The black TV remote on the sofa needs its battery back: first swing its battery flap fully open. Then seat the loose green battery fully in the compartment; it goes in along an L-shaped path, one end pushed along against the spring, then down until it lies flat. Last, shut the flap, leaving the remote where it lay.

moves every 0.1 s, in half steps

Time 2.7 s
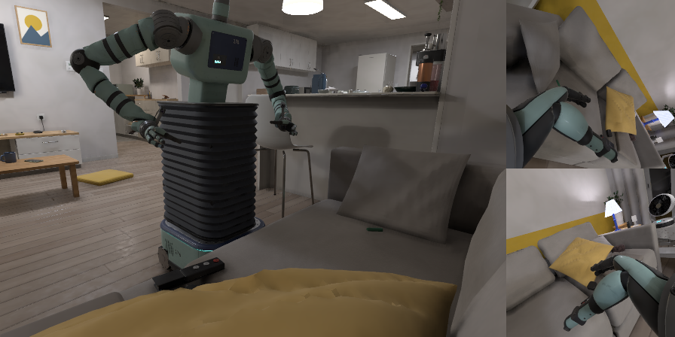C512 R435527476588538471472492404081t513490603i518589604m503590605e353463518 L529520545441497419424469557081t513510603i518411604m503411605e534486660

R500498500 L500498500
R500502500 L498502502
R498514502e503512504 L498514502e506512499
R498528502e505524505 L498530500e510528498
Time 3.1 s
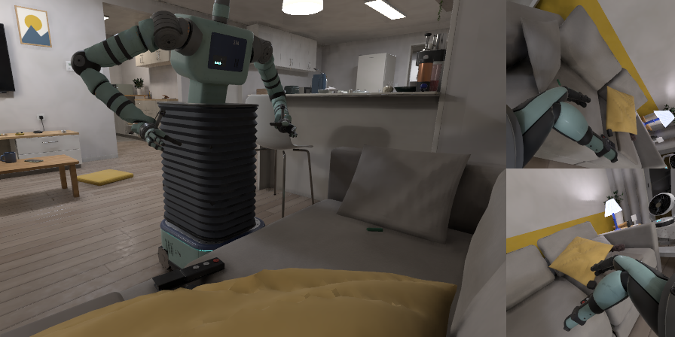C512 R435530476588538471472492404081t513490603i518589604m503590605e353464518 L529523545441497419424469557081t513510603i518411604m503411605e534487660

R500538500500500502500e507532503 L500540500500500502500e510538498
R500546500e509538503 L502548500e512540496
R498546502e510538500 L500546502e512540496
R498540502500500500500e508534499 L498538502500500500500e508538499
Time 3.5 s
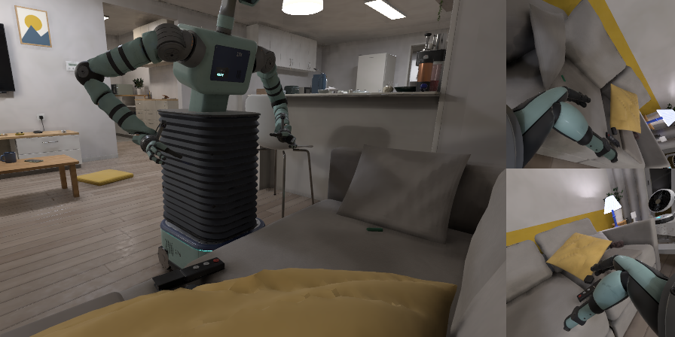C512 R435539476587539471472492404081t513490603i518589604m503590605e355472518 L529533545441497419424468557081t513510603i518411604m503411605e537496659

R498532502e508528497 L498532500e506538501
R500534502e508530497 L498536500500500500500e508540499
R500538500e510534496 L498538502e508540501
R500538500e510534496 L500538502e508540501
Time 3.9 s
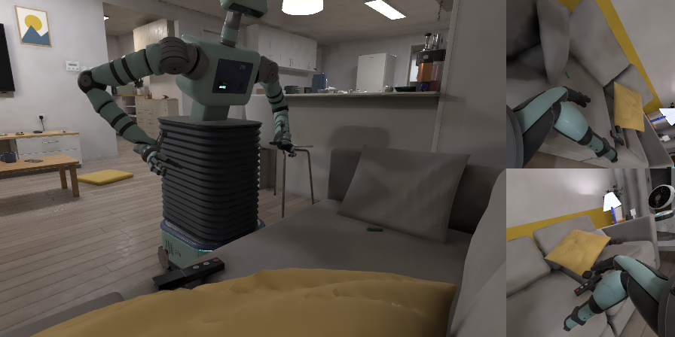C512 R435549476587539471472492404081t513490603i518589604m503590605e357480518 L529543545441497419424467556081t513510603i518411604m503411605e538505659

R498534500e510530496 L500534500e506540501
R498534500e510530496 L500534500e508540499
R500536502e512534498 L498534500e510538498
R500534502500500498500e512532498 L500532500e510536498
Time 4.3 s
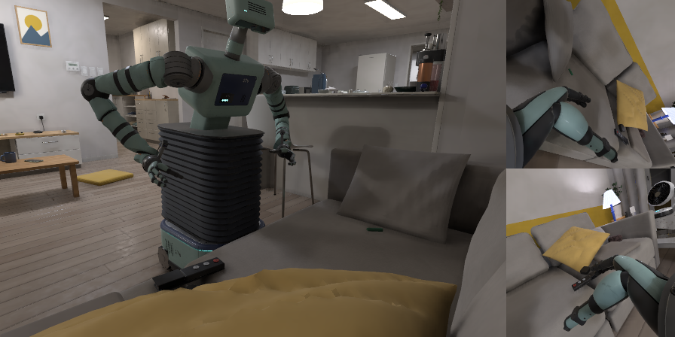C512 R435558476587539471472492404081t513490603i518589604m503590605e359487517 L529552545441497419424467556081t513510603i518411604m503411605e540514659

R500524500e510524498 L500522500498500498500e508532501
R500510500498500498500e508512501 Le507524503
Re505506503
hold
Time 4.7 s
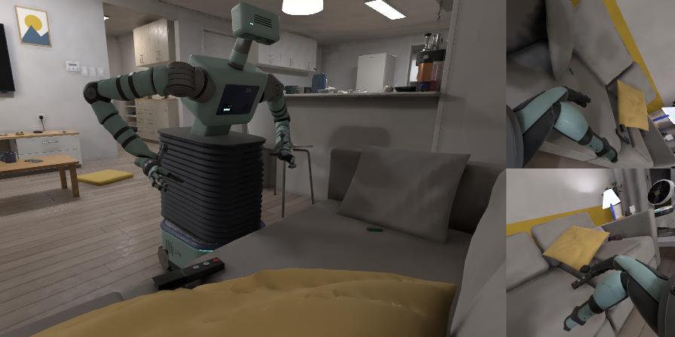C512 R435560476588538471472492404081t513490603i518589604m503590605e361489517 L529554545441497419424468557081t513510603i518411604m503411605e541519659

L498498502
R498500500
hold
hold
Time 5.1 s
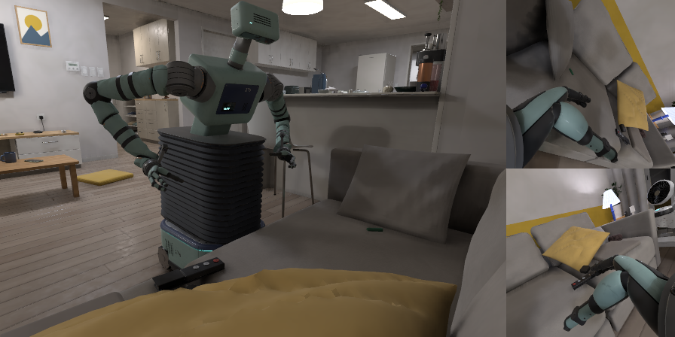C512 R435560476588538471472492404081t513490603i518589604m503590605e361489517 L529554545441497419424468557081t513510603i518411604m503411605e541519659

Ri499500500m500490501
Ri497500500m500463490
Ri496500500m501450470
Ri496500500m502462461
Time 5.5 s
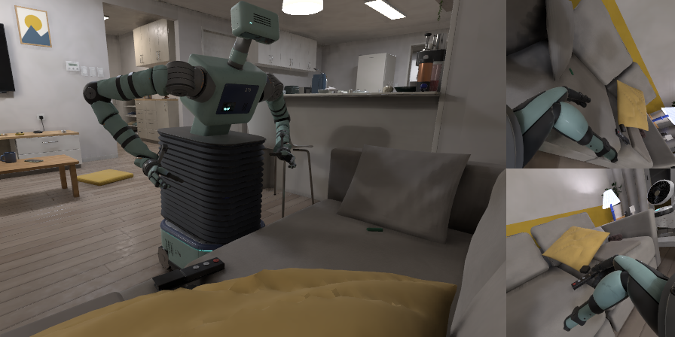C512 R435560476588538471472492404069t513490603i515589604m504555596e361489517 L529554545441497419424468557081t513510603i518411604m503411605e541519659

Rm502482469
Rm501495486
Rm500498494
Rm500499496
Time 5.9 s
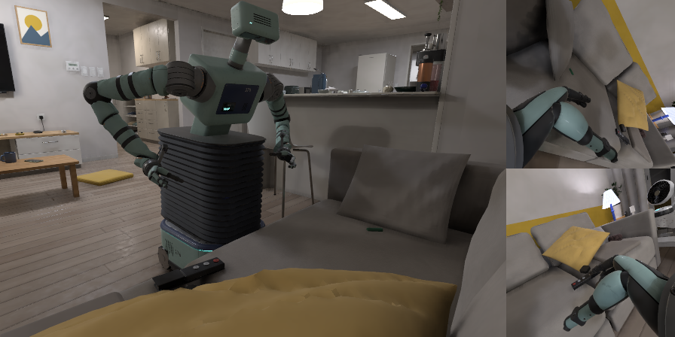C512 R435560476588538471472492404060t513489603i513588604m505536565e361489517 L529554545441497419424468557081t513510603i518411604m503411605e541519659

R502498500m500500497
R513502494496492501500e501512496
R532508485487476506500e502522489
R550516472478462516500e508538485
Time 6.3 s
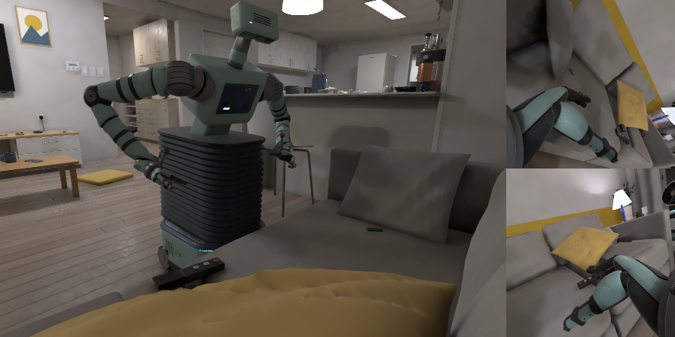C512 R440562474590539479484484403060t513489603i513588604m505536563e361492516 L529554545441497419424468557081t513510603i518411604m503411605e541519659

R564526455472454525500e514554473
R567538439463448536500e518562463
R559546416457450549500e524568462
R542550386455460562500e531570456
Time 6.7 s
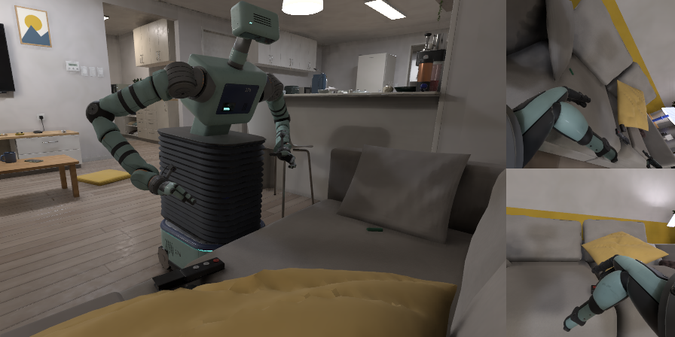C512 R454572458578563496529459414060t513489603i513588604m505537563e366506509 L529554545441497419424468557081t513510603i518411604m503411605e541519659

R522544359453476570500e537568452
R500530336453492572500
R479510329458508569500e546560456
R462490338465520562500e545554464
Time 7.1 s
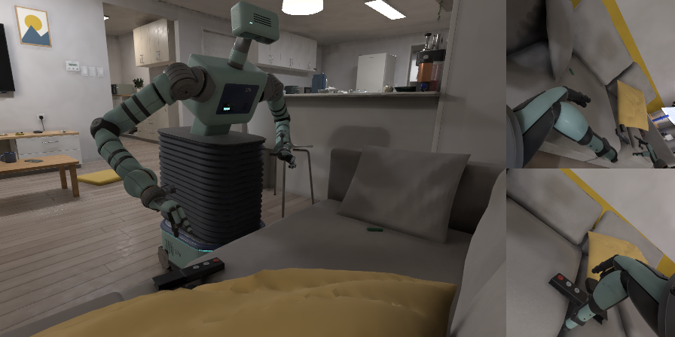C512 R452579421537589473555455429060t513489603i513588604m505537563e374519497 L529554545441497419424468557081t513510603i518411604m503411605e541519659

R451478360472526551500
R455474396480526540500
R465476431486520527500
R480484467492512513500
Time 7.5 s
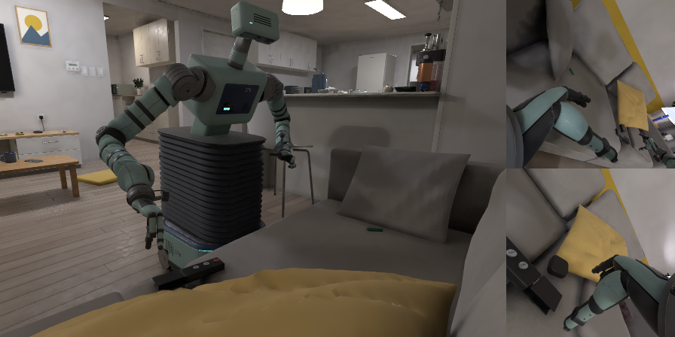C512 R443575400509590458555460427060t513489603i513588604m505537563e381526491 L529554545441497419424468557081t513510603i518411604m503411605e541519659

hold
R498496500
hold
hold
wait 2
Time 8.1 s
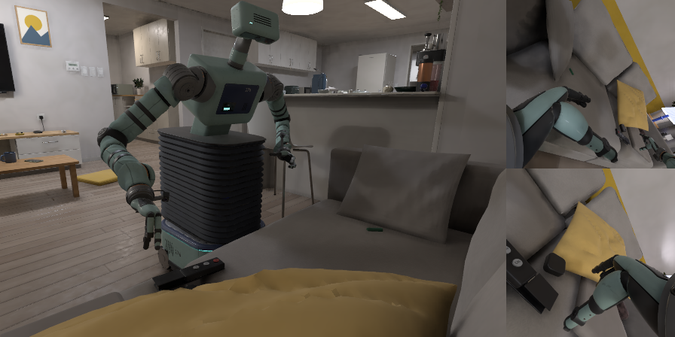C512 R442575399508590457554460426060t513489603i513588604m505537563e382527492 L529554545441497419424468557081t513510603i518411604m503411605e541519659

R498494502
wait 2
R500496502
hold
Rt500502501i500498501
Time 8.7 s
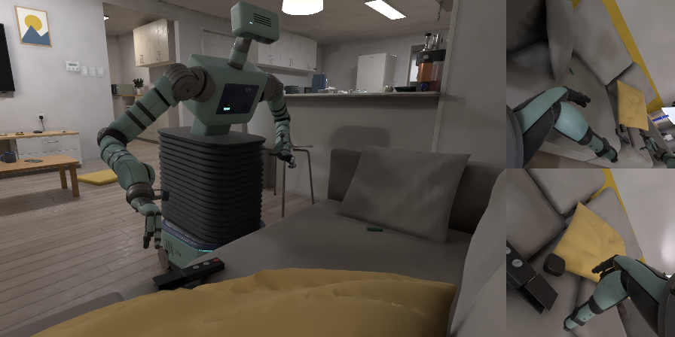C512 R442574399508590457554460426060t513489603i513588604m505537563e382527492 L529554545441497419424468557081t513510603i518411604m503411605e541519659

R500504502t500507501i500493499
R500514502t500510498i500488493
R500524500t500512494i500487489
R500532502i500495493
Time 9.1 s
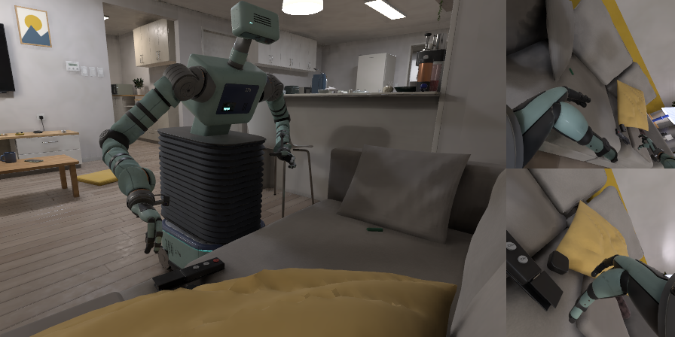C512 R442578399508590457554460426044t512498602i513574599m505537563e383529492 L529554545441497419424468557081t513510603i518411604m503411605e541519659

R500528502i500497494
R498518502t497498492i500498496
R498508502
Rt499498490
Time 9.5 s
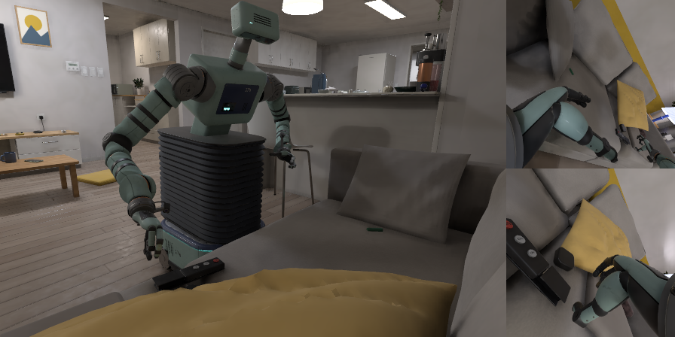C512 R442583400508590457554460426034t513506597i513570592m505537563e385531493 L529554545441497419424468557081t513510603i518411604m503411605e541519659

R500498500t499501494
Rt500503500i500497500m500500499
Rt500500498i500501500m500500499
Rt500501500i500498500 Li499500500m500504500
Rt500505499i501495499m500500498 Li498500500m500524497
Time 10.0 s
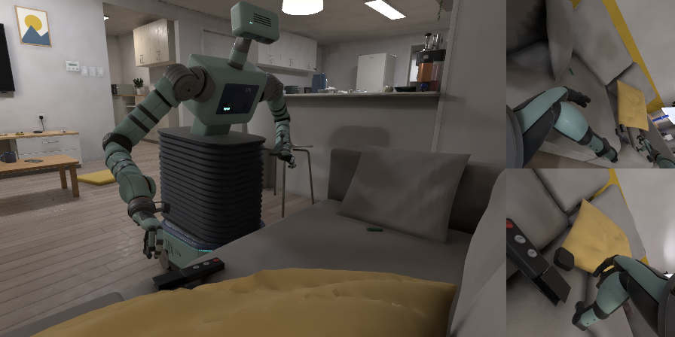C512 R442583400508590457554460426033t513508594i513570592m505537562e385531493 L529554545441497419424468557081t513510603i518411604m503411605e541519659

Rt500510499i501491498m500500497 Li496500500m501545480
Li496500500m501545466
Rt500507497m500500497 Lm501528462
Rm500500497 Lm500509477
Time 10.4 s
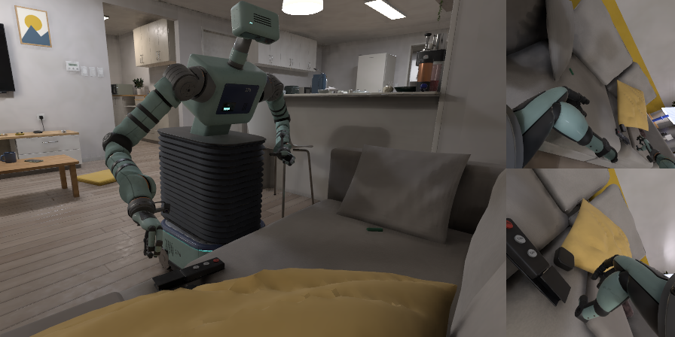C512 R442583400508590457554460426018t513518592i514561590m505537558e385531493 L529554545441497419424468557061t513510603i513412604m505462569e541519659

Ri500500501 Lm501503489
Rm500500497 Lm501501496
Li500501500
R502506500500498500500t500492500i499507500m500500505 L504498497499500496500t500494501i500506501
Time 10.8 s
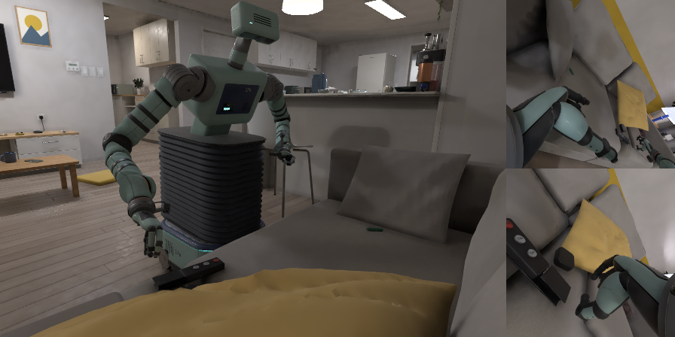C512 R442583400508590457554460426017t513519591i514561591m505537555e385531493 L529554545441497419424469557059t513510603i513414605m506463563e541519659

R504524499t500489501i499509501m500499506 L509500492501502492500t500491499i499511494
R506540497m500500506 L515504481506506485500t500488495i500510491
R507550495500498502500 L526508472508510476500t500487488i500508488
R509544494m500501502 L533510464510510472500t500488488i500508489
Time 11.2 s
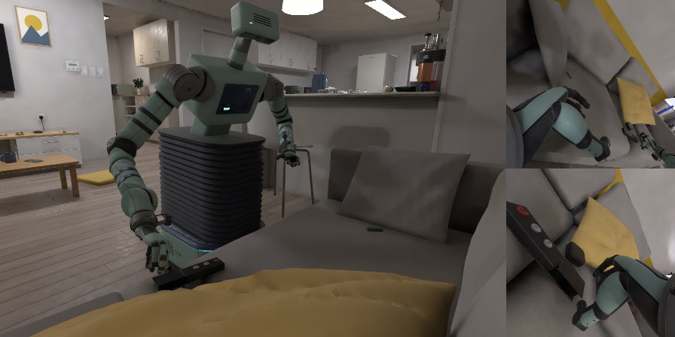C512 R444593398508590458556461427032t513509592i513570592m505536562e389535491 L534556540437509423423477560036t513495597i513428596m506463563e544521656

R509528492i500501500 L534512462511512470500t500489491i500510494
R509512492 L534512462511512468500t501489496i501510497
R507502491 L534512460511512468500t501493499i501503499
R506496489 L534512460511512468500t501493498i501506498m500500499
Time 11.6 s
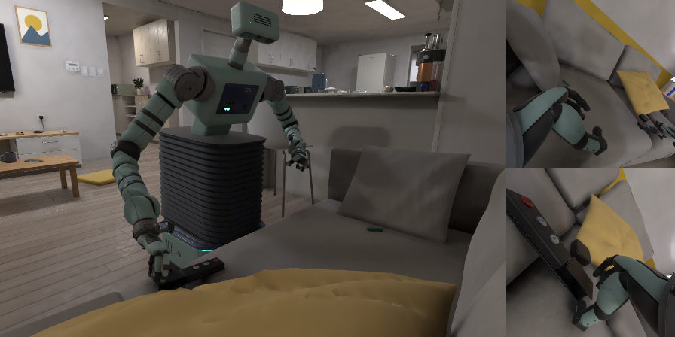C512 R446596396508590458556461427033t513508592i513570592m505537563e393537489 L542560531435531431425490566021t514484591i514438591m506463563e551526649

R508494489 L534512460511512468500t500500499i500503500
R507490491 L534512460511512466500t500499500
R503486495 L534512460511512466500i500500501
R505476495 L534510460511512468500t500496499i501506498
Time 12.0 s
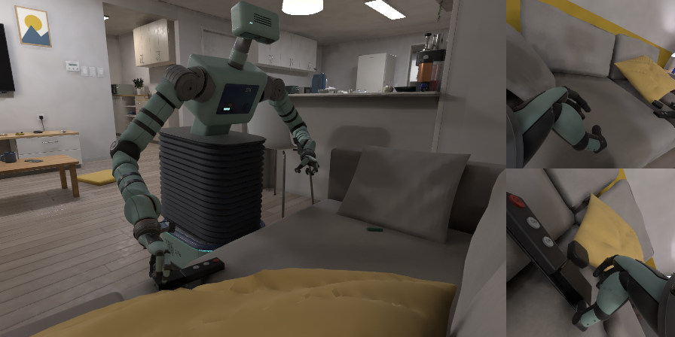C512 R447595394508590458556461427033t513508592i513570592m505537563e394536487 L549564523438550439430501572018t514482591i514441592m506463562e561529639

R509466494 L534512460511512468500t501489497i502512495m500500497
R510460500 L534512460511512468500t500499500i500499500m500500501
R513458508 L532512460511512468500t500503501
R518462513 L532512460511512468500m500500502
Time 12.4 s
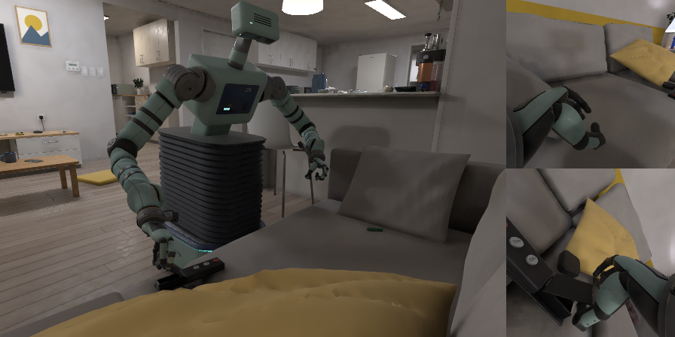C512 R450587395508590458556461427033t513508592i513570592m505537563e392535487 L558569513449571451440512579014t514479590i514442591m506463562e570529627

R521466517 L532512460511512466500
R526470520 L532512460511512466500t500501500
R530476524 L532512460511512468500
R532484523 L532512460509512468500
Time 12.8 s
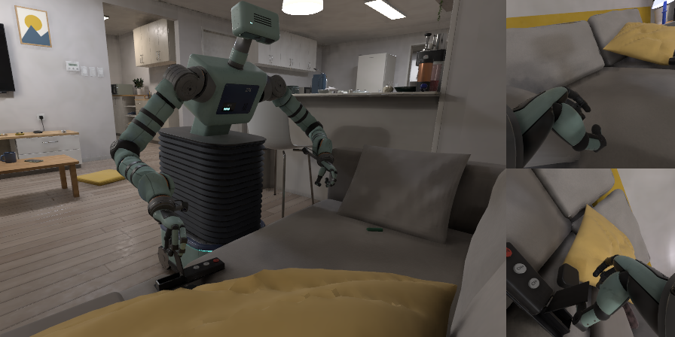C512 R455582399508590458556461427033t513508592i513570592m505537563e392536490 L565572505463584460451518585016t514481590i514441591m506463562e577529615

R528490522 L532512460509512468500
R521496519 L532512458511510468500
R516498514 L530512459511510468500
R509498507 L530512461511512468500e517488441
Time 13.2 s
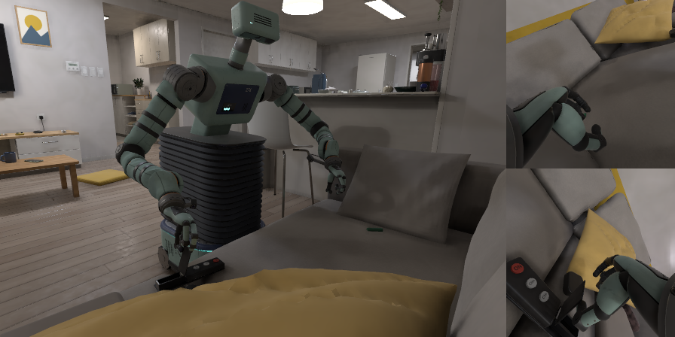C512 R461581403508590458556461427033t513508592i513570592m505537563e395540492 L573577494484594471466522591016t514481590i514441591m506463562e580528603

R500494502 L530514461511512468500e514486439
R496492499 L532514460511512466500
R491490497 L530514461511512466500
R493492497 L530514461511512468500
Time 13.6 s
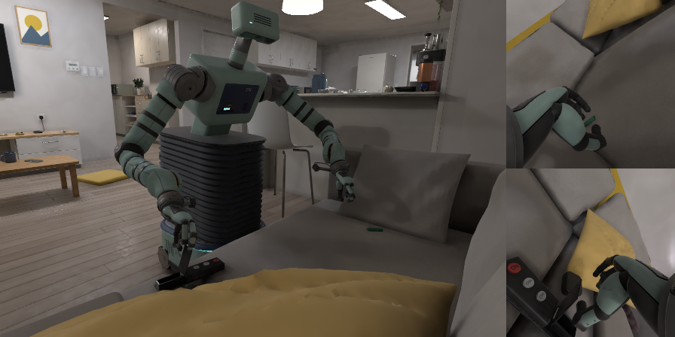C512 R460580402508590458556461427033t513508592i513570592m505537563e395539492 L580581487504598479479521595016t514481590i514441591m506463562e583525590

R498494498 L530514461511512468500
L530514459509512468500
L532516458509512468500
L534516458509510470500
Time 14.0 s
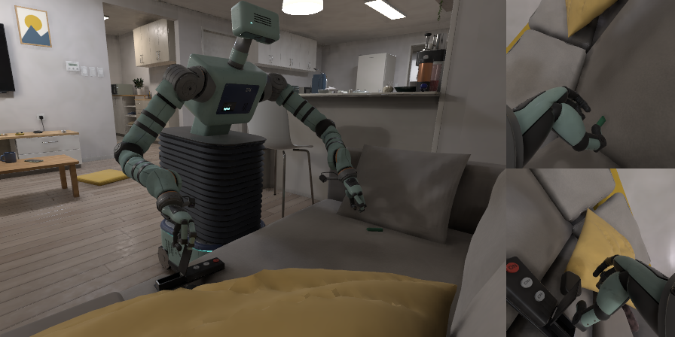C512 R460580402508590458556461427033t513508592i513570592m505537563e394539492 L589585477526596486493517598016t514481590i514441591m506463562e581524577

L535518456508510474500
L530514463505508481500
L522508472502504488500
L512504484501502494500
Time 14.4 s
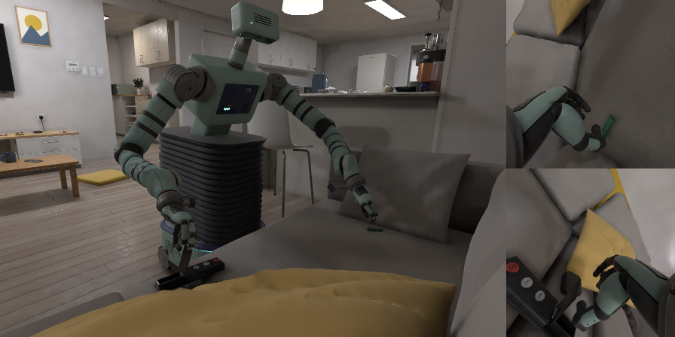C512 R460580402508590458556461427033t513508592i513570592m505537563e394539492 L596589469539591489501512599016t514481590i514441591m506463562e578523565

hold
hold
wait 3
L499494504
hold
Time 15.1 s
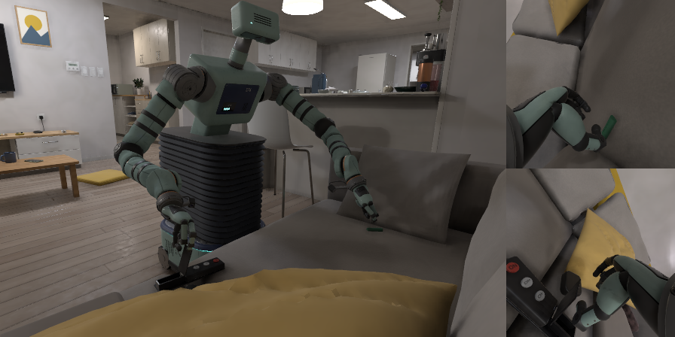C512 R460580402508590458556461427033t513508592i513570592m505537563e394539492 L596589468540591489501512599016t514481590i514441591m506463562e577522564

hold
L501498504
L501508504500498500500
L501518504
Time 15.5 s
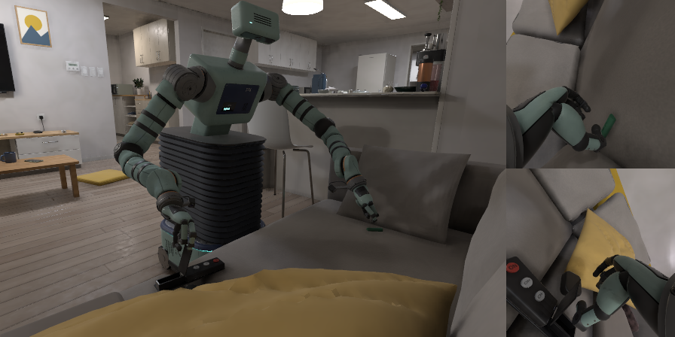C512 R460580402508590458556461427033t513508592i513570592m505537563e394539492 L597589468540591489501512599016t514481590i514441591m506463562e577523564

L503526506
L503530506500498498500
L503526504
L502518502
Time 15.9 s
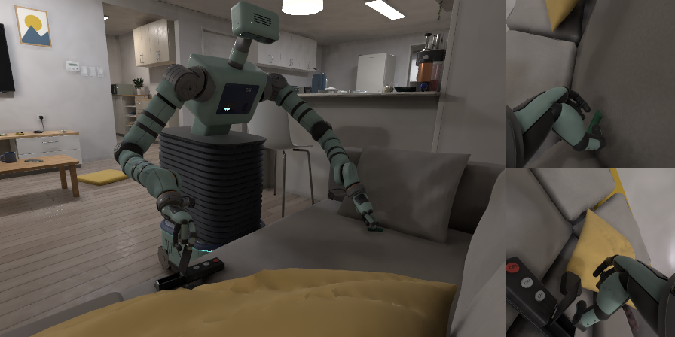C512 R460580402508590458556461427033t513508592i513570592m505537563e394539492 L597597469541591489500512599016t514481590i514441591m506463562e573526562

L502512502
L500506500
L500500502
hold
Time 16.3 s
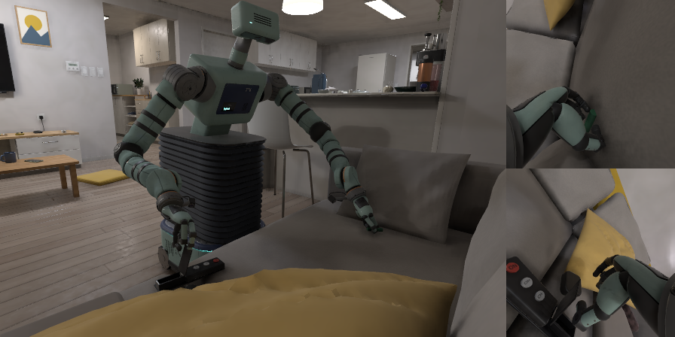C512 R460580402508590458556461427033t513508592i513570592m505537563e394539492 L598599469541591489500512599016t514481590i514441591m506463562e572526561

hold
hold
Lt500495500i500504500
hold
L498498502498500500500i501505500
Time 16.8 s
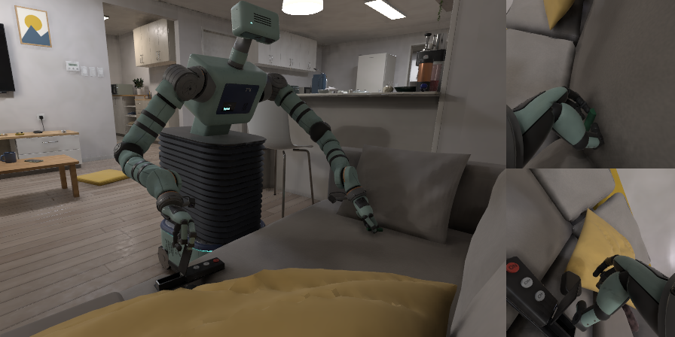C512 R460580402508590458556461427033t513508592i513570592m505537563e394539492 L598599469541591489500512599011t514477590i514444591m506463562e572526561

Li501505500
hold
Lt501498500i500504500
L500496502t501498500i500504500
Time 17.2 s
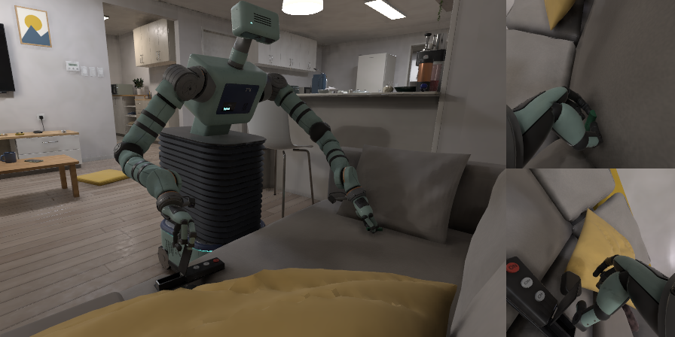C512 R460580402508590458556461427033t513508592i513570592m505537563e394539492 L598599469541591489499512599007t514475590i515449591m506463562e572527561

Lt501497500i500504500
Lt501497500i501505500
Lt501500500i500501499
Lt501496498i501504497m500500498
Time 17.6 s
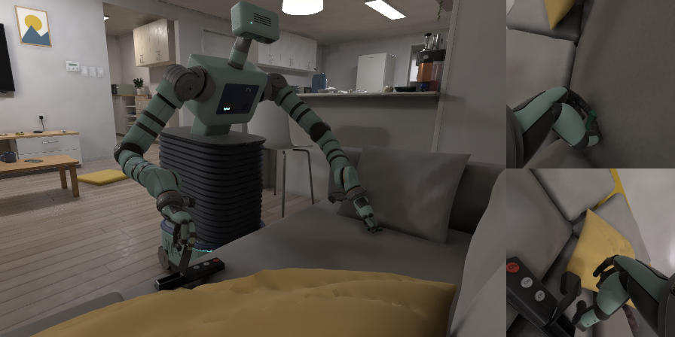C512 R460580402508590458556461427033t513508592i513570592m505537563e394539492 L598599469541591489500512599005t514474590i515451592m506463562e572527561

L498498502t501493497i501506496m500500497
Lt501496498i501503498
L500498502t500497499i500503499m500500497
Lm500500497
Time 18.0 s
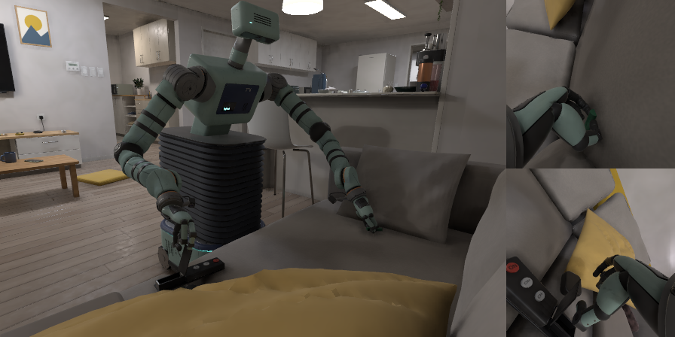C512 R460580402508590458556461427033t513508592i513570592m505537563e394539492 L598599469541591489500512599004t514473589i515451591m506463559e572527561

Li500504499
Lm500500497
Lt501496499i501505498
Lt501495499i501506497m500500497
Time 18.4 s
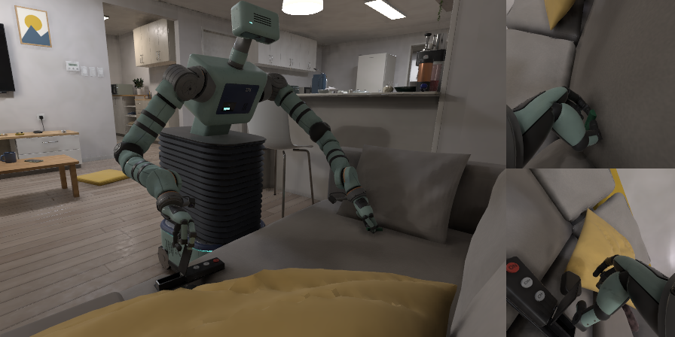C512 R460580402508590458556461427033t513508592i513570592m505537563e394539492 L598599469541591489499512599003t514473589i515451591m506463556e572527561

Lt501494498i501507496
Lt501493498m500500498
R498492500t500505499i500494499 L498494502t501492497i502508496m500499498
R496484499t501511499i501489499 L496488503500502500500t501491497i502509496
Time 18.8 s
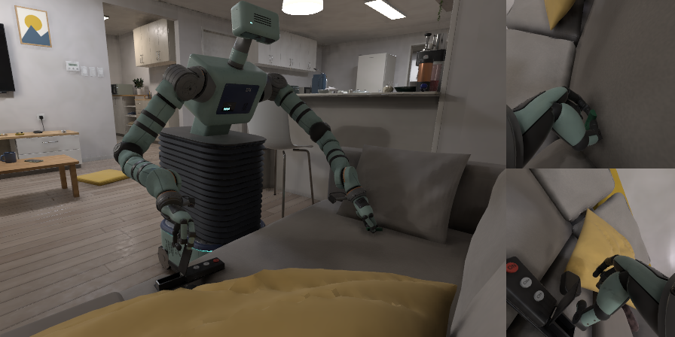C512 R459579402508590458556461427029t513510591i513568592m505537563e394538492 L598599469541591489500512599003t514473590i516452591m506463553e572527561

R498474502500498500500t500505499i501495499m500500499e487484484 L486480502500510500500t501494498i501507497
R505464507500496502500t500500499i500499500m500499500 L472472502502520498500t501497499i500504498
R516464514502488502500t500502499i500497500 L456468505502530498500t501496499i500505498
R530470524505478503500t500502500 L442468505502542498500t501495498i501506497
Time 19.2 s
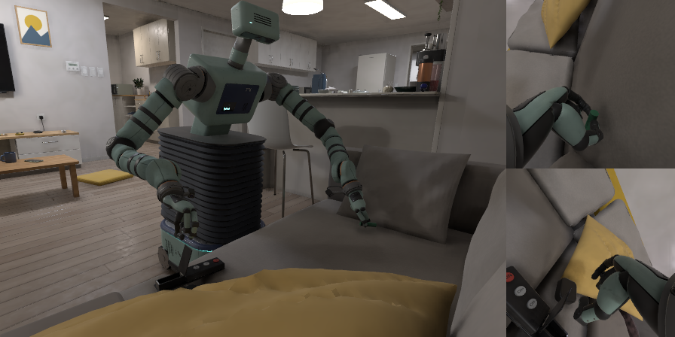C512 R462573404510591459561463430021t513515590i514562591m505536563e390534488 L591593469540590482518511598004t515474590i515452592m506462552e577523564

R539478530505468507500 L432472507504548497500t500493498
R544486531506460509500t500503500m500501500 L428478507504550497500t501492497i502507496
R544492533508456509500t500505499i501494498m500501499 L426484508504552497500i502508495
R544494533507454507500t500501500i500500501m500501500 L424490508504552497500t501491496i501509494
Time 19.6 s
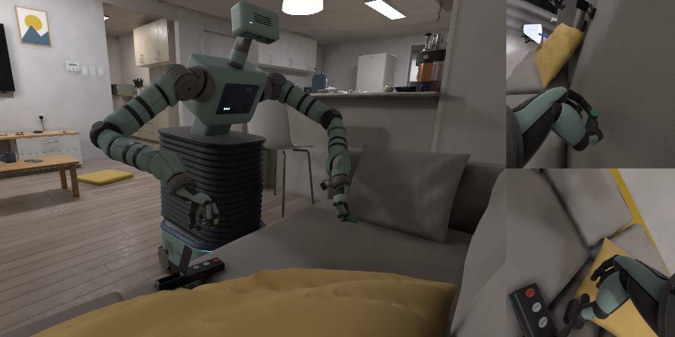C512 R472571411514593467582470451015t513519590i514557591m505537562e385521476 L575590469534589470554508584003t514473590i516452592m506462552e583513563

R542492534508454509500t501503499i501497499m500500499 L424496508506552497500
R544492533509454509500t501499501i500503501m500500501 L424496508506552497500
R544492533509454509500 L428496507504550497500i502509495
R544492535508454509500 L430498507504550497500
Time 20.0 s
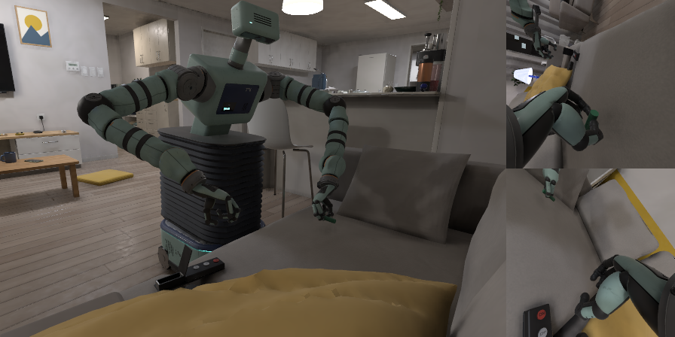C512 R482571419517596478596478481016t514519591i514559591m505537563e390501457 L558590470523589461582504557003t514473590i515452591m506462552e582500550

R535492529507462507500 L442498507504542497500
R519490517505476505500 L464500506504526497500
R517492516505482503500 L476502504504516499500
R520494521505482503500 L480502503502514500500t501493497i501508496
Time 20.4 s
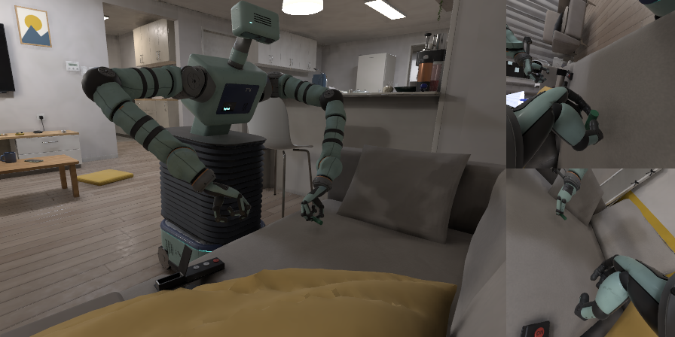C512 R488570422517597485598482499017t514519591i514560592m505537563e402485444 L550591470517590459592501540003t514473590i515452591m506462552e576493540

R512492512500488502500m500500499e557448464 L482502503502512500500t501495498i501505497
R510492511500488502500e556456473 L482502503502512500500t501496499i501504498
R515494518503484504500e561462474 L478504503500512498500t500496499m500500501
R526494526505474507500e571468474 L474514504500510498500
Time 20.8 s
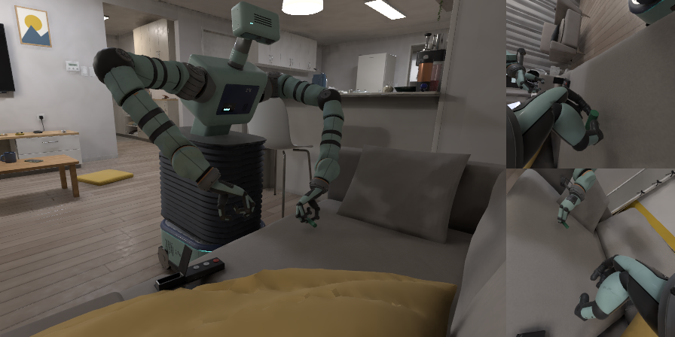C512 R491569425517598488598484511017t514519591i514560592m505537562e413474438 L546593471514590458595500532004t515474591i516452592m506462553e573493537

R531494529506468509500t500500499e579470475 L470520503500510500500
R524496522505474507500e572476480 L474516504500506500500
R516496514503482506500 L483510505
L490504504
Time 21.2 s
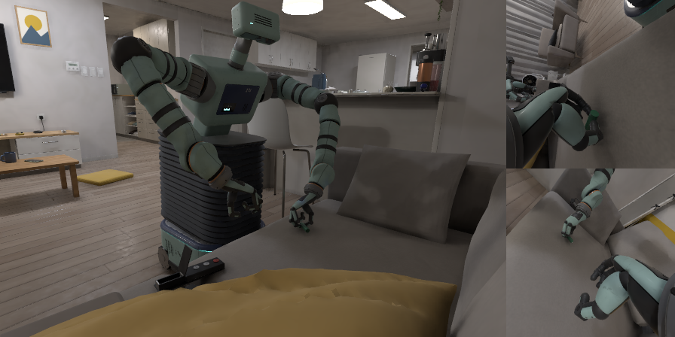C512 R496569429515599493596488527017t514519590i514560592m505537562e426469435 L541597471512590458596500528004t514474591i516452592m506462553e569497535

L496498503
hold
hold
hold
L500500502500502500500
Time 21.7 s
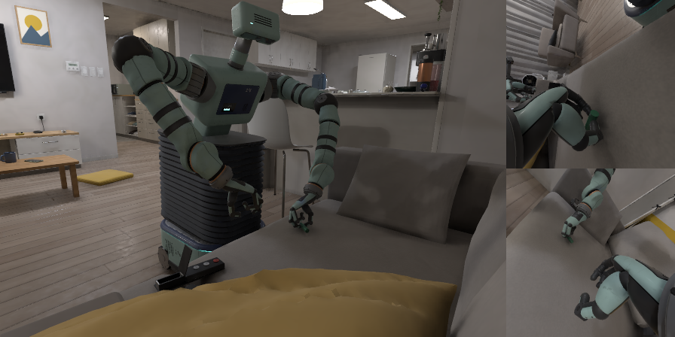C512 R496569429514599494596488527017t514519590i514560592m505537562e427468435 L541597471512590458596500528004t514474591i516452592m506462553e569497535

L500504502
L500506502
L498504502
L498504502
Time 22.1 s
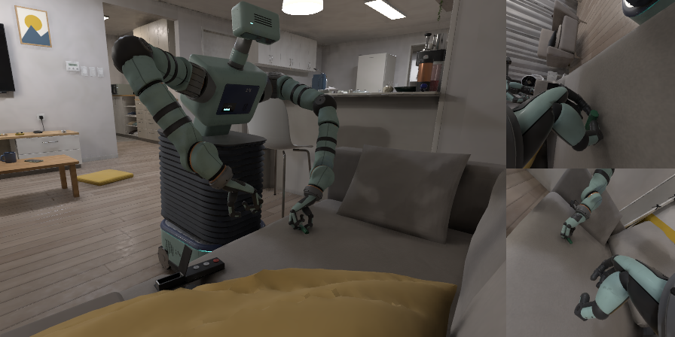C512 R496569429514599494596488527017t514519590i514560592m505537562e427468435 L541599471512590458596500527004t514474591i516452592m506462553e568499535

L501506504
L501506504
L498506502
L498496502t501495498
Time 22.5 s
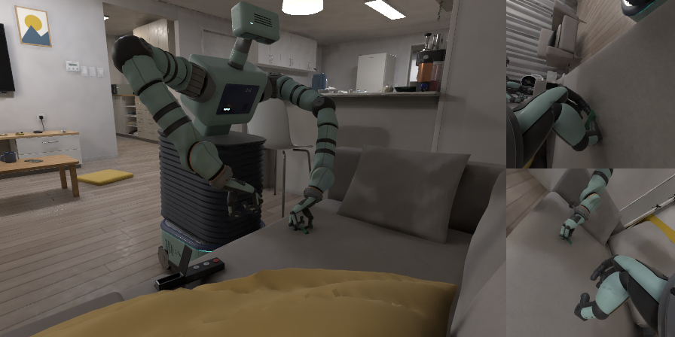C512 R496569429514599493596488527017t514519590i514560592m505537562e427468435 L541600471512590458596500527004t514474590i516452591m506462553e567500535

Li501505498
L500496502t502494498
Lt501494498
Lm500500499
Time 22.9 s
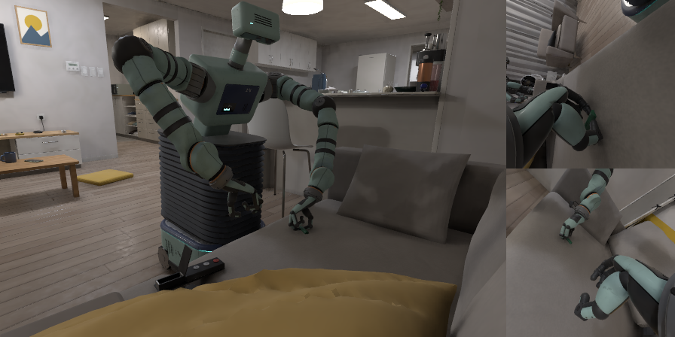C512 R496569429514599494596488527017t514519590i514560592m505537562e427469435 L541600471512590458596500527004t515473590i516452592m506462553e567500535

hold
Lt501495498
Lt500498499i500502499
Lt500501500i500499500m500500501
Lt500501500
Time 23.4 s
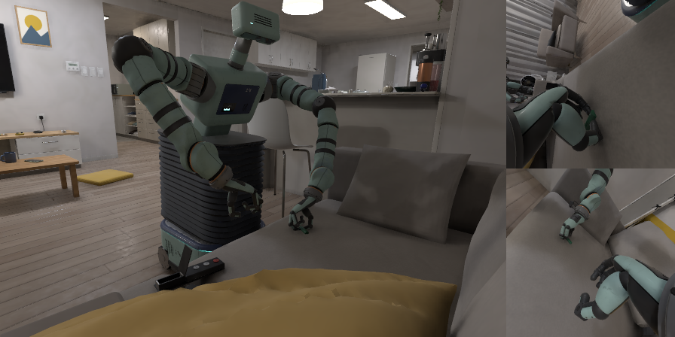C512 R496569429514599494596488527017t514519590i514560592m505537562e427468435 L541600471512590458596500527005t514474590i516451592m506462553e567500535

Lt500502500i500498500
Lt500502500i500498500
Lt500505501i500496500
Lt500506501i499490500m500501504
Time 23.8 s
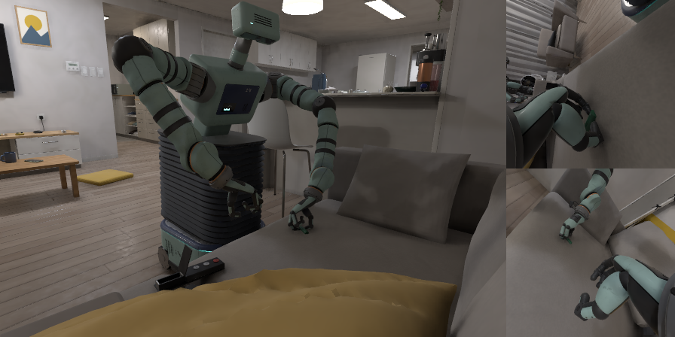C512 R496569429514599494596488527017t514519590i514560592m505537562e427469435 L541600471512590458596500527009t514477591i516449592m506462553e567500535

Lt500503500i498490500m500501506
Li499495500m500501506
Li499499500m499500505
hold
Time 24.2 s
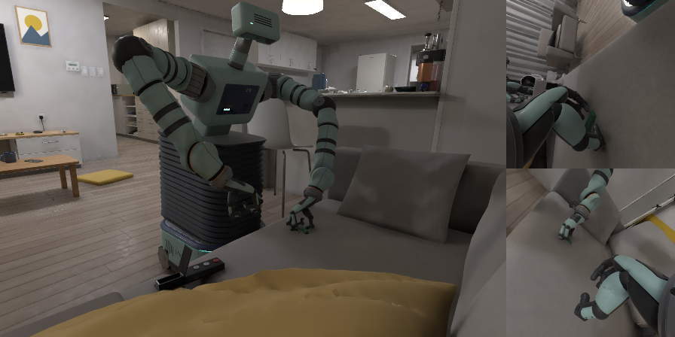C512 R496569429514599494596488527017t514519590i514560592m505537562e427469435 L541600471512590458596500527016t514480591i514440592m506463559e567500535

Lm500500502
hold
Lm500500501
hold
L499488504
L499478506
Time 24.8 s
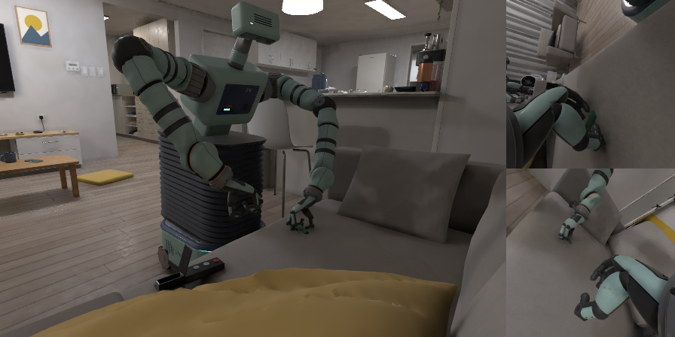C512 R496569429514599494596488527017t514519590i514560592m505537562e427469435 L541600471512590458596500527015t514480591i514441592m505463562e568499535

L502464512498496502500
L507452521498492502500
R508498509 L518450536497482507500
R517502516 L530454550496470513500
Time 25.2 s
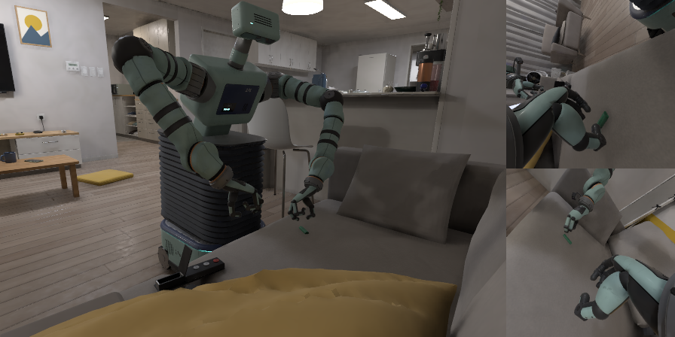C512 R496569429514599494596488527017t514519590i514560592m505537562e427469435 L542592474513590458595501532015t514480591i514441592m505463562e578494543

R533510529 L540460560492462515500
R551516542 L547464567490458516500
R561520551 L554466568491456518500
R565522554 L554468570491454518500
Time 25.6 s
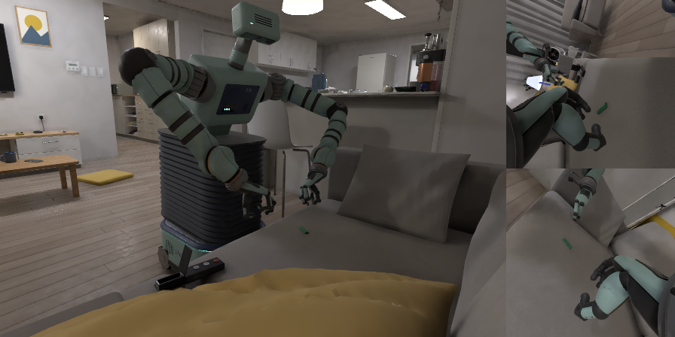C512 R507573437514599494596488527017t514519590i514560592m505537562e431477433 L553582489516589458577515561015t514480591i514441592m505463562e592507577

R567524554 L554468570490454516500
R568524556500502498500 L556468570490454516500
R568524556 L554470570491454518500
R567524552 L554470570490454516500
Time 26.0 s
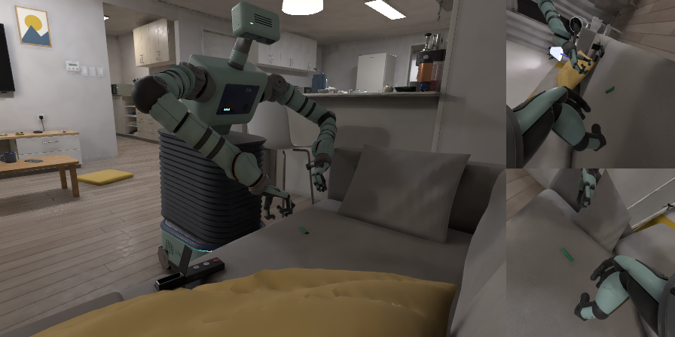C512 R522580449514599494596488526017t514519590i514560592m505537562e437493434 L565575504519589459549528582015t514480591i514441592m505463562e588517607

R565524550 L554468570490454516500
R561524551 L552470569490452516500
R556522548 L549472565492454515500
R553520542 L547472563492458513500
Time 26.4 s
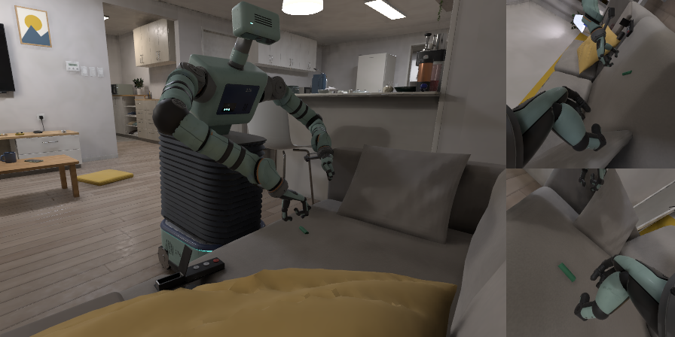C512 R536586460514599494596488526017t514519590i514560592m505537562e448506438 L577568519522589461515537592015t514480591i514441592m505463562e577520629

R542516534 L537478551494466511500
R526510524 L524486535495476507500
R514502512 L513492518497486505500
R505498503
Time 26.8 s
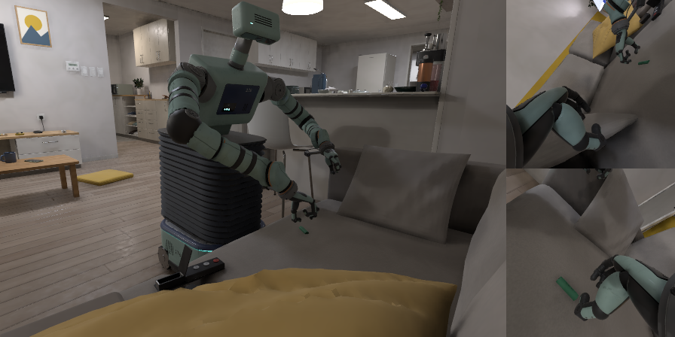C512 R543589466514599494596488526017t514519590i514560592m505537562e454511441 L583565527524589462495541591015t514480591i514441592m505463562e570521638

hold
hold
hold
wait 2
L498498498
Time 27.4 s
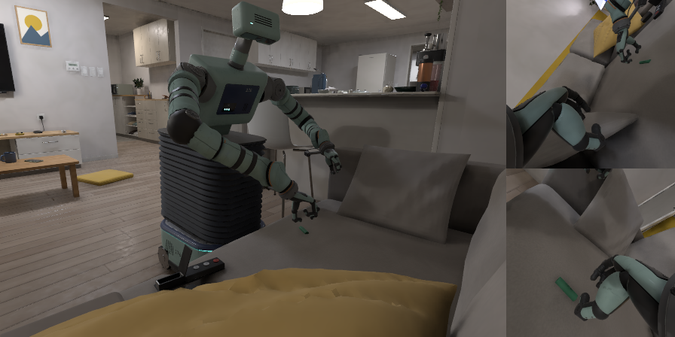C512 R543589466514599494596488526017t514519590i514560592m505537562e454511441 L583565528524589462495541591015t514480591i514441592m505463562e570521638

hold
hold
R498510498498502498500 L498496500
R498522498
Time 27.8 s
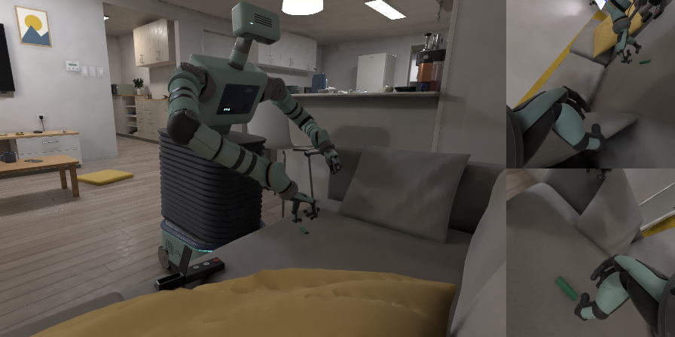C512 R543590465515599493596488526017t514519590i514560592m505537562e454512442 L583565527524589462495541591015t514480591i514441592m505463562e570521638

R498532500496502501500
R499538496496502499500
R500534498
R500522500 L498496500
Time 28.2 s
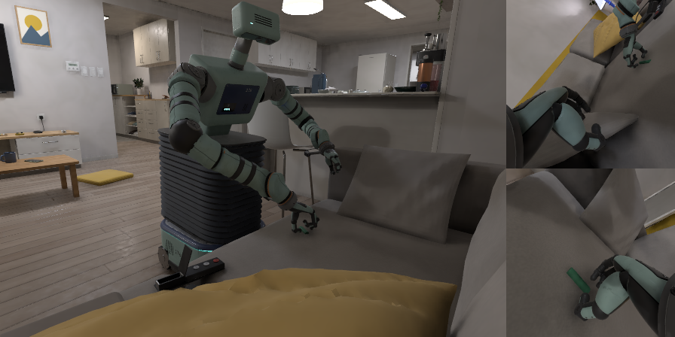C512 R543597465515598491596488525017t514519590i514560592m505537562e454518445 L583565527524589462495541591015t514480591i514441592m505463562e570521638

R500514500498500500500
R500508500
hold
hold
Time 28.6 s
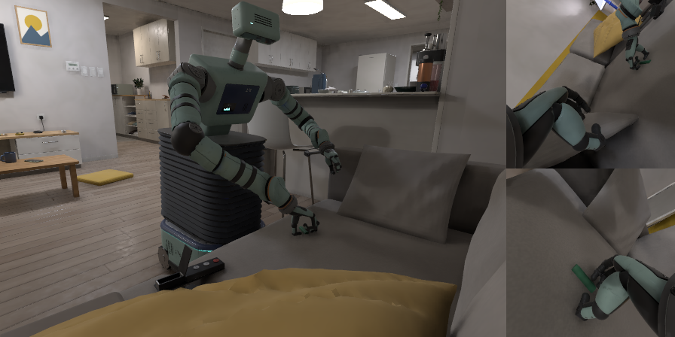C512 R543600465515598490596488525017t514519590i514560592m505537562e455520446 L583565527524589462495541591015t514480591i514441592m505463562e570521638

Rt500502501i500497500
Rt500504501i500495500
Ri500495500
Rt500504500i500495500
Rt500503500i500495500
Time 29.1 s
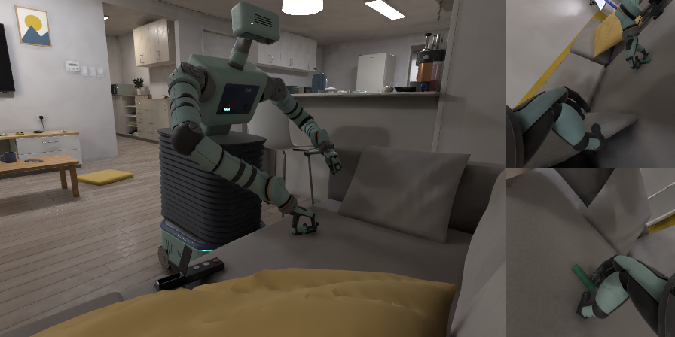C512 R543600465515598490596488525012t514521590i515555592m505537562e455520446 L583565527524589462495541591015t514480591i514441592m505463562e570521638

Rt501503500i501495500
Rt501503501i501495500
Rt501503501i501495500
R498496502t500504501i500495500
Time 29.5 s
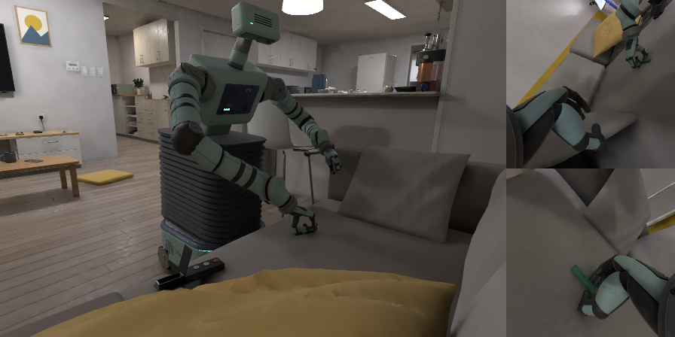C512 R543600464515598490596488525007t514524590i515550592m505537562e455520446 L583565527524589462495541591015t514480591i514441592m505463562e570521638

R498498502t500499500i500499499
Rt500503498i500497497
Rt501506497i502494496m500500497
Rt501509496i501492495
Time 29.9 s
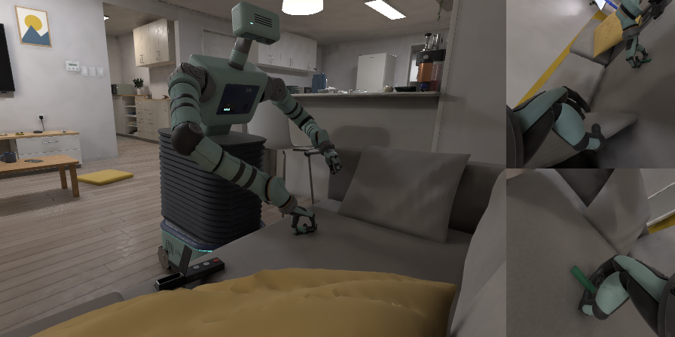C512 R543601465515598490596488525004t514525590i516548591m505537561e455520446 L583565527524589462495541591015t514480591i514441592m505463562e570521638

Rt501508497i501492496
Rt501508497i501491496m500500497
Ri502491496
Rm500500497
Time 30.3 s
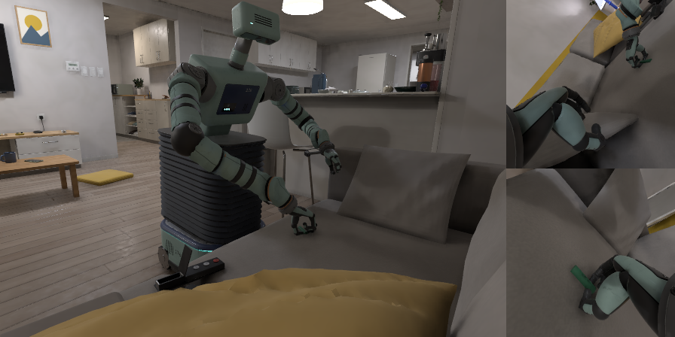C512 R543601465515598490596488525003t514526590i515547591m505537558e455520446 L583565527524589462495541591015t514480591i514441592m505463562e570521638

R498496500m500500497
R498490500
R498482500
R489472494498504500500m500500498
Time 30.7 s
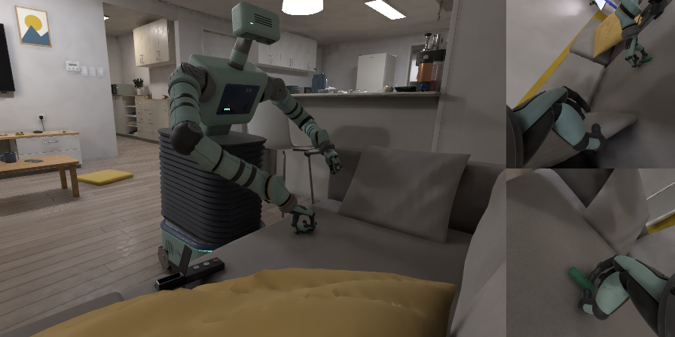C512 R543599465515598490596488525003t514526590i517547592m505537555e454519446 L583565527524589462495541591015t514480591i514441592m505463562e570521638

R475464484496510503500
R457458470496518503500
R439458459494524503500
R427460451491528506500
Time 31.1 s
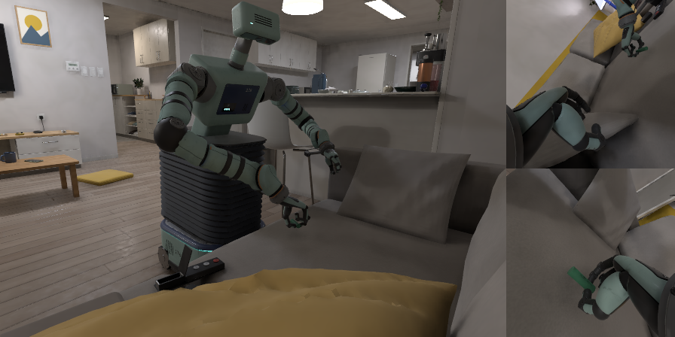C512 R536592459512598486598490515003t514526590i517547592m505537553e442516443 L583565527524589462495541591015t514480591i514441592m505463562e570521638

R420464446491530508500
R418468444491532506500
R418470444491532506500e439468496
R418472444491532508500e444462495
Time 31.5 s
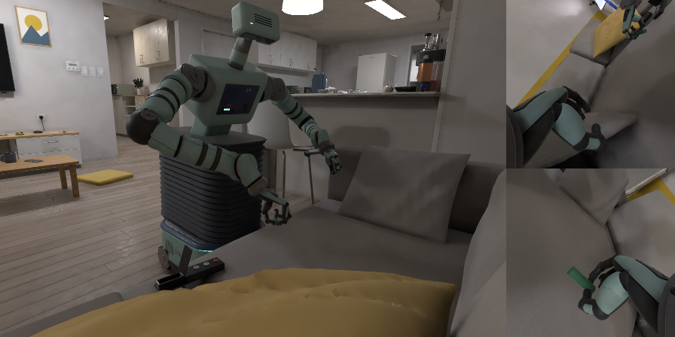C512 R516583445502597477599495489003t514526590i517547592m505537553e426510441 L583565527524589462495541591015t514480591i514441592m505463562e570521638

R418474442489532508500e447464498
R416474441489532508500e449462500
R418472442491532508500t503508497m500501499e454458501
R418472442491532508500e460456502
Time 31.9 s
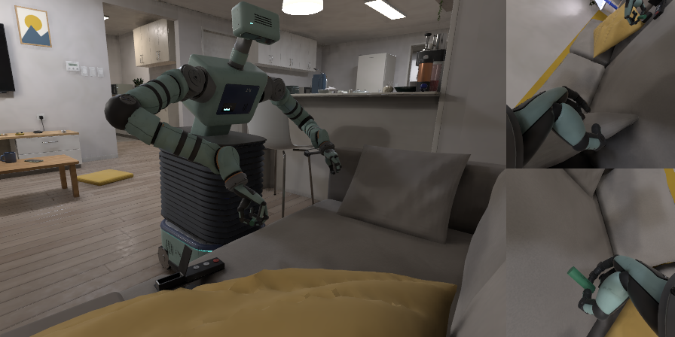C512 R497578432491595471594499466003t514526590i517547592m505537553e414501441 L583565527524589462495541591015t514480591i514441592m505463562e570521638

R418472442489532506500e464456504
R418476442489530506500
R416480443491530508500
R416484443491532508500
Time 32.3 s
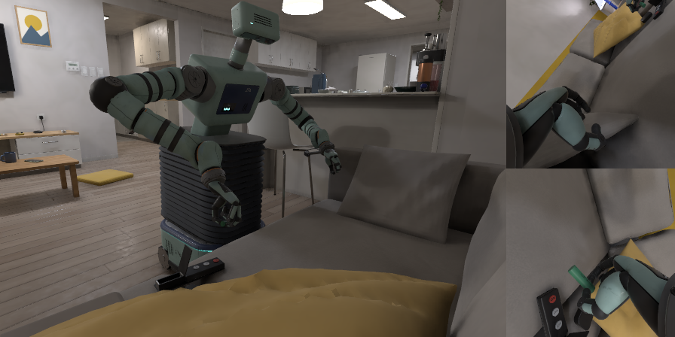C512 R478573419479592468583499445004t516526590i517547592m505538552e406490442 L583565527524589462495541591015t514480591i514441592m505463562e570521638

R417490440489532508500
R417494440489532508500
R417500440491530508500
R422510446493526505500
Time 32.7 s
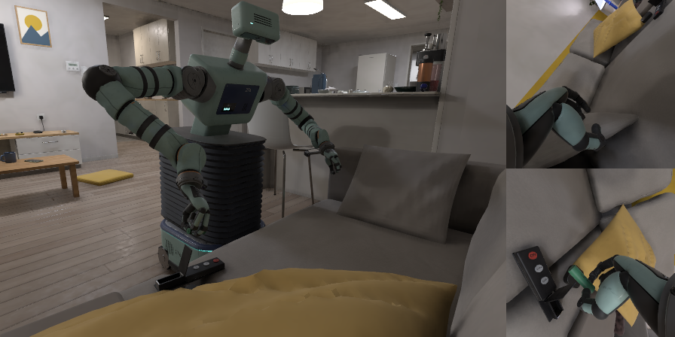C512 R460572405467589468568499427004t516526590i517547592m505538552e402484444 L583565527524589462495541591015t514480591i514441592m505463562e570521638

R430524453493522505500e500506500
R443540463494514503500e504524499
R457552472496506503500e501542504
R473554484498502502500
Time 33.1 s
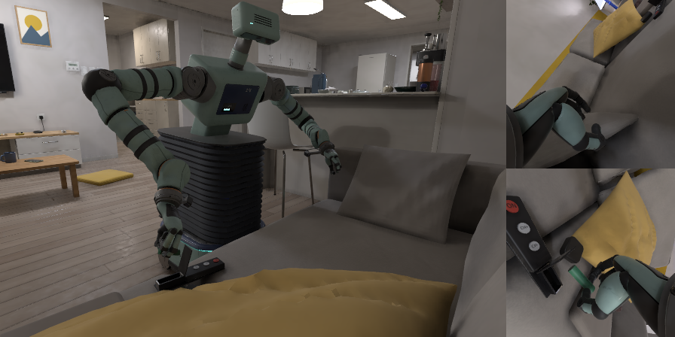C512 R448579397461587469559498419004t516526590i517547592m505538552e401488445 L583565527524589462495540591015t514480591i514441592m505463562e570521638

R487548496
R498532502
R505518503
hold
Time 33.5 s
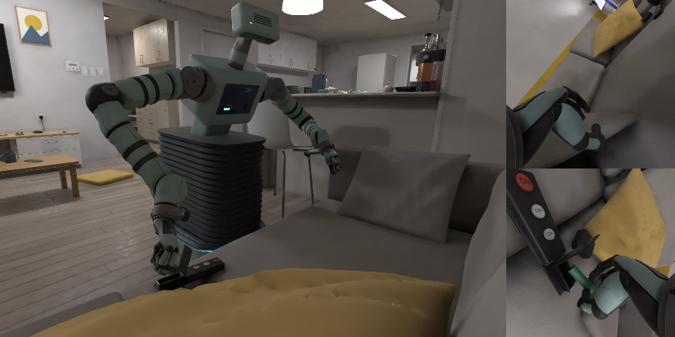C512 R445590395461586469559498419004t516526590i517547592m505538552e402495445 L583565527524589462495541591015t514480591i514441592m505463562e570521638

hold
R500496502
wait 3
R500496502
hold
R500496502
hold
hold
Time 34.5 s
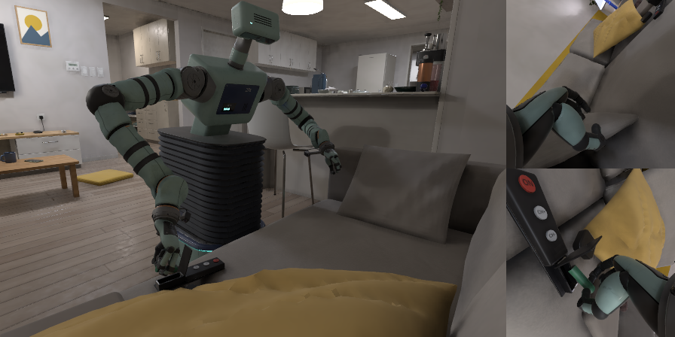C512 R446590396461587469559498419004t516526590i517547592m505538552e402496445 L583565527524589462495541591015t514480591i514441592m505463562e570521638

R500502500500502498500
R500508500499504496500
R500512500
R500514502
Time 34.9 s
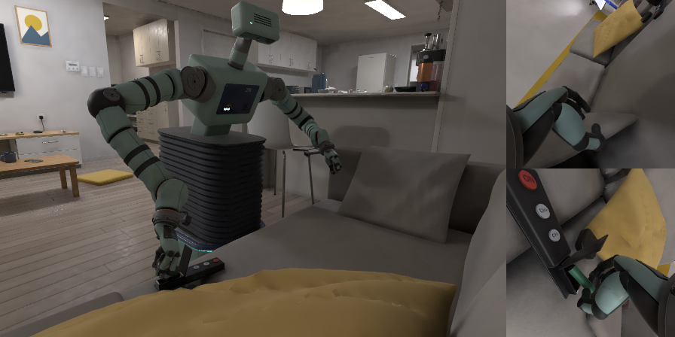C512 R446593395462587469557497418004t516526590i517547592m505538552e403498446 L583565527524589462495541591015t514480591i514441592m505463562e570521638

R500512502498500500500
R500508502
R505506505
R505502505
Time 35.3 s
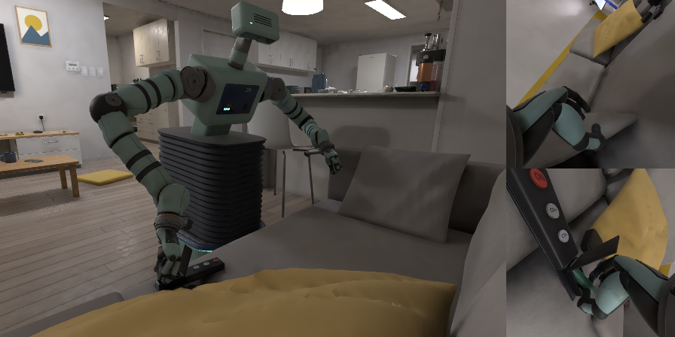C512 R446595396461587469558496418004t516526590i517547592m505538552e403501446 L583565527524589462495541591015t514480591i514441592m505463562e570521638

R505498505
R505496505
hold
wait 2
Rt501504498i500495497
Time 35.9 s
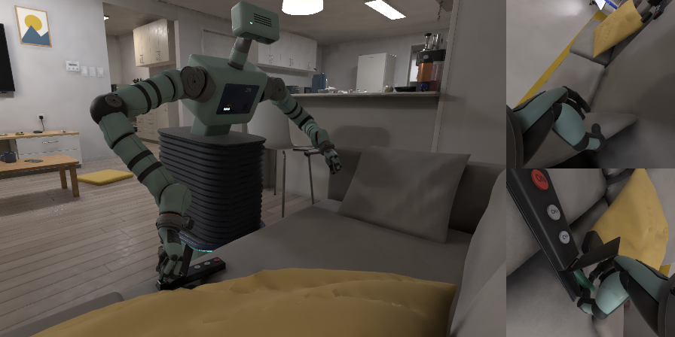C512 R447595396461587469558496418004t516526590i517547592m505538552e404502447 L583565527524589462495541591015t514480591i514441592m505463562e570521638

Rt500500501i500499500
Rt500499500i500501500
Rt500498500i500501500
Rt500498499i500502499
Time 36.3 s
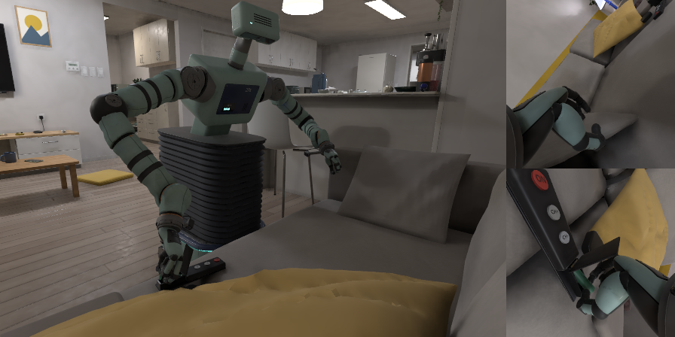C512 R447595396461587469558496418007t516524590i517549592m505538552e404502447 L583565527524589462495541591015t514480591i514441592m505463562e570521638

Rt500497500i500503500
Rt499495500i500504499
Rt499498500i499505500m500499502
Rt499501500m500499505
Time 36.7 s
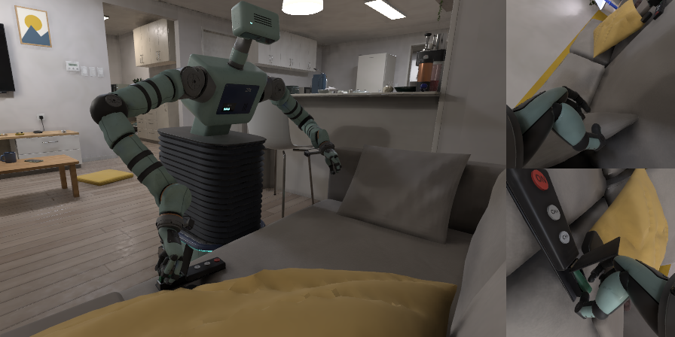C512 R447595396461587469558496418012t515520590i517554592m505537553e404502447 L583565527524589462495541591015t514480591i514441592m505463562e570521638

Ri498503500
Ri498501500m500500505
Rt500501500m500500505
Rt500501500m500500505
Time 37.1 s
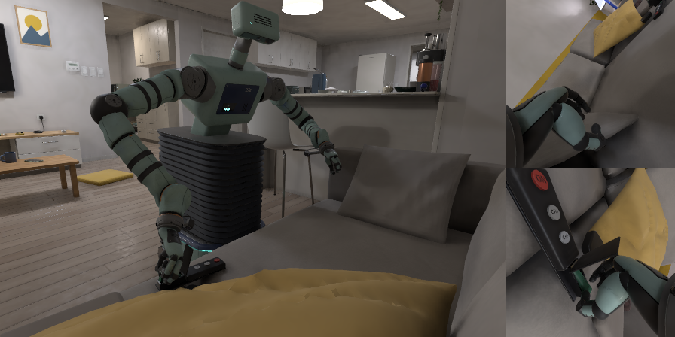C512 R447595396461587469558496418011t515523590i515555592m505537560e404502447 L583565527524589462495541591015t514480591i514441592m505463562e570521638

hold
hold
R500490502t500505500i501495500
R498484502
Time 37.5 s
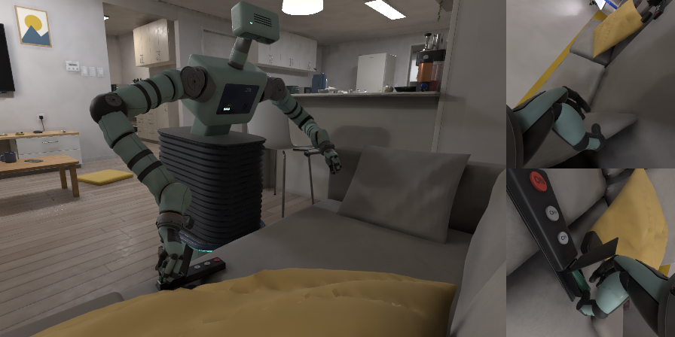C512 R447594397461587469558496418007t515525590i515553592m505537562e404501446 L583565527524589462495541591015t514480591i514441592m505463562e570521638

R496480503i501495500
R496480501i500495500
R496488499t500501500i500495500
R493496497t500501500i500495500
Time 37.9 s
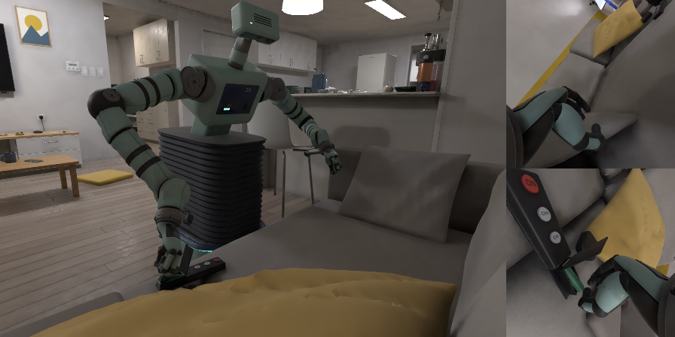C512 R447592396461587469558496418001t515528590i515547592m505537562e403498446 L583565527524589462495541591015t514480591i514441592m505463562e570521638

Rt500503500i501495500
R498502500t500504500i501496500
R500504502t500504500
R503504504t500504500
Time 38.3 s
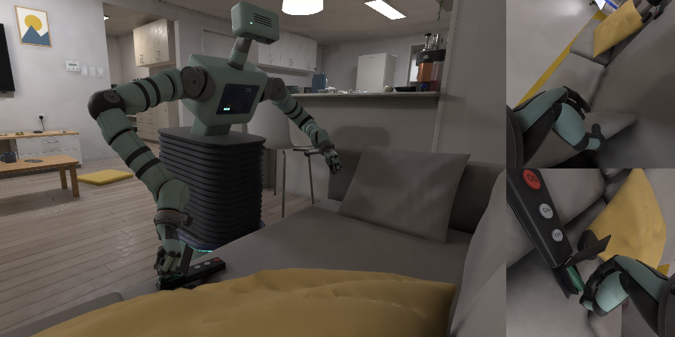C512 R446593396461587469558496418000t515532591i516543592m505537562e403499446 L583565527524589462495541591015t514480591i514441592m505463562e570521638

R503504506t500504500
R503506506t500505500
R503508504t500501499i500497499
R505508503t501503497i501494497m500500498
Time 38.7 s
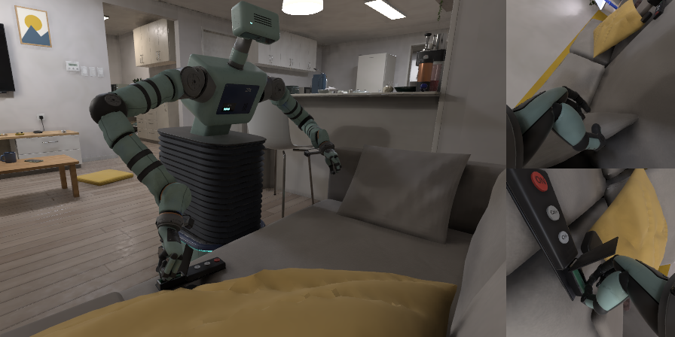C512 R447595397461587469557496418000t514534591i516543592m505537562e403501447 L583565527524589462495541591015t514480591i514441592m505463562e570521638

R503504504t501503497m500500497
R503502504t501505497i501495496
Rt501506497i500494496m500500497
Rt501507497i500494496m500500497
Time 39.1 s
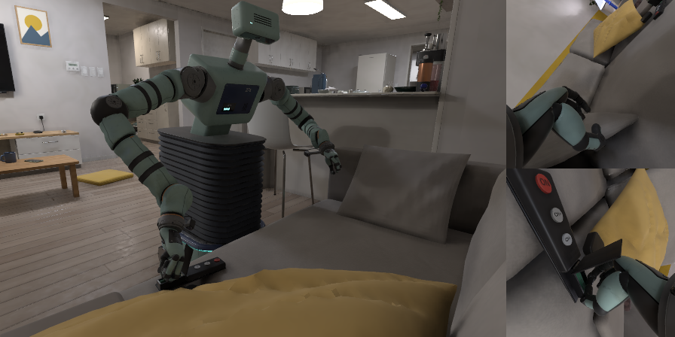C512 R448596397461587469557496418000t515534590i518542591m505537558e404502447 L583565527524589462495541591015t514480591i514441592m505463562e570521638

Rt501508496i500493496
Rt501509495i500492495m500500497
Ri501493496
R501480506t501503498i501498498m500500498
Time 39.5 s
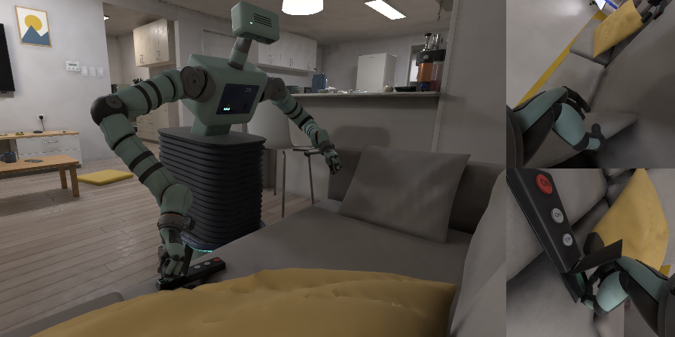C512 R448595397461587469557496418000t514534590i517541591m505537555e404503447 L583565527524589462495541591015t514480591i514441592m505463562e570521638

R506458511t500501499i500499499m500500498e498468490
R517436518m500500499
R533422527i500499499m500500501
R549432539t501501499m500500502
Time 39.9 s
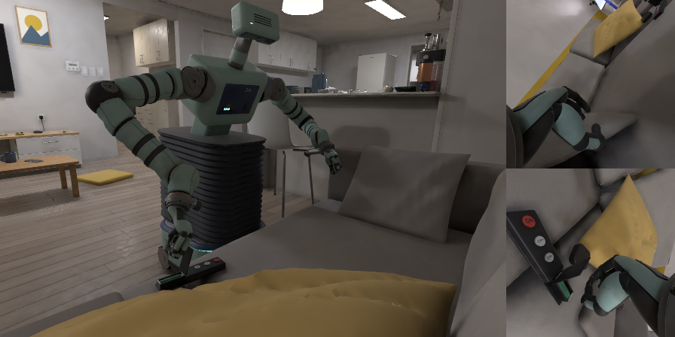C512 R453582402462587468558496418000t514533590i516542591m506537555e402493445 L583565527524589462495541591015t514480591i514441592m505463562e570521638

R558454547m500500502
R549490539m500500502
R532520523
R507526505
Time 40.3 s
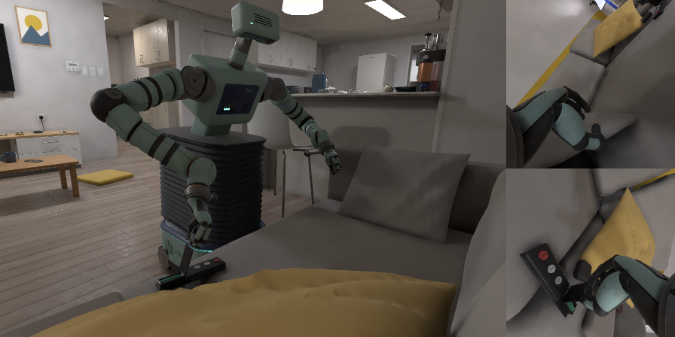C512 R462582409461587469557496418000t515533590i517542591m505537557e405498445 L583565527524589462495540591015t514480591i514441592m505463562e570521638

R484516488
R471506480
R466496475
R463498473e495478497
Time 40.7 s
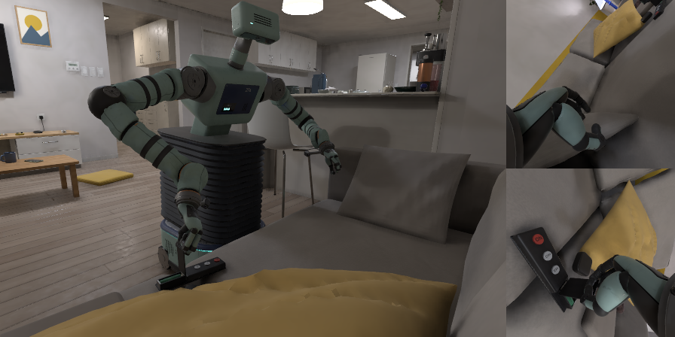C512 R456583404461587469557496418000t515533590i517542591m505537557e404497445 L583565527524589462495541591015t514480591i514441592m505463562e570521638

R464506475
R466514475
R468520477
R475528482
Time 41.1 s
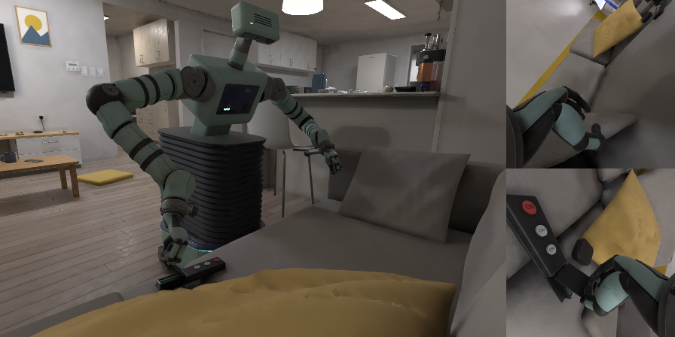C512 R449588399461587469557496418000t515533590i517542591m505537557e403495445 L583565527524589462495541591015t514480591i514441592m505463562e570521638

R482532487
R487526492
R493516497
R498508500
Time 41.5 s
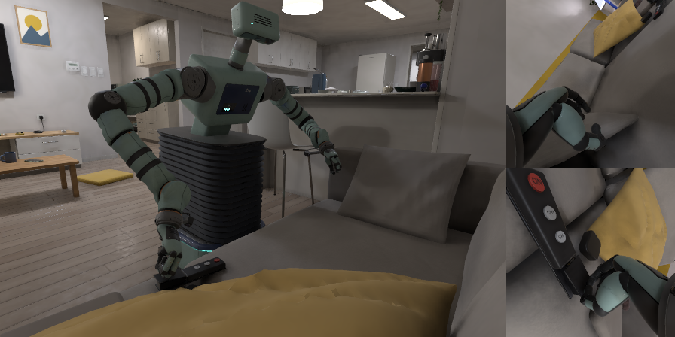C512 R447593397461587469557496418000t515533590i517542591m505537557e403500446 L583565527524589462495540591015t514480591i514441592m505463562e570521638

R500506502
R500504502
R500502500
hold
Ri500499500
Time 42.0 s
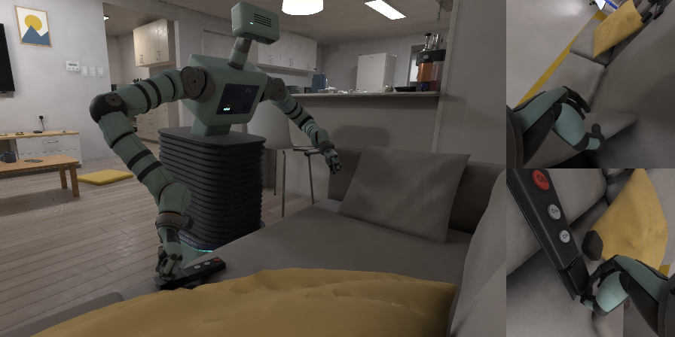C512 R447595397461587469558496418000t514533590i516542590m506537557e403501447 L583565527524589462495541591015t514480591i514441592m505463562e570521638

Rt500504499i500497499
Rt501507497i501494497m500500499
Rt501509496i501492496m500500498
R498488502t501504499i501498499m500500499
R498476502t499489503i498514503m500499503
R497456509t498477504i497524504m500500505
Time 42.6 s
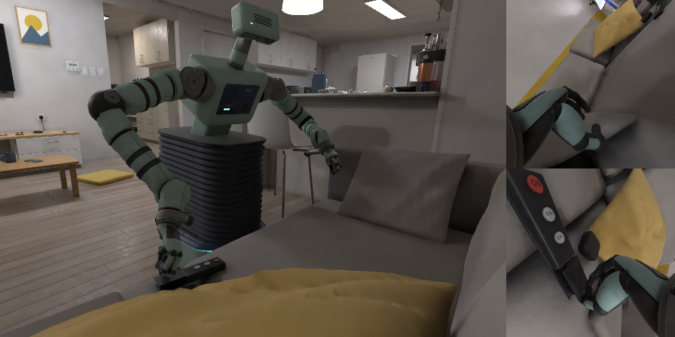C512 R447592397462587469557496418000t514530591i516548592m506536557e403499446 L583565527524589462495541591015t514480591i514441592m505463562e570521638

R497434519t498474503i496526503m500500505
R497418531i497519501m500500504
R496412541
R495412547
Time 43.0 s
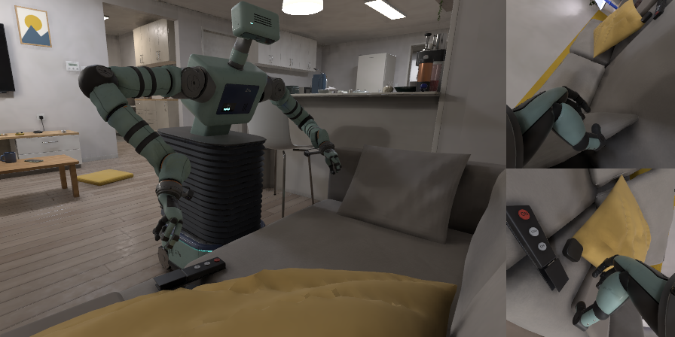C512 R446576403462587468558496418033t512508594i513570595m506536562e399484446 L583565527524589462495541591015t514480591i514441592m505463562e570521638

R495416547
R496434537
R496456525
R498474512
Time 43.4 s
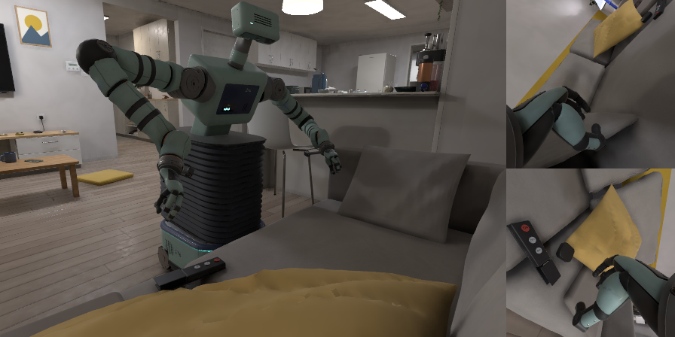C512 R446562412462587468558496418034t512507593i512572595m506536562e399468447 L583565527524589462495541591015t514480591i514441592m505463562e570521638

hold
hold
hold
hold
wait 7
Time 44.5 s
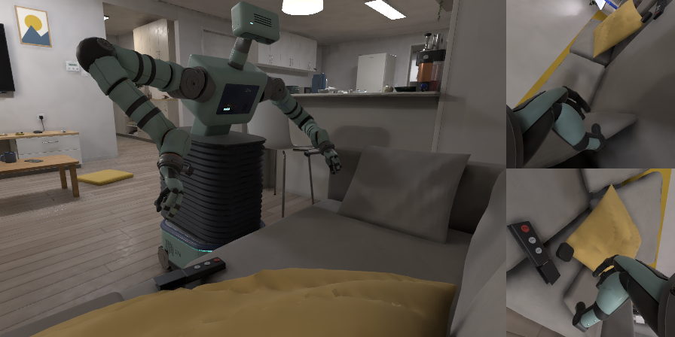C512 R445562412461587469557496418034t512507593i512572595m506536562e399467447 L583565527524589462495541591015t514480591i514441592m505463562e570521638

hold
hold
hold
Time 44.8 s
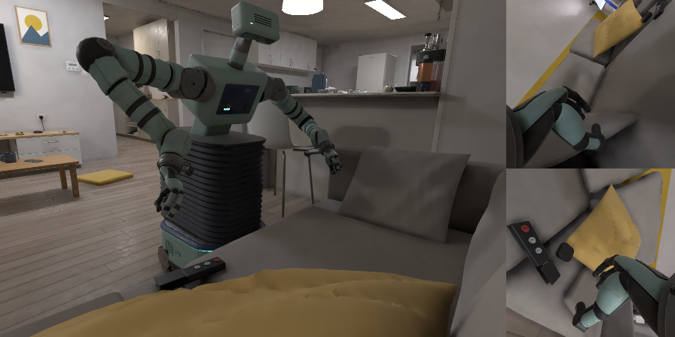C512 R445562412461587469557496418034t512507593i512572595m506536562e399467447 L583565527524589462495541591015t514480591i514441592m505463562e570521638

R498496502
done
